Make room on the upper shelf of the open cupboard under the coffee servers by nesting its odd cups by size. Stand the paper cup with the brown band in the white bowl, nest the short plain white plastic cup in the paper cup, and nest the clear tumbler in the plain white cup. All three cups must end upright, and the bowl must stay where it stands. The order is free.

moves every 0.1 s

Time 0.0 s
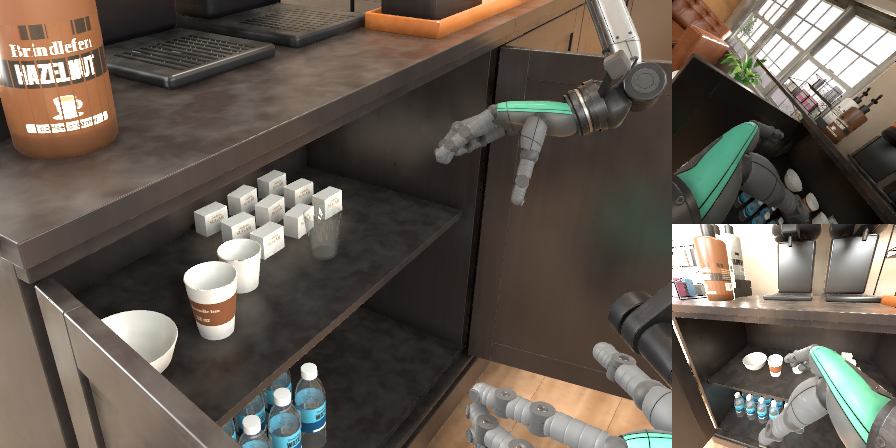C528 R551589447443573462425474561096t515488623i521606624m504606625r487607622l472604602e578495493 L545582340451506587587505549096t515512623i521394624m504394625r487393622l472396602e665553291

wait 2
Ri501500500r500489501l500498501
Ri502500500m501500500r500458494l502476507
Rm502500500r502436467l506446496
Rm502500500r503448447l507438468
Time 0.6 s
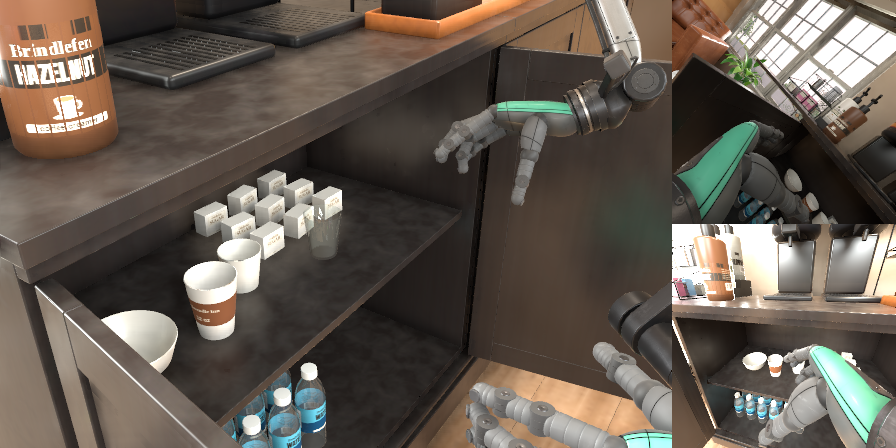C528 R551589447443573462425474561096t515488623i523605624m505606625r488564614l474578609e578495493 L545582340451506587587505549096t515512623i521394624m504394625r487393622l472396602e665553291

Ri501500500r502475456l504461454
Rl502488462
hold
Rr500501495l501501494
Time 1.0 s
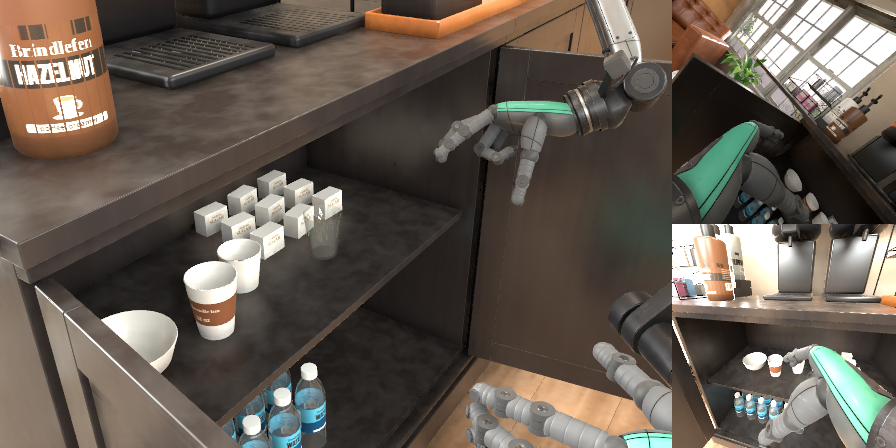C528 R551589447443573462425474561096t515488623i524605624m506606625r490539571l479539562e578495493 L545582340451506587587505549096t515512623i521394624m504394625r487393622l472396602e665553291

R496502502499500500500l500500498
R490507504497499501500
R481513508494499501500
R473519513491499501500
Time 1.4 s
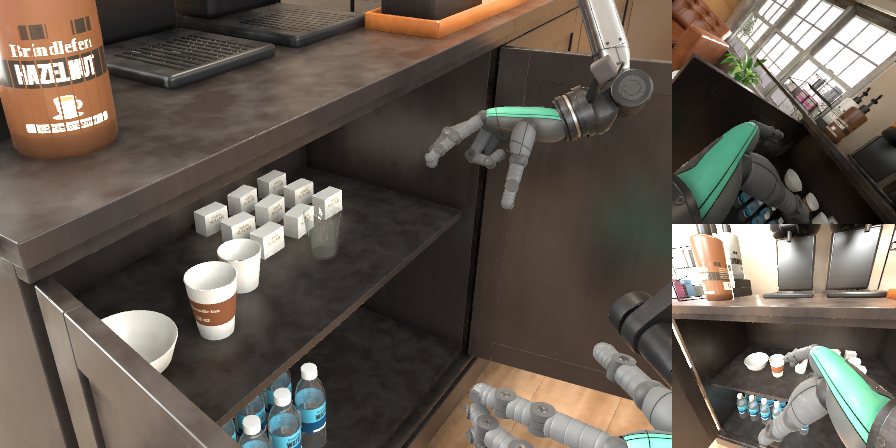C528 R547592448443570458425476561096t515488623i524605624m506606625r490540567l478539560e578496493 L545582340451506587587505549096t515512623i521394624m504394625r487393622l472396602e665553291

R466524517489498502500
R461527518488498502500
R460528519488498502500
R460528520489499502500
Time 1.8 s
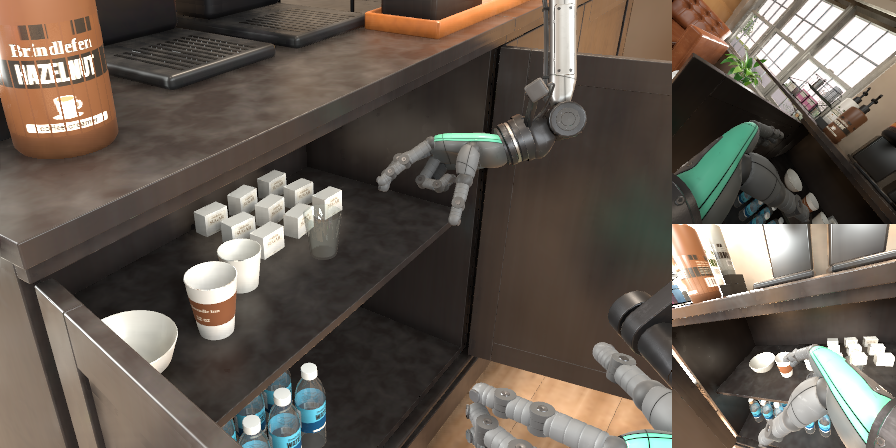C528 R531603455442560444423485563096t515488623i524605624m506606625r490540566l478539560e584503495 L545582340451506587587505549096t515512623i521394624m504394625r487393622l472396602e665553291

R460528520489499501500
R460528520489499501500
R460528521491500501500
R460528521492502500500
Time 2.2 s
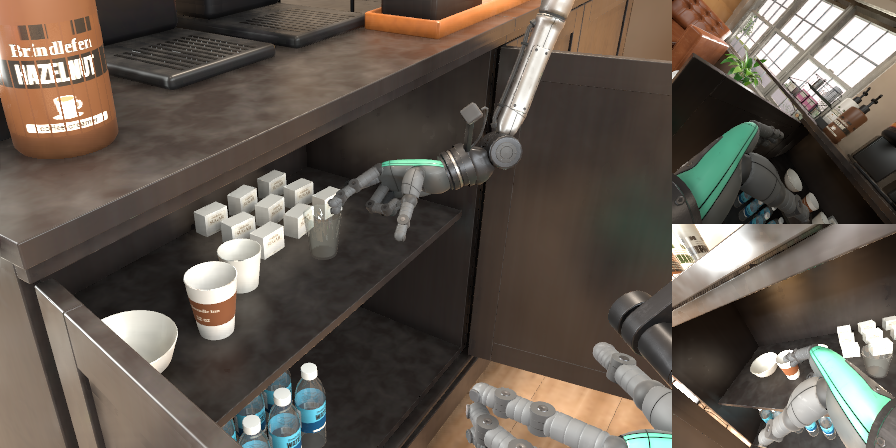C528 R513615463442549435423493563096t515488623i524605624m506606625r490540566l478539560e594521493 L545582340451506587587505549096t515512623i521394624m504394625r487393622l472396602e665553291

R464526519494503499500
R469523516497505498500
R475517512499505498500
R483510506500504499500
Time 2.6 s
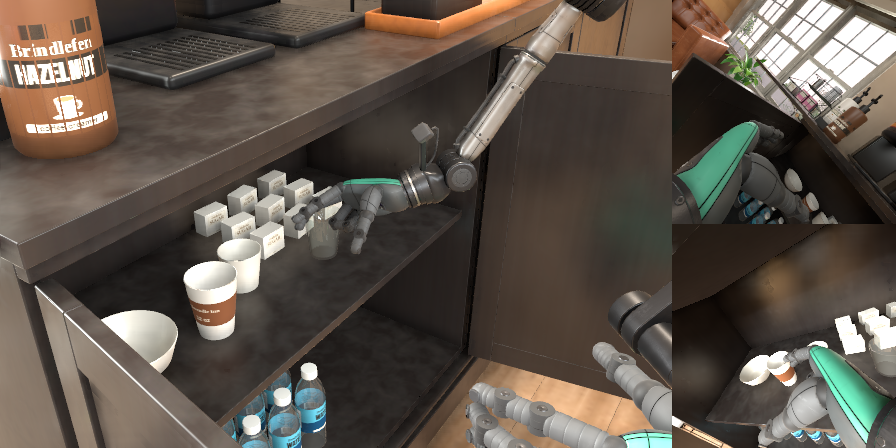C528 R499624470440546435426499568096t515488623i524605624m506606625r490540566l478539560e593536487 L545582340451506587587505549096t515512623i521394624m504394625r487393622l472396602e665553291

R491505502
hold
R499500500500501499500
hold
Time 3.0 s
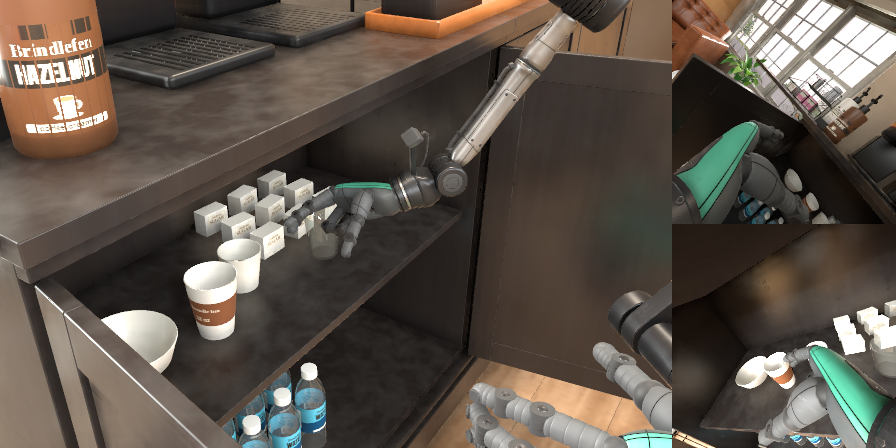C528 R496626471438546436428499569096t515488623i524605624m506606625r490540566l478539560e592538486 L545582340451506587587505549096t515512623i521394624m504394625r487393622l472396602e665553291

R500500500500500500500
hold
hold
R500499500
R500502500 L500502500
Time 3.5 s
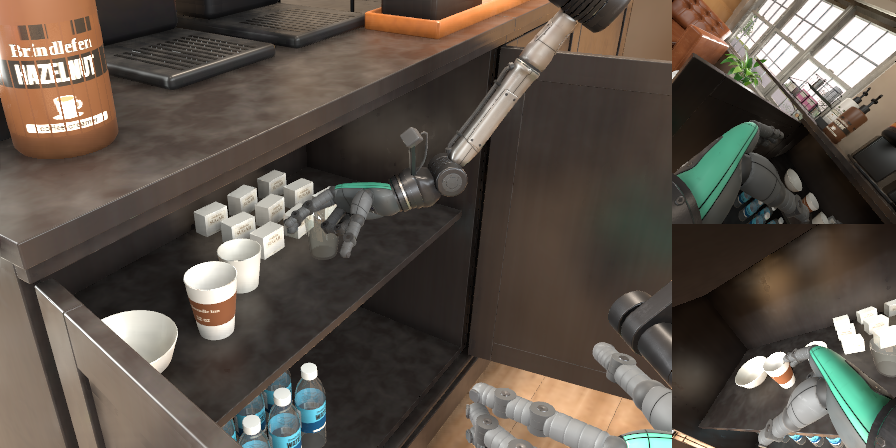C528 R496626471439546436428499569096t515488623i524605624m506606625r490540566l478539560e592538486 L545582340451506587587505549096t515512623i521394624m504394625r487393622l472396602e665553291

R501508500e503509499 L500508500e497505493
R501516500e505518499 L500515500e495511489
R501523500500500499500e504524499 L500522500500500499500e495517489
R500526500e503527497 L500526500e494519492
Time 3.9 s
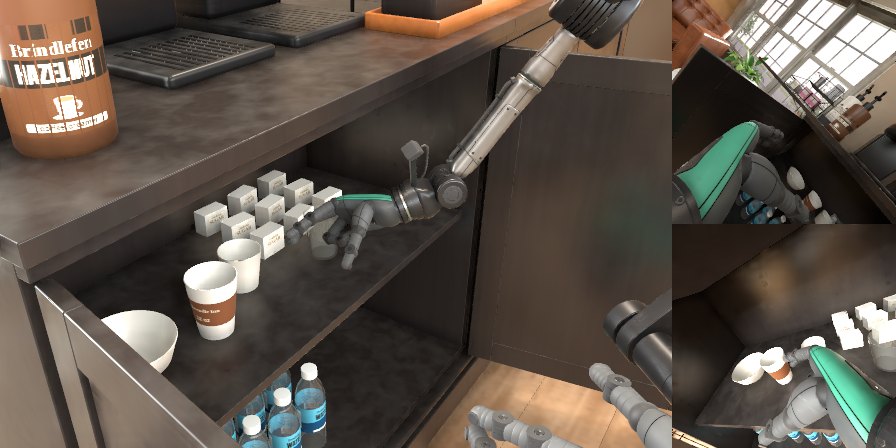C528 R497632471439547436428500569096t515488623i524605624m506606625r490540566l478539560e594545485 L545588340450506587587505549096t515512623i521394624m504394625r487393622l472396602e663557288

R500526500e502526497 L500526500e495519493
R500522500e501523499 L500522500e496518494
R500519500e501520501 L500520500e497517495
R500519500e501520501 L500520500e497517495
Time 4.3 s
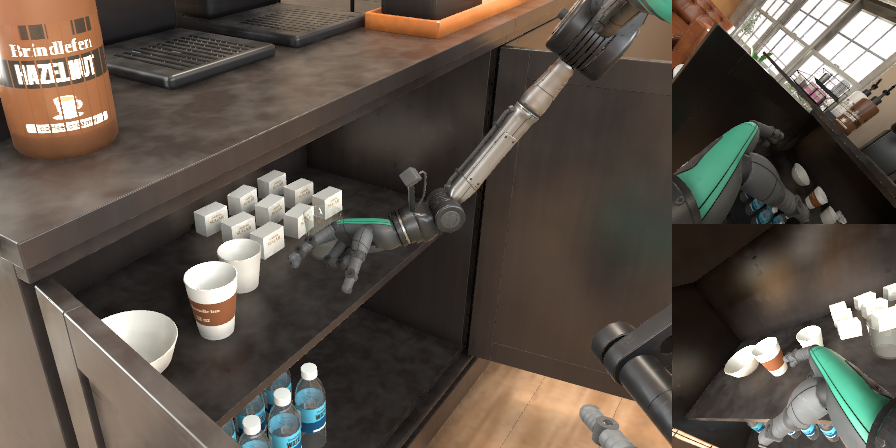C528 R497643471439547436428500569096t515488623i524605624m506606625r490540566l478539560e594555484 L545599340450506587587504549096t515512623i521394624m504394625r487393622l472396602e661565285

R500521500e500521500 L500521500e496517495
R500521500e500521500 L500520500e496517495
R500519500e501520501 L500519500e496517495
R500519500e501520501 L500519500e496517494
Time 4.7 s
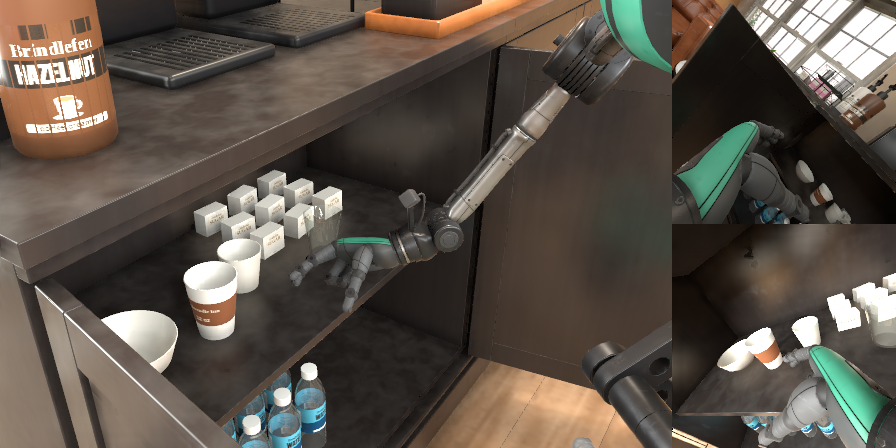C528 R497652471439547436428500569096t515488623i524605624m506606625r490540566l478539560e594564484 L545608340450507587587504549096t515512623i521394624m504394625r487393622l472396602e659573283

R499519500e501521500 L500519500e495517493
R499515500e503519501 L500516500e496516493
R499508499500500501500e505514503 L500509500e497512493
Re504507501 L500502500500500501500e497506494
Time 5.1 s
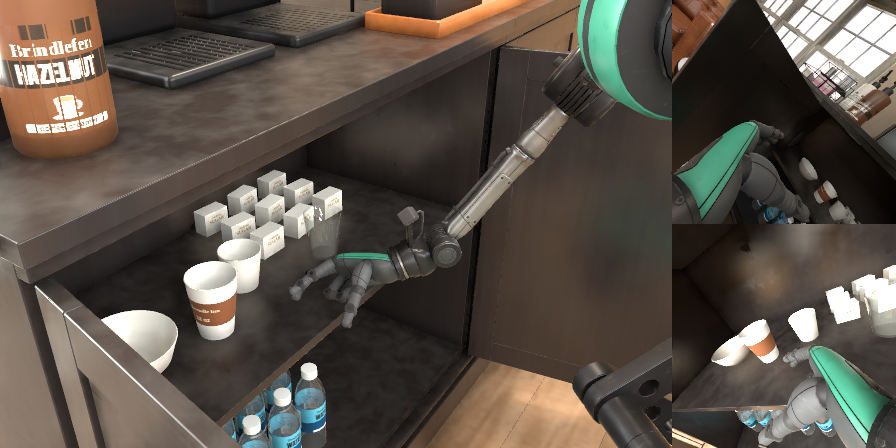C528 R497658470439547436428500569096t515488623i524605624m506606625r490540566l478539560e595572485 L545614340450507587587504549096t515512623i521394624m504394625r487393622l472396602e658579280

R499498500
hold
hold
hold
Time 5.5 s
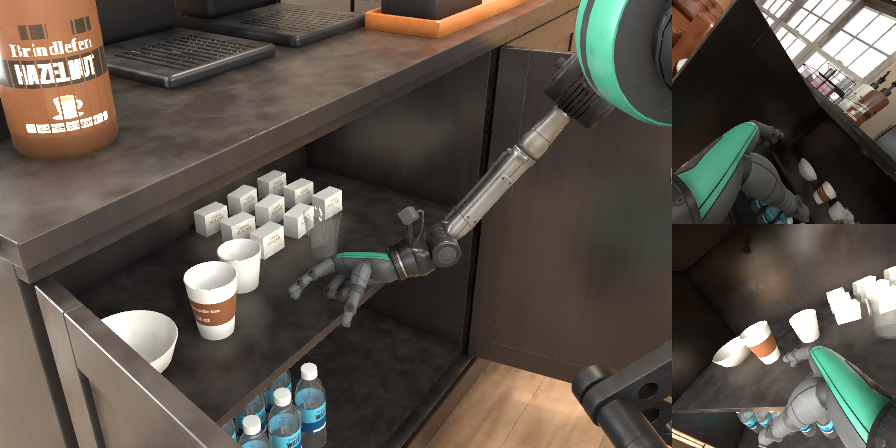C528 R496658471438546436428499569096t515488623i524605624m506606625r490540566l478539560e596572485 L545614341450506587587505549096t515512623i521394624m504394625r487393622l472396602e657579279

R495499505501502498500t500503501i500496501m500497500
R489496512502504496500t500504501i500495501m500498500
R484489523504507493500t500513503i500491502m500494501r500500498l501500498
R482484532504509492500t500501500i500499500m500498500r500500499l501500500
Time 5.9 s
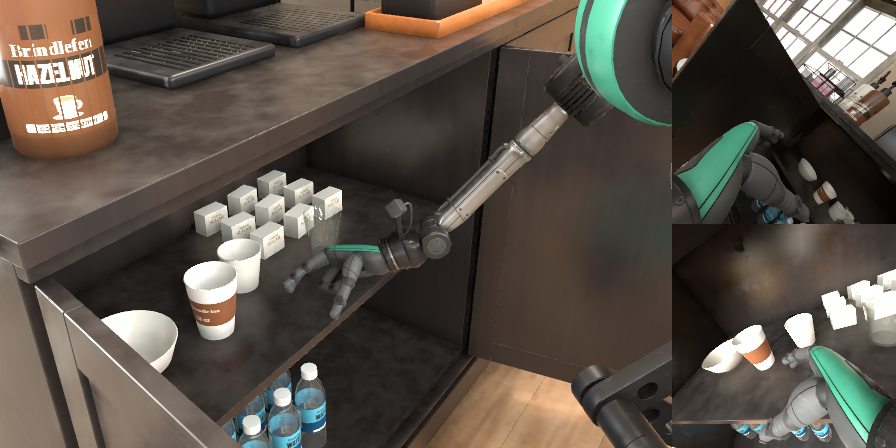C528 R492656476438552441432501573094t515493624i524600626m506604626r490540566l479539559e596571485 L545614341450506587587505549096t515512623i521394624m504394625r487393622l472396602e657579279

R487480535503510494500t500499500i500502500m500498500
R492478536502511496500r500500501l500500501e526519484
R498475539500512498500
R506474543499514500500e530547453
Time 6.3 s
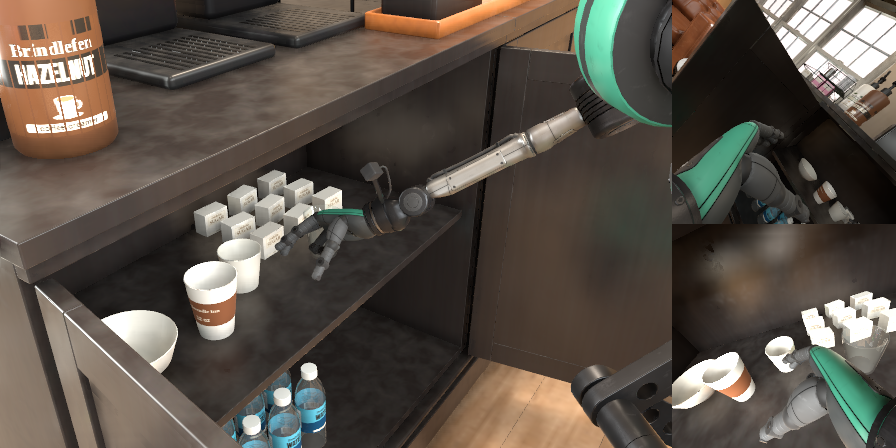C528 R487646492433557452444504583095t515492624i524602626m506602626r490540566l479539559e606578479 L545614341450506587587505549096t515512623i521394624m504394625r487393622l472396602e657579279

R513477546500517501500e520542454
R518482546500519501500
R519487544500519501500
R519491539500520501500
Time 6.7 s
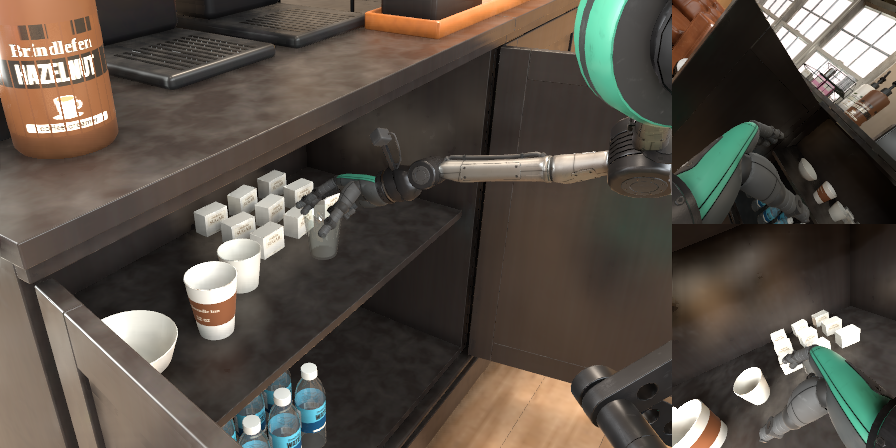C528 R494638512423556470467504594095t515492624i524602626m506602626r490540566l479539560e612593462 L545614341450506587587505549096t515512623i521394624m504394625r487393622l472396602e657579279

R519497535501520500500
R517502532502519499500
R515506528503518499500
R512508523503516499500
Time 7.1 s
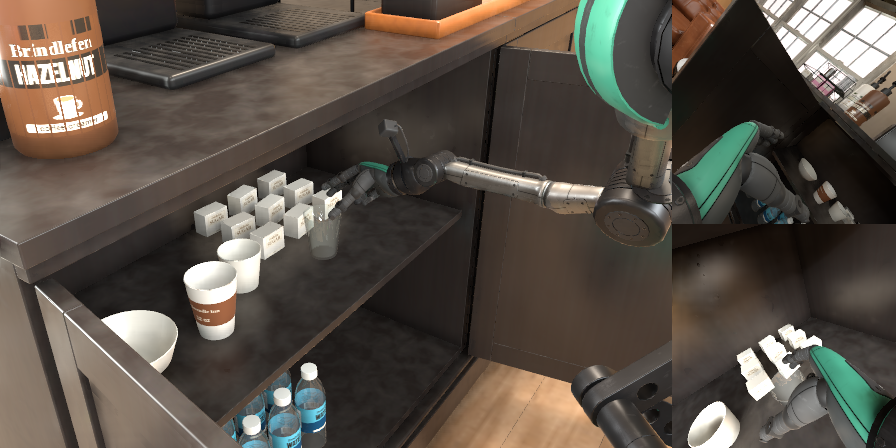C528 R501638527418557494494503600095t515492624i524602626m506602626r490540566l479539560e605602448 L545614340450506587587505549096t515512623i521394624m504394625r487393622l472396602e657579279

R509507517502513498500
R505504511502509499500
R501502506501505499500
R499500502501502500500
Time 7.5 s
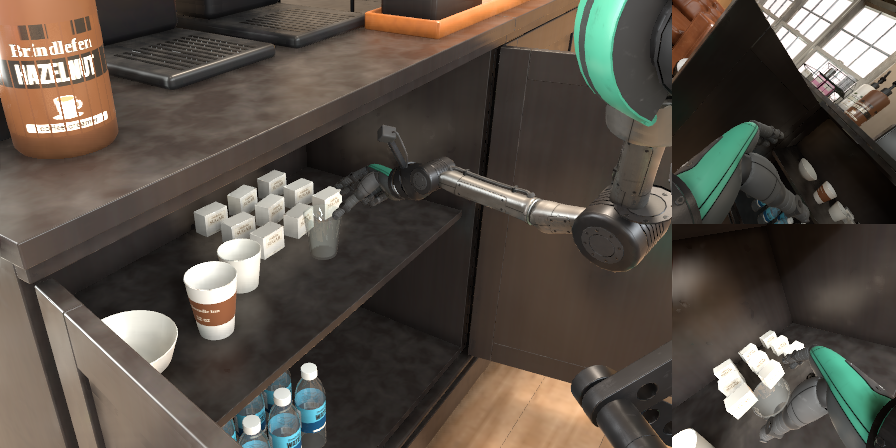C528 R504641533419559506508501600095t515492624i524602626m506602626r490540566l479539560e598606442 L545614340450506587587505549096t515512623i521394624m504394625r487393622l472396602e657579279

hold
hold
hold
R500500500
R499501500
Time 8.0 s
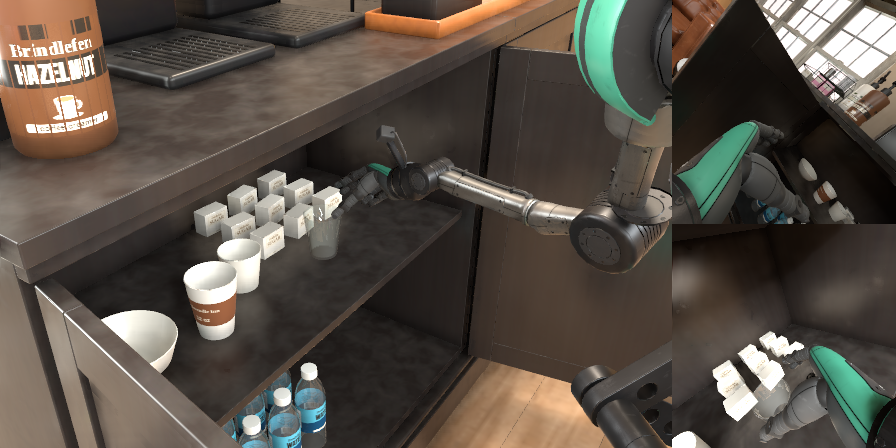C528 R504641533419558507509500600095t515492624i524602626m506602626r490540566l479539560e597606441 L545614340450506587587505549096t515512623i521394624m504394625r487393622l472396602e657579279

R495506501
R490512502
R487518502
R486520502500500499500
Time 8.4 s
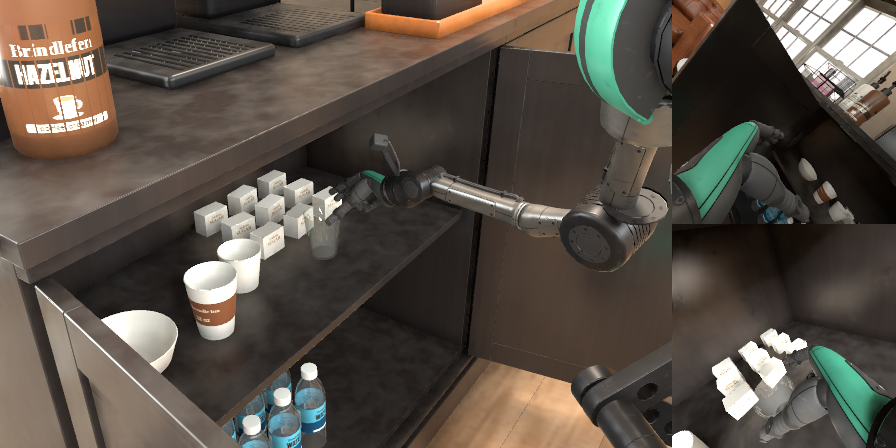C528 R500646533419558507508500600095t515492624i524602626m506602626r490540566l479539560e593606442 L545614340450506587587505549096t515512623i521394624m504394625r487393622l472396602e657579279

R488517501
R491512501t500502500i500499500m500498500
R495507501t500508500i500493500m500492500
R498503500t500512500i500489500m500489500
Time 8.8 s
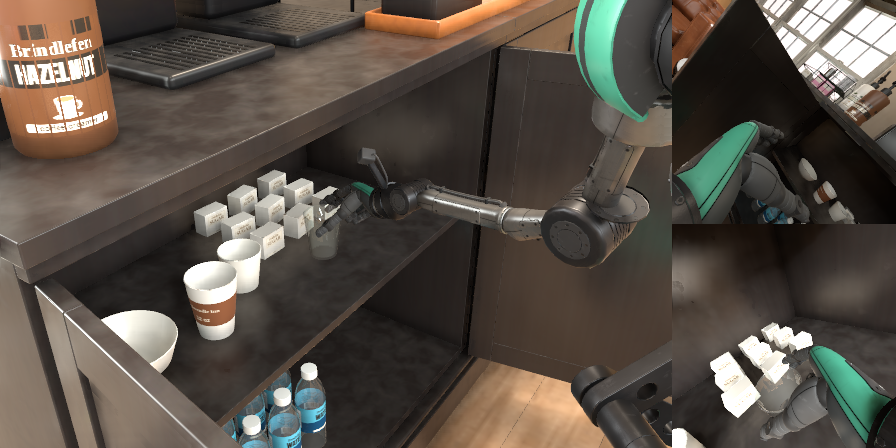C528 R496651534420559507508500600089t515495625i524599626m506599626r490540566l479539560e588606444 L545614341450506587587505549096t515512623i521394624m504394625r487393622l472396602e657579279

Rt500511500i500490500m500489500
R500500500t500511500i500490500m500488500
Rt500505500i500491500m500495500
Rt500501500i500502500m501500500
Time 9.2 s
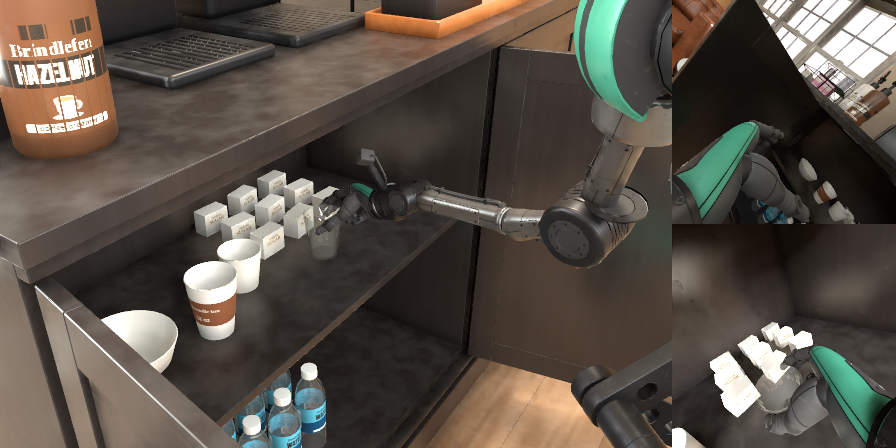C528 R496652534420559507508500600067t515505625i524587626m506587626r490540566l479539560e588606444 L545614340450506587587505549096t515512623i521394624m504394625r487393622l472396602e657579279

R500498500t500506500i500503500m500499500r500500499l500500499
R499492499t500511500i500501500m500497499r500500497l500500497
R497485496500499500500t500513500i500496500m500494499l501500497
R491477490500498500500t500511500r500500497
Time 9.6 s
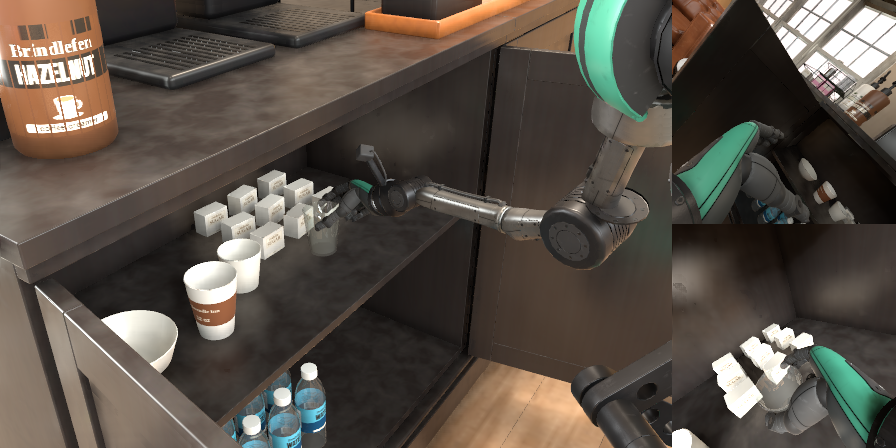C528 R496648533420559506508500600067t515507625i524589626m506589625r490540564l479539557e588606443 L545614341450506587587505549096t515512623i521394624m504394625r487393622l472396602e657579279

R484472484500497500500i500494500m500492499r500500497l501501497
R476469479500496500500e495501491
R470470475500495500500i499495500r500500497e491501493
R466474474500495501500t501512499i499496500r500500497l500500498e486501494
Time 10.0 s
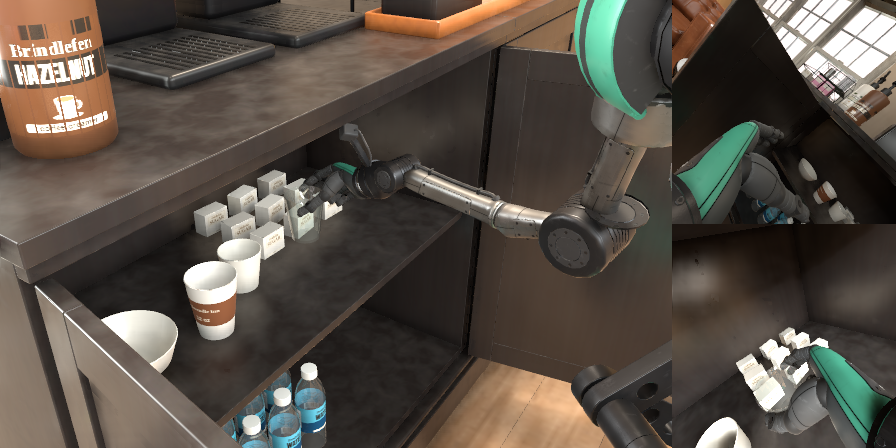C528 R487636524419559502503500600066t515507625i524588626m506588625r490540561l479540554e586607439 L545614340450506587587505549096t515512623i521394624m504394625r487393622l472396602e657579279

R463479473499494501500
R460485474500494500500r500501497l500501498
R459490475500494500500
R463497477500495500500
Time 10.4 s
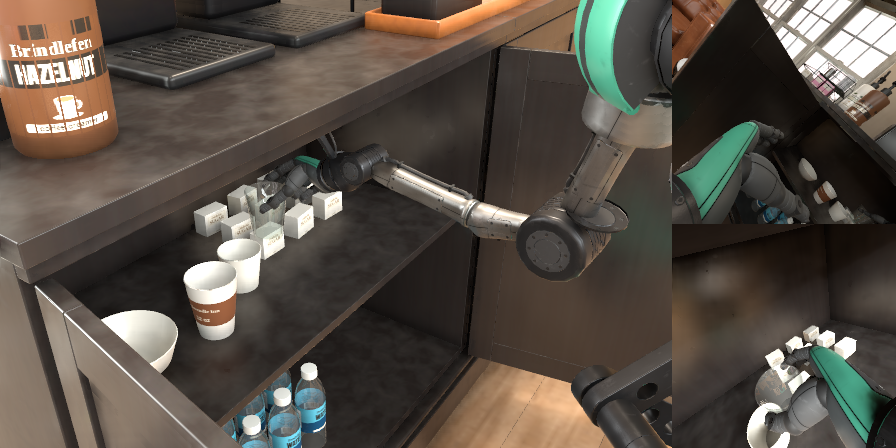C528 R470629513419559495494500600066t516507624i523588626m506588625r490540558l479541552e577607436 L545614341450506587587505549096t515512623i521394624m504394625r487393622l472396602e657579279

R469500480500497500500t500511500i500496500r500501499l500501499
R478502486
R486502491500499501500
R494501496r499501499
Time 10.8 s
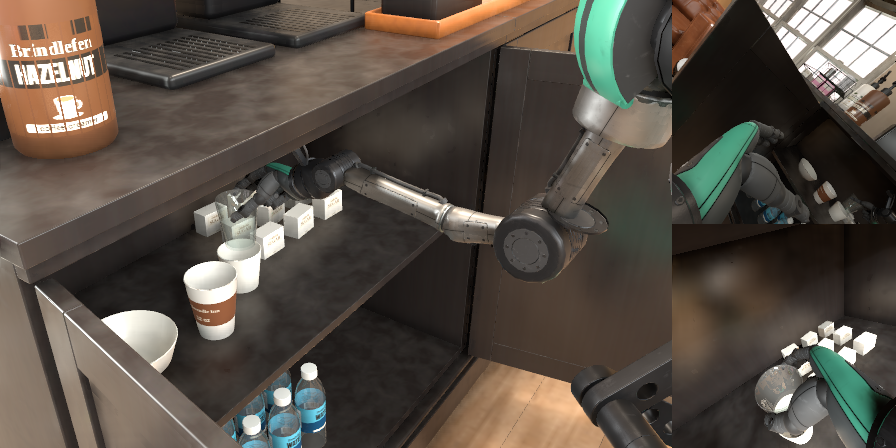C528 R460629506419559493491500600066t515507624i523588625m506588625r490541557l478542551e570606434 L545614340450506587587505549096t515512623i521394624m504394625r487393622l472396602e657579279

hold
hold
hold
hold
R500508501500500499500
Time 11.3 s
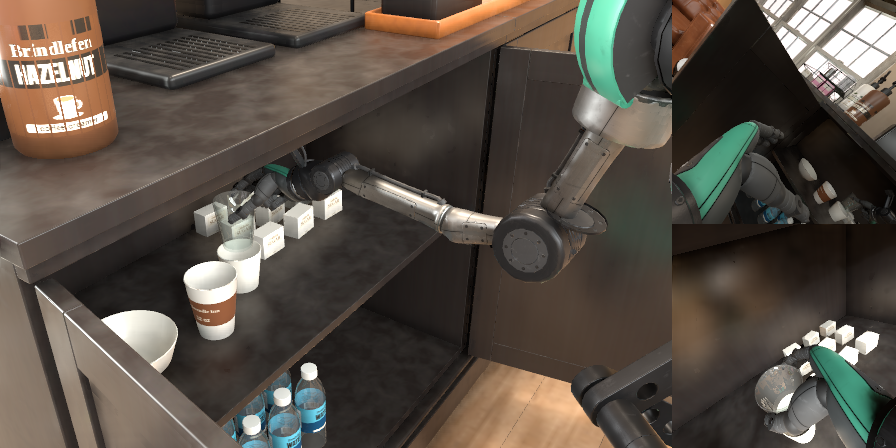C528 R460630506419558493491500600066t515507624i523588625m506588625r490542556l478542551e570606434 L545614340450506587587505549096t515512623i521394624m504394625r487393622l472396602e657579279

R500517501
R501525501
R501528501
R501526500
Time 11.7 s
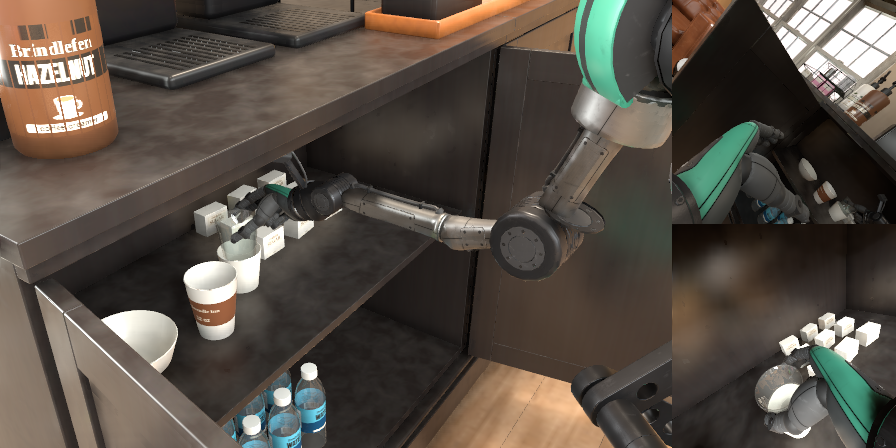C528 R459641506420559493491500600066t515507624i523588625m506588625r490542556l478542551e569605434 L545614341450506587587505549096t515512623i521394624m504394625r487393622l472396602e657579279

R501521500t500509500i500497500m500495500r500501500
R501515500t500503500i500499500m500498500
R500510500t500499500i500501500m500501500r500499500
R500505500t500499500i500501500m500501500r500499500
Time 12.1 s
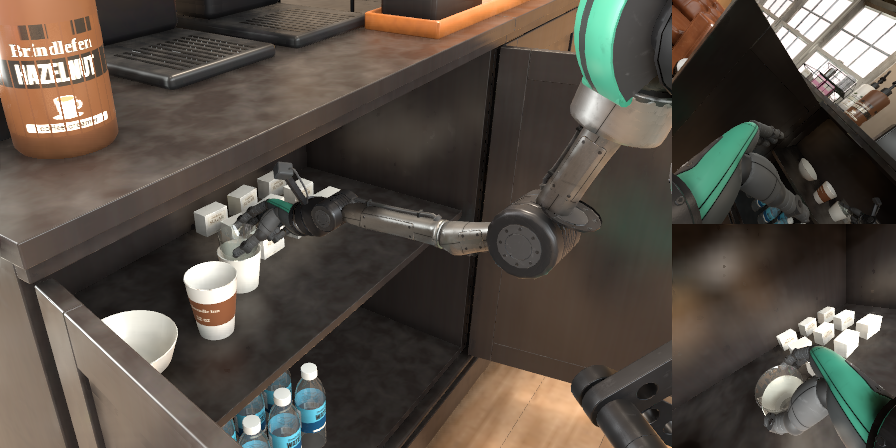C528 R460647506420559493491500600068t515506624i524589625m506589625r490542556l478542551e568605435 L545614341450506587587505549096t515512623i521394624m504394625r487393622l472396602e657579279

Rt500498500i500502500m500502500
Rt500498500i500503500m500503500
Rt500494500i500506500m500505500r500500501l500499501
Rt500489500i500511500m500510500r500500502l500500503
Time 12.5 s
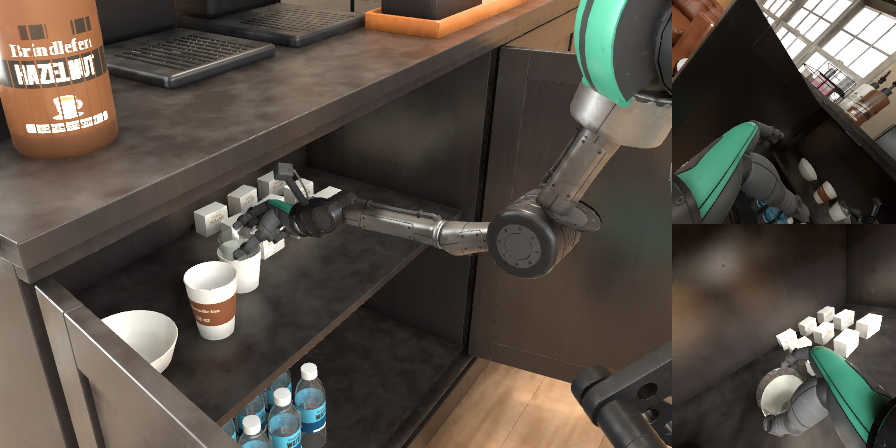C528 R460647506420559493491500600077t515501625i524594625m506593625r490541557l478541552e568605435 L545614341450506587587505549096t515512623i521394624m504394625r487393622l472396602e657579279

Rt500487499i500512499m500512500r500499506l501498505
Rr500499505l500499503
Ri500503500l501497504
Rr500500502
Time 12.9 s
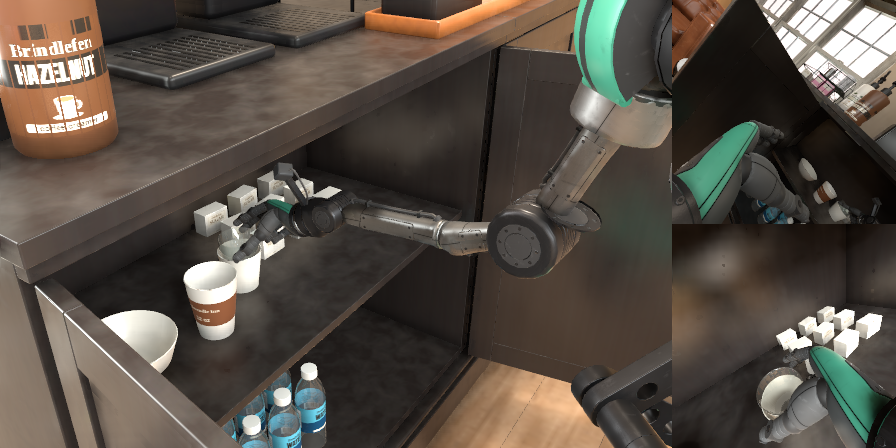C528 R460647506420559493491500600096t515491624i524604625m506603625r490540562l478539557e568605435 L545614341450506587587505549096t515512623i521394624m504394625r487393622l472396602e657579279

R500501499500500501500r500500502l501499503
R500503499501500503500r500500502
R501506500502500506500r500500502
R502508500503499509500r500500502l500501501
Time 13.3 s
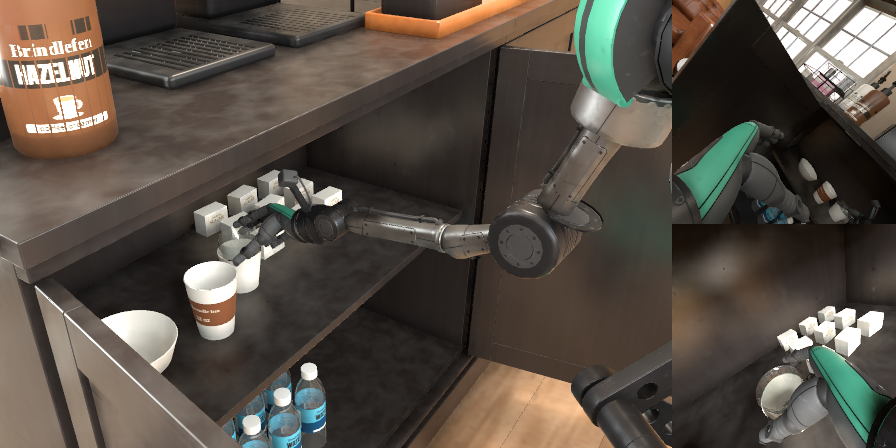C528 R459648506416554494491498600096t515490623i524604625m506604625r490540565l479539559e569605435 L545614340450506587587505549096t515512623i521394624m504394625r487393622l472396602e657579279

R502509500504499510500
R502509500503500509500
R501508500502500507500
R501506500502500505500
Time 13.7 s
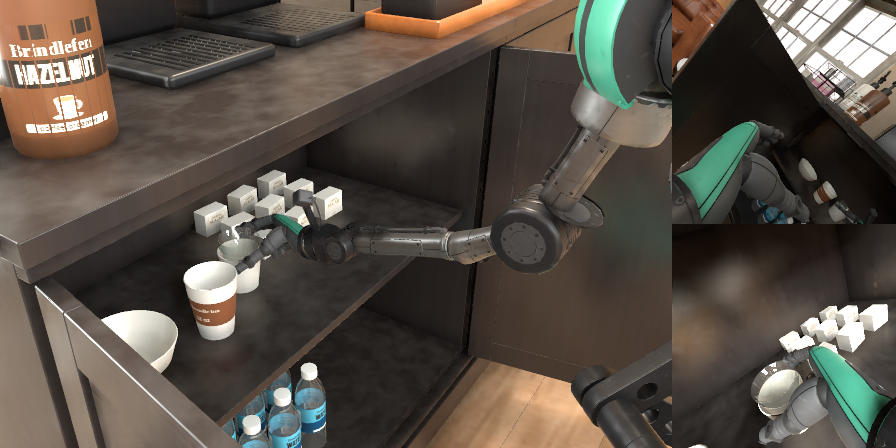C528 R460652506410544495491492599096t515490623i524604625m506604625r490540566l478539559e570605438 L545614340450506587587505549096t515512623i521394624m504394625r487393622l472396602e657579279

R500504500502500504500t500509501i500493501m500494500
R500503500t500514501i500488501m500489500
R500501500500500501500t500514500i500488500m500488500
Rt500509500i500491499m500488500
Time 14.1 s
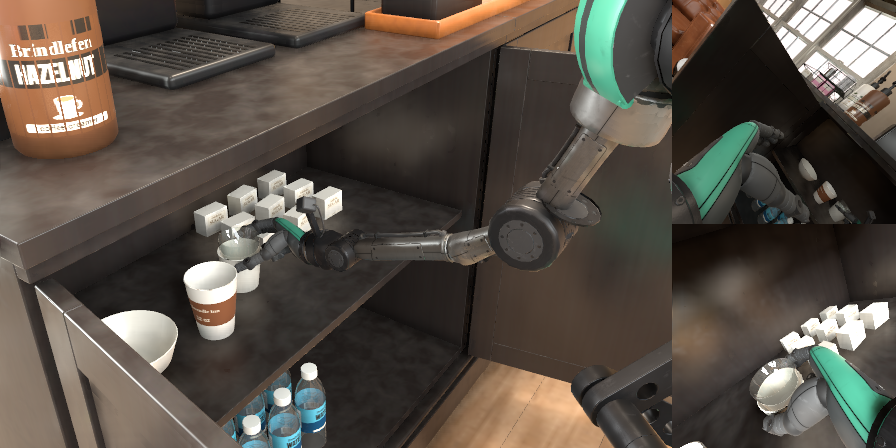C528 R460653506409541496491491599074t515504624i524591626m506593625r490540566l478539559e569604439 L545614341450506587587505549096t515512623i521394624m504394625r487393622l472396602e657579279

R500500500i500498499m500495500
Rt500504500m500499500
Rt500509500i500499500m500499500
Rt500513500i500496501m500496500r500500497l500500498
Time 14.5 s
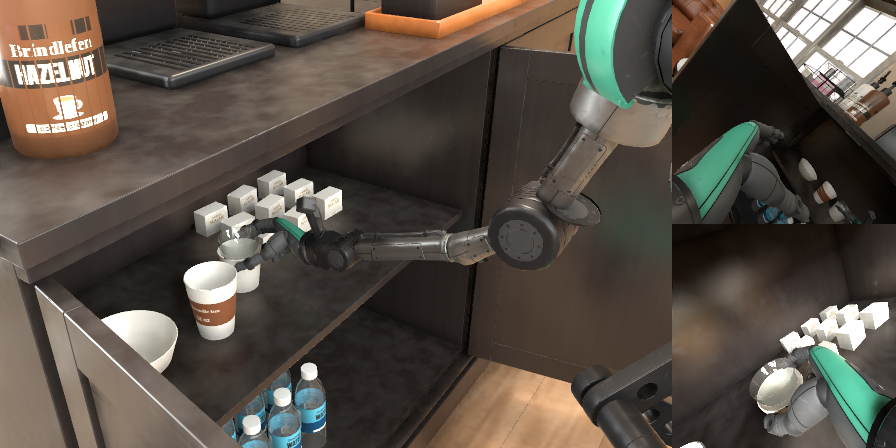C528 R460653506409541496491491599072t515505624i524590625m506593625r490540566l478539559e569604439 L545614340450506587587505549096t515512623i521394624m504394625r487393622l472396602e657579279

Rt500515500i500494501m500493500l501500497
R500496500r500500497
R500488499r500500497l501501497
R498477496500499500500i499494500r500500497
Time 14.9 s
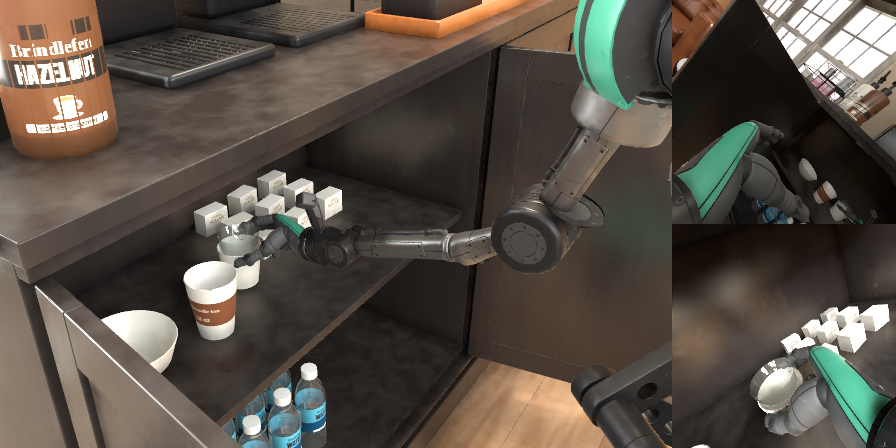C528 R460650506409541496491491599070t515506624i524590626m506593625r490540562l479540556e570605438 L545614341450506587587505549096t515512623i521394624m504394625r487393622l472396602e657579279

R495466493500497500500l500500498
R492458489500495501500r500500497l500500498
R490453485500494501500
R488456480500492500500t501513500r500501497l500501498
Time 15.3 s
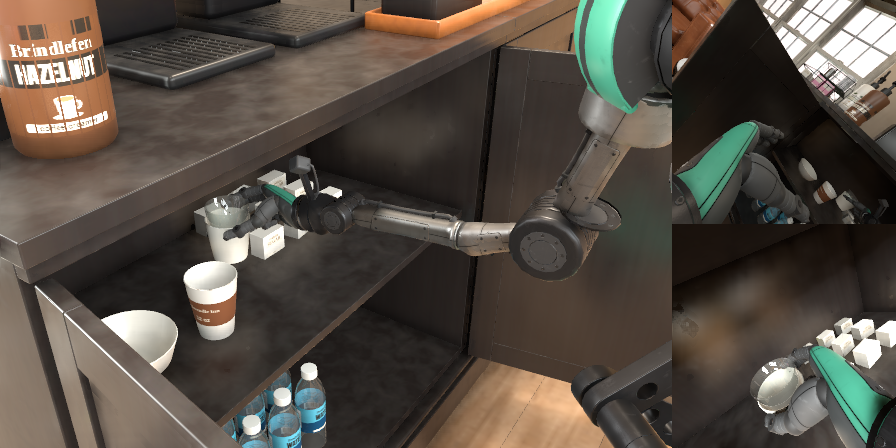C528 R456632500409541489484491598070t515506624i524590625m506593625r490540559l479540553e575606437 L545614341450506587587505549096t515512623i521394624m504394625r487393622l472396602e657579279

R487462476500490500500
R489473471500489501500
R493488463500489501500t502513500r500501499l500501498e515499511
R497498459500491500500
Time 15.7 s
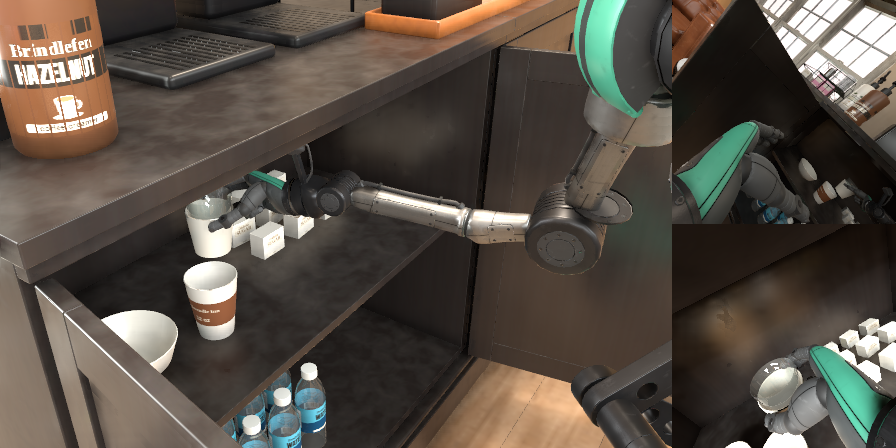C528 R453623486412541476469491595070t515506624i524590625m506592625r490541557l478541551e581606441 L545614341450506587587505549096t515512623i521394624m504394625r487393622l472396602e657579279

R500501460500494500500
R501500467500497501500r499501499
R502499477
R501499488
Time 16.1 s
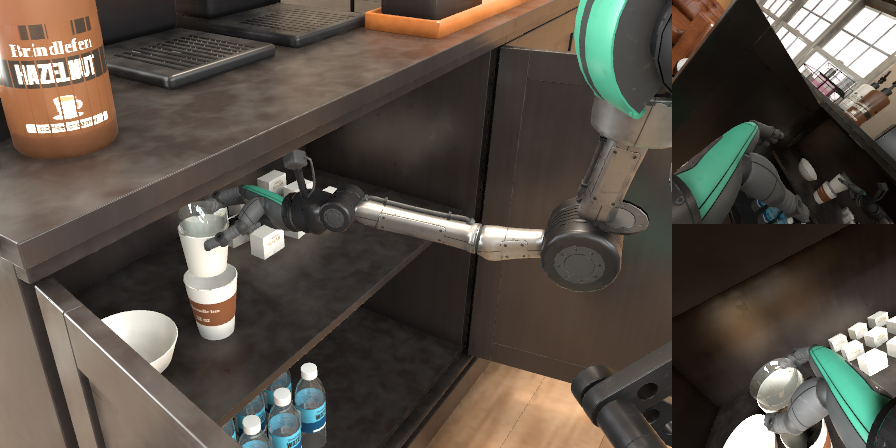C528 R454623473413540472466490594070t516506624i524590625m506592625r490542556l478542551e584608433 L545614340450506587587505549096t515512623i521394624m504394625r487393622l472396602e657579279

hold
hold
hold
hold
R502508499
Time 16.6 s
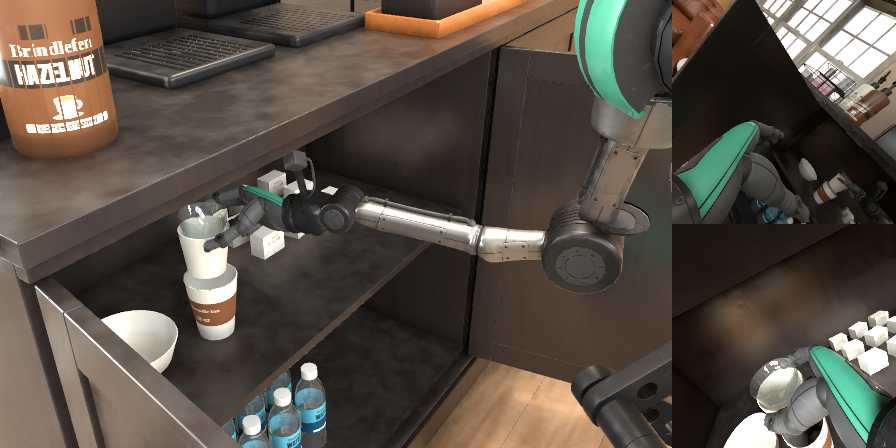C528 R454623473413540472466490593070t516506624i524590625m506592625r489542556l478542551e584608433 L545614341450506587587505549096t515512623i521394624m504394625r487393622l472396602e657579279

R503516499500499499500
R503524499
R502528500
R501526499
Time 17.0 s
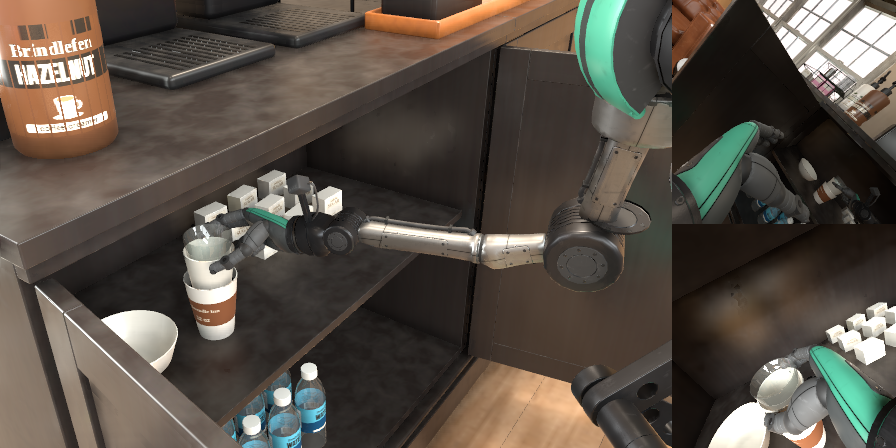C528 R454634472413541471465491593070t516506624i524590625m506592625r489542556l478542551e584608433 L545614341450506587587505549096t515512623i521394624m504394625r487393622l472396602e657579279

R500520500t500510500i500496501m500494500r500501500
R501515500t500503500i500499500m500498500r500501500
R501511500t500499500i500501500m500501500r500499500
Rt500499500m500501500r500499500
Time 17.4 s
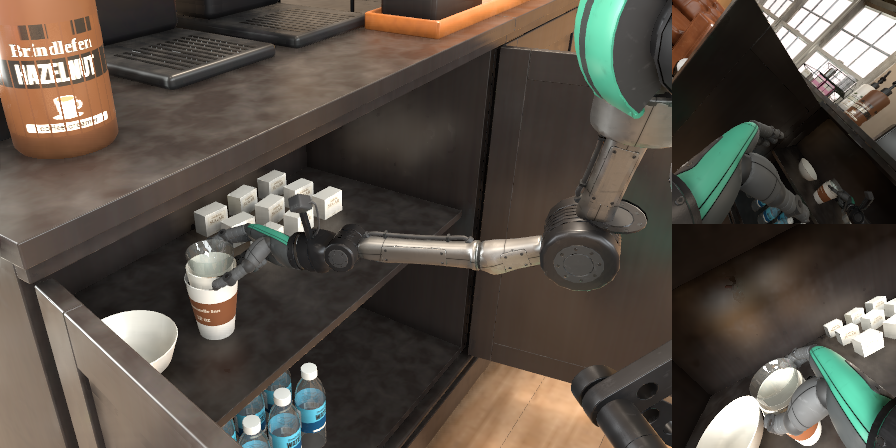C528 R455640472413541471465491593073t515504624i524591625m506593625r490542556l478542551e583608434 L545614341450506587587505549096t515512623i521394624m504394625r487393622l472396602e657579279

R500501500t500498500i500502500m500502500
Rt500498500i500503500m500503500
Rt500493500i500506500m500506500r500500501l500499501
Rt500488500i500510500m500510500r500498503l501497503
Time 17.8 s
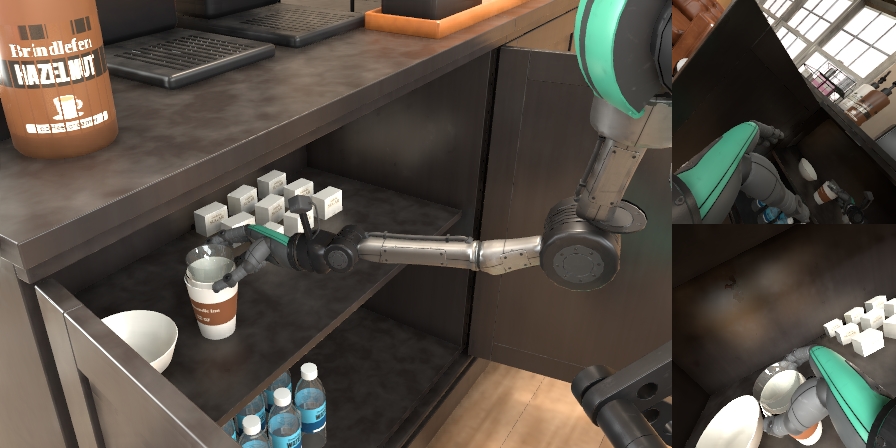C528 R455640472413541471465491593082t515500624i524596625m506598626r490542557l478541551e583608434 L545614341450506587587505549096t515512623i521394624m504394625r487393622l472396602e657579279

Rt500488499i500510499m500510499r500499506l500499504
Rm500505500l501499503
R500500500m500501500r500500503l501500506
R500502500499500498500t500497499i500503499m500501500r500500502
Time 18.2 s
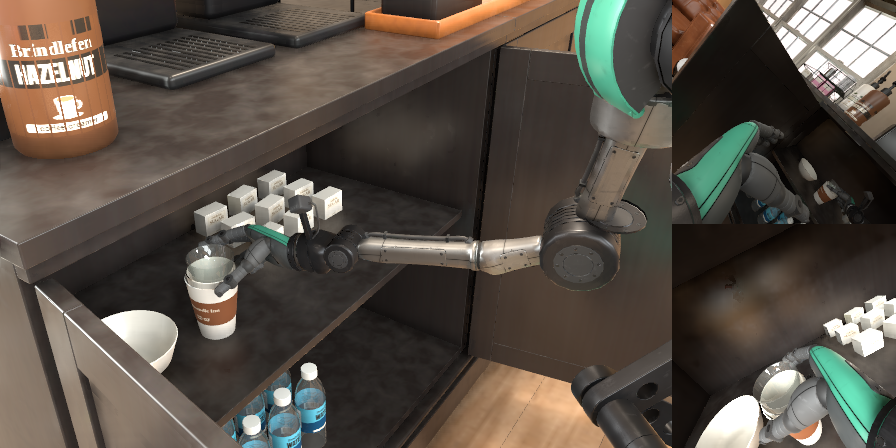C528 R455640472413541471465491593096t515490623i524604625m506605625r490540562l479539557e583608434 L545614340450506587587505549096t515512623i521394624m504394625r487393622l472396602e657579279

R500504501499501495500i500502500r500500502
R499506502499501492500r500500502
R499508502499501490500r500500502
R499508502499501490500r500500502
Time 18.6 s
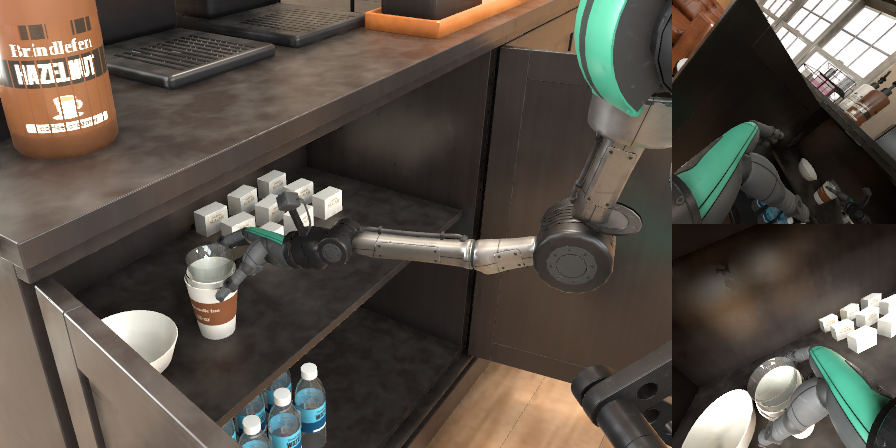C528 R454643473419551472465497594096t515488623i524606624m506606625r490540565l479539559e581608433 L545614340450506587587505549096t515512623i521394624m504394625r487393622l472396602e657579279

R499508501500501492500
R500507501500500494500
R500506500500500495500t500508501i500495501m500497500
R499503500500500496500t500514501i500489501m500491500
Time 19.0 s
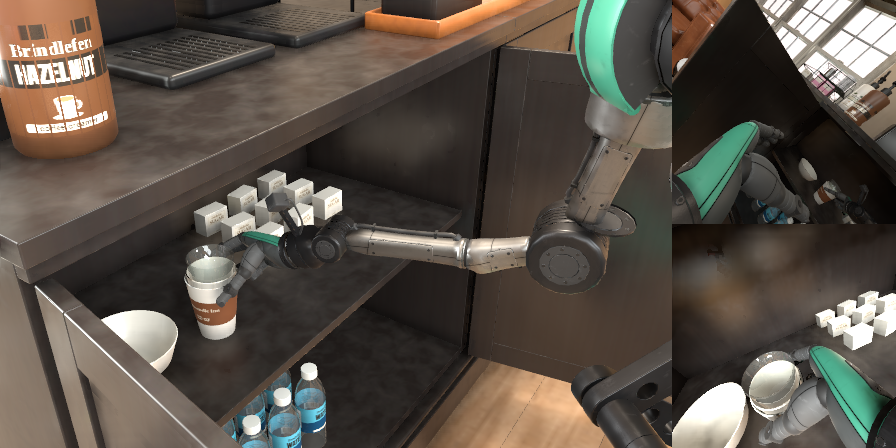C528 R454646473423558472466500594096t515492624i524603625m506605625r490540566l479539559e579608432 L545614341450506587587505549096t515512623i521394624m504394625r487393622l472396602e657579279

R499502500t500516501i500486501m500487500
Rt500508500i500488500m500488500
Rt500502500i500499500m500489500
Rt500506501i500499500m500501500
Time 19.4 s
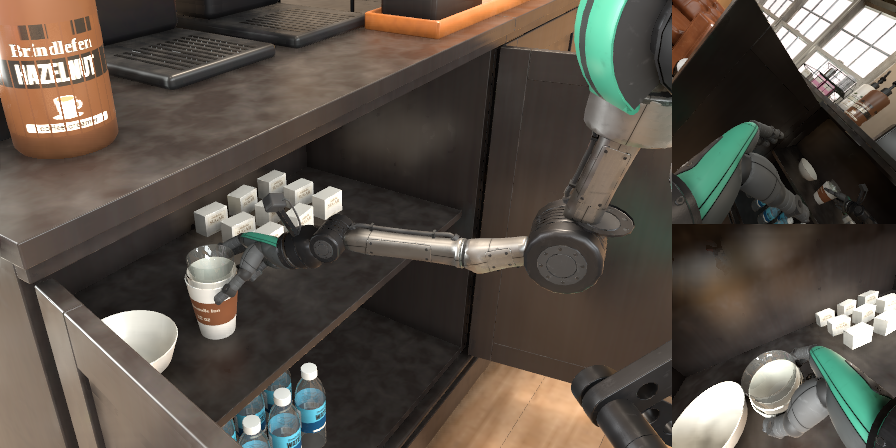C528 R454647473424558472466500594077t515500624i524594625m506591625r490540566l479539559e578608432 L545614341450506587587505549096t515512623i521394624m504394625r487393622l472396602e657579279

Rt500511501i499497501m500502500r500500498l500500498
R500498500t500515501i499494501m500501500r500500497
R500491499t500512500m500498500l501500497
R498482498t501511500i500490501m500495500r500500497e502500501
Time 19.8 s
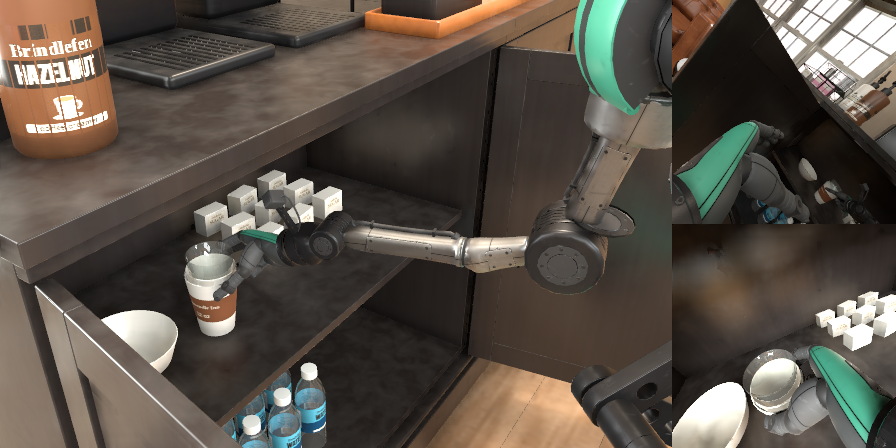C528 R454644473424558472466500594075t514505625i524596625m506594625r490540563l479539557e578608431 L545614341450506587587505549096t515512623i521394624m504394625r487393622l472396602e657579279

R491470496r500500497l501501498e500498510
R484461492500499500500i499489501l500500498e497496519
R475461483500498500500i499490501r500500497l500500498e488494520
R467469475500497500500e477494509
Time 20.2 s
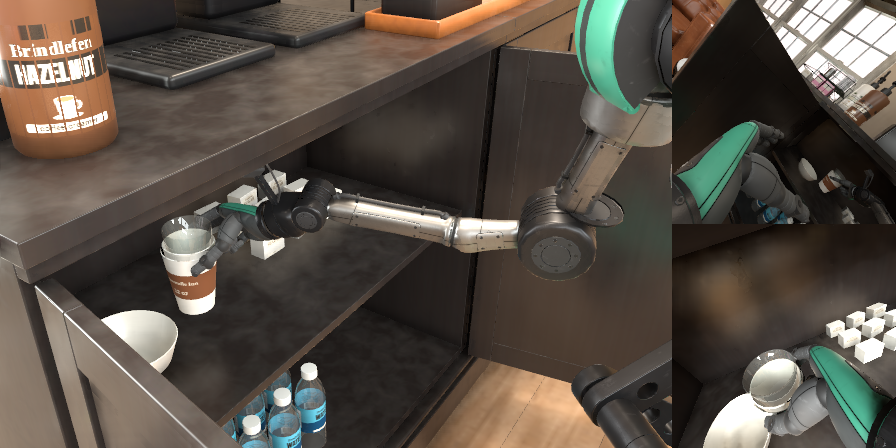C528 R446629467424559471464500593075t515504624i524595625m506593625r490540560l479540554e576606437 L545614341450506587587505549096t515512623i521394624m504394625r487393622l472396602e657579279

R461482468500497500500t502511500r500501497l500501498e468494496
R460495464500496500500e467492494
R465502465500496500500e470491493
R471504470500497500500m500497500r500501498l500501498e475491495
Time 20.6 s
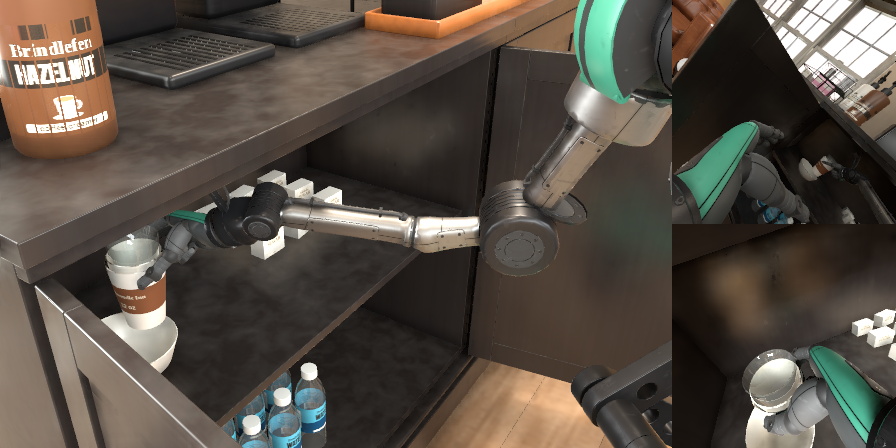C528 R431627453426559467459500591075t515504624i524595625m506592625r490541558l478541553e563603435 L545614340450506587587505549096t515512623i521394624m504394625r487393622l472396602e657579279

R479505477500498500500e482492499
R487503486e488495500
R494500494500499500500r499502499e495498500
hold
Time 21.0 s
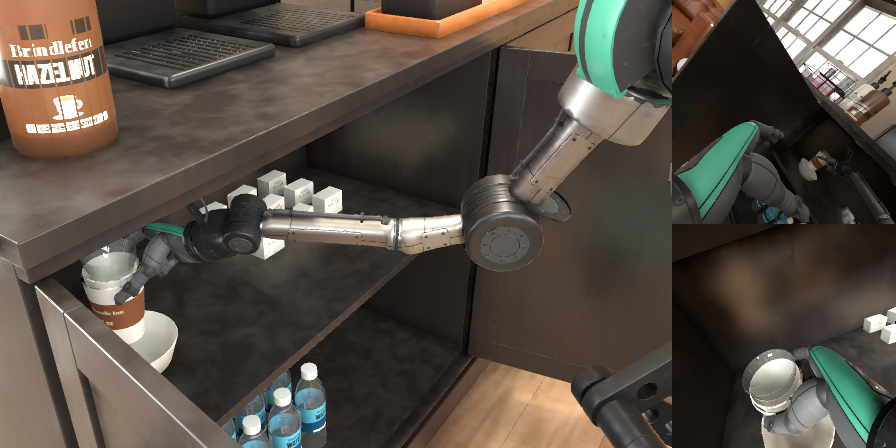C528 R426628447427559466458500591075t515504624i524595625m506593625r490543556l478542551e557601434 L545614341450506587587505549096t515512623i521394624m504394625r487393622l472396602e657579279

hold
hold
R502508500
R503517500
R503525499499500500500
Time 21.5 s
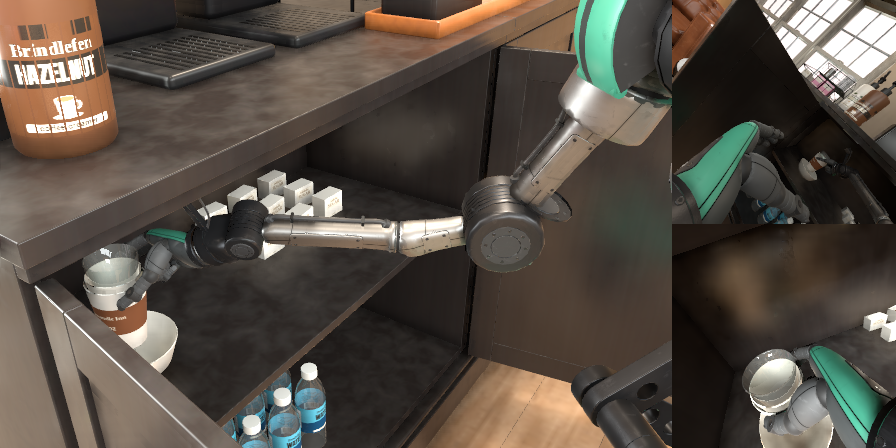C528 R426632447427559466458500591075t515504624i524595625m506593625r489543556l478542551e557601434 L545614340450506587587505549096t515512623i521394624m504394625r487393622l472396602e657579279

R501528499
R501526499e496497499
R501521500t501509500i500493501m500498500e496497504
R501514501t500503500i500498500m500499500e497498503
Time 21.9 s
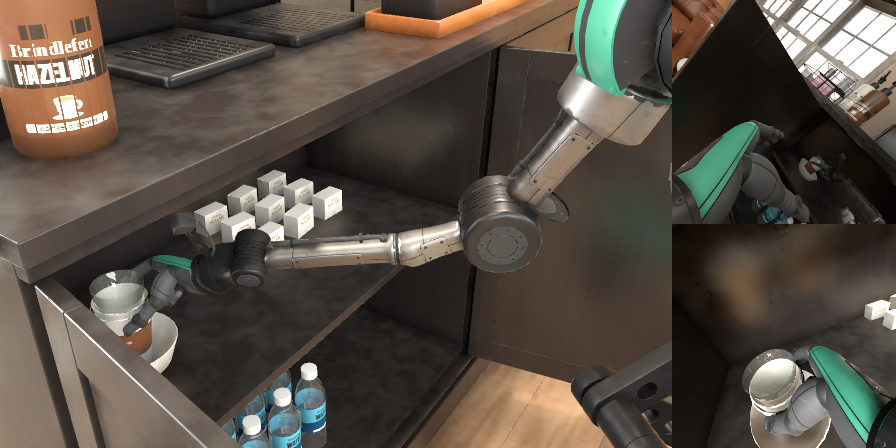C528 R426643447427559466458500591075t515504624i524595625m506593625r489543556l478542551e556600433 L545614340450506587587505549096t515512623i521394624m504394625r487393622l472396602e657579279

R501510499t500499500i500501500m500501500
R500504500t500499500i500501500
R500501500t500498500i500502500m500502500
Rt500498500i500502500m500503500
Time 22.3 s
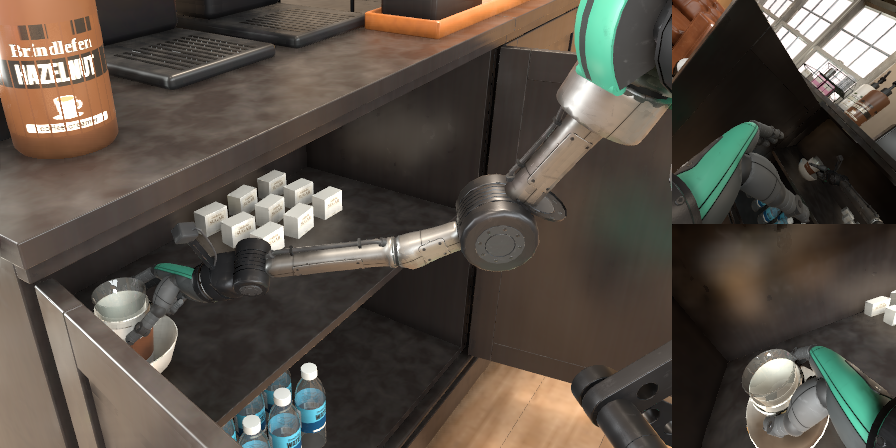C528 R426646447427559466458500591079t515502624i524597625m506594625r489543556l478542551e555600433 L545614340450506587587505549096t515512623i521394624m504394625r487393622l472396602e657579279

Rt500493500i500505500m500506500r500499501l500499501
Rt500489500i500508499m500510500r500499502
Rt500490499m500508500r500498506l501498505
Rt500494499i500502500r500499504l501499504
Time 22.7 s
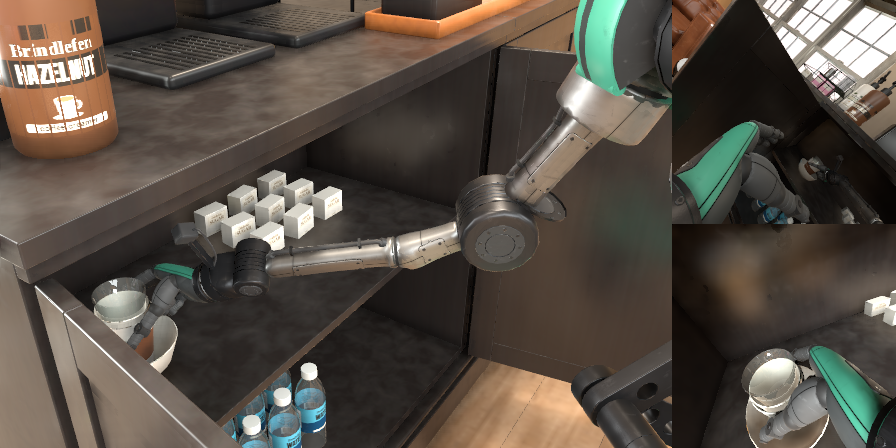C528 R426646447427559466458500591096t515490624i524606624m506604625r490541559l478540554e555600433 L545614340450506587587505549096t515512623i521394624m504394625r487393622l472396602e657579279

R501499500r500498507
R506497503r500499505l501499503
R514494507
R524491510r500500502l501499503
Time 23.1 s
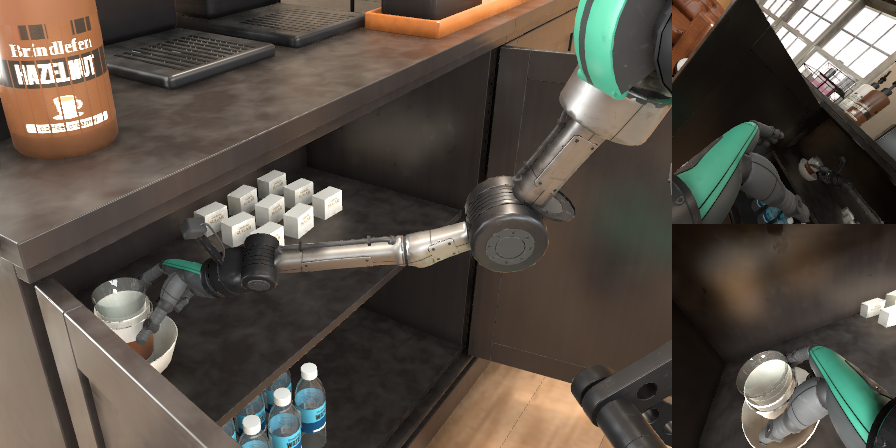C528 R430644449427559466458501591096t515490623i524605625m506604625r490540565l479539558e559601435 L545614340450506587587505549096t515512623i521394624m504394625r487393622l472396602e657579279

R533489509l500500502
R541489501
R545489491
R544491479e548508496
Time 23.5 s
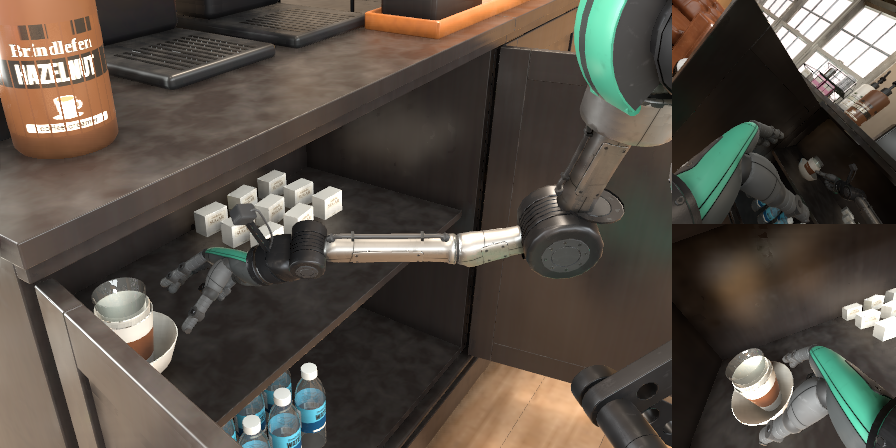C528 R448640448427559466458501591096t515489623i524605625m506604625r490540566l478539559e577606438 L545614341450506587587505549096t515512623i521394624m504394625r487393622l472396602e657579279

R541494471e543504499
R534496469e535500503
R527498471e526499506 L500500500
R518499478e516498506
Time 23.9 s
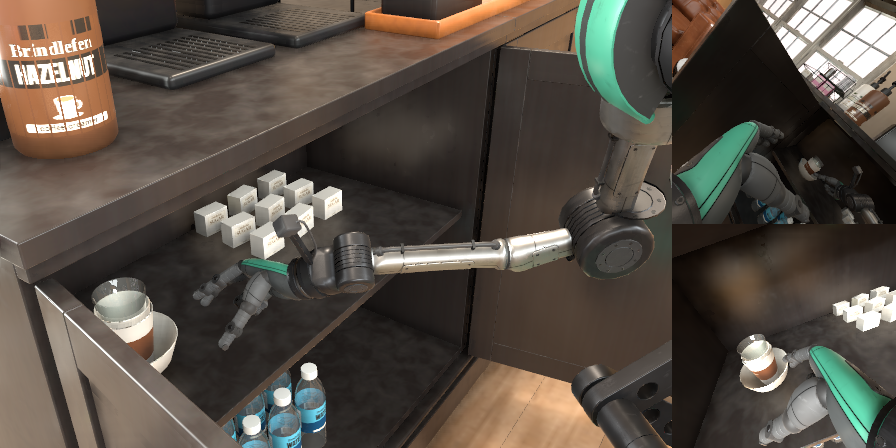C528 R462638436427559466458500591096t515489623i524605625m506604625r490540566l478539559e592607439 L545614340450506587587505549096t515512623i521394624m504394625r487393622l472396602e657579279

R511500486e509499504
R504499493e504499502
hold
hold
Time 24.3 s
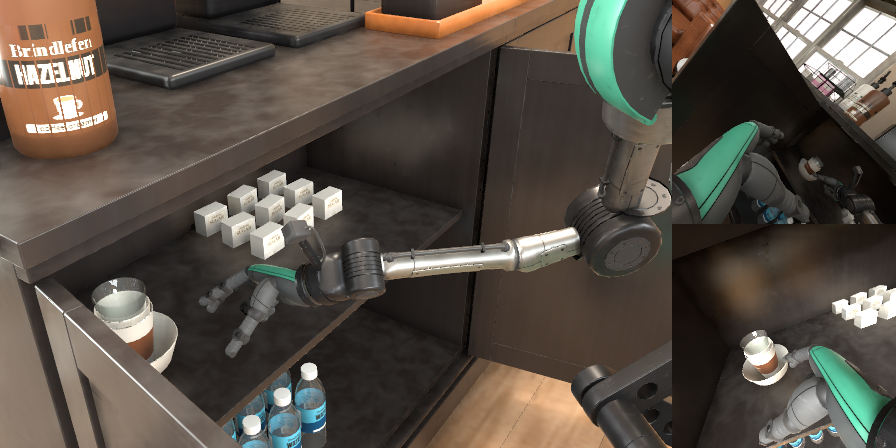C528 R464638434427559466458501591096t515489623i524605625m506604625r490540566l478539559e595607440 L545614340450506587587505549096t515512623i521394624m504394625r487393622l472396602e657579279

hold
hold
hold
hold
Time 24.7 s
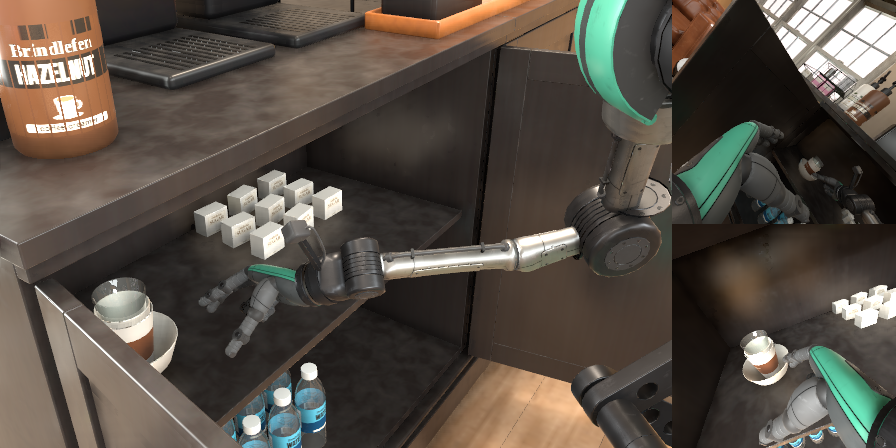C528 R464638434427559466458501591096t515489623i524605625m506604625r490540566l478539559e595607440 L545614340450506587587505549096t515512623i521394624m504394625r487393622l472396602e657579279

hold
hold
hold
hold
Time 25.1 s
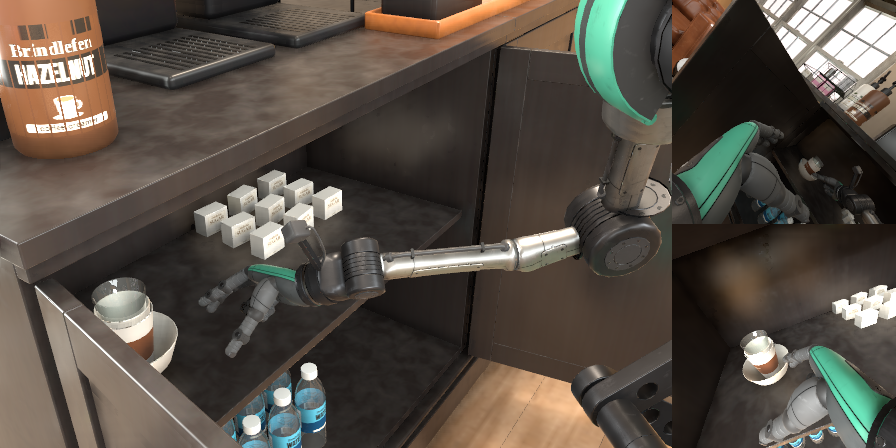C528 R464638434427559466458501591096t515489623i524605625m506604625r490540566l478539559e595607440 L545614340450506587587505549096t515512623i521394624m504394625r487393622l472396602e657579279

done
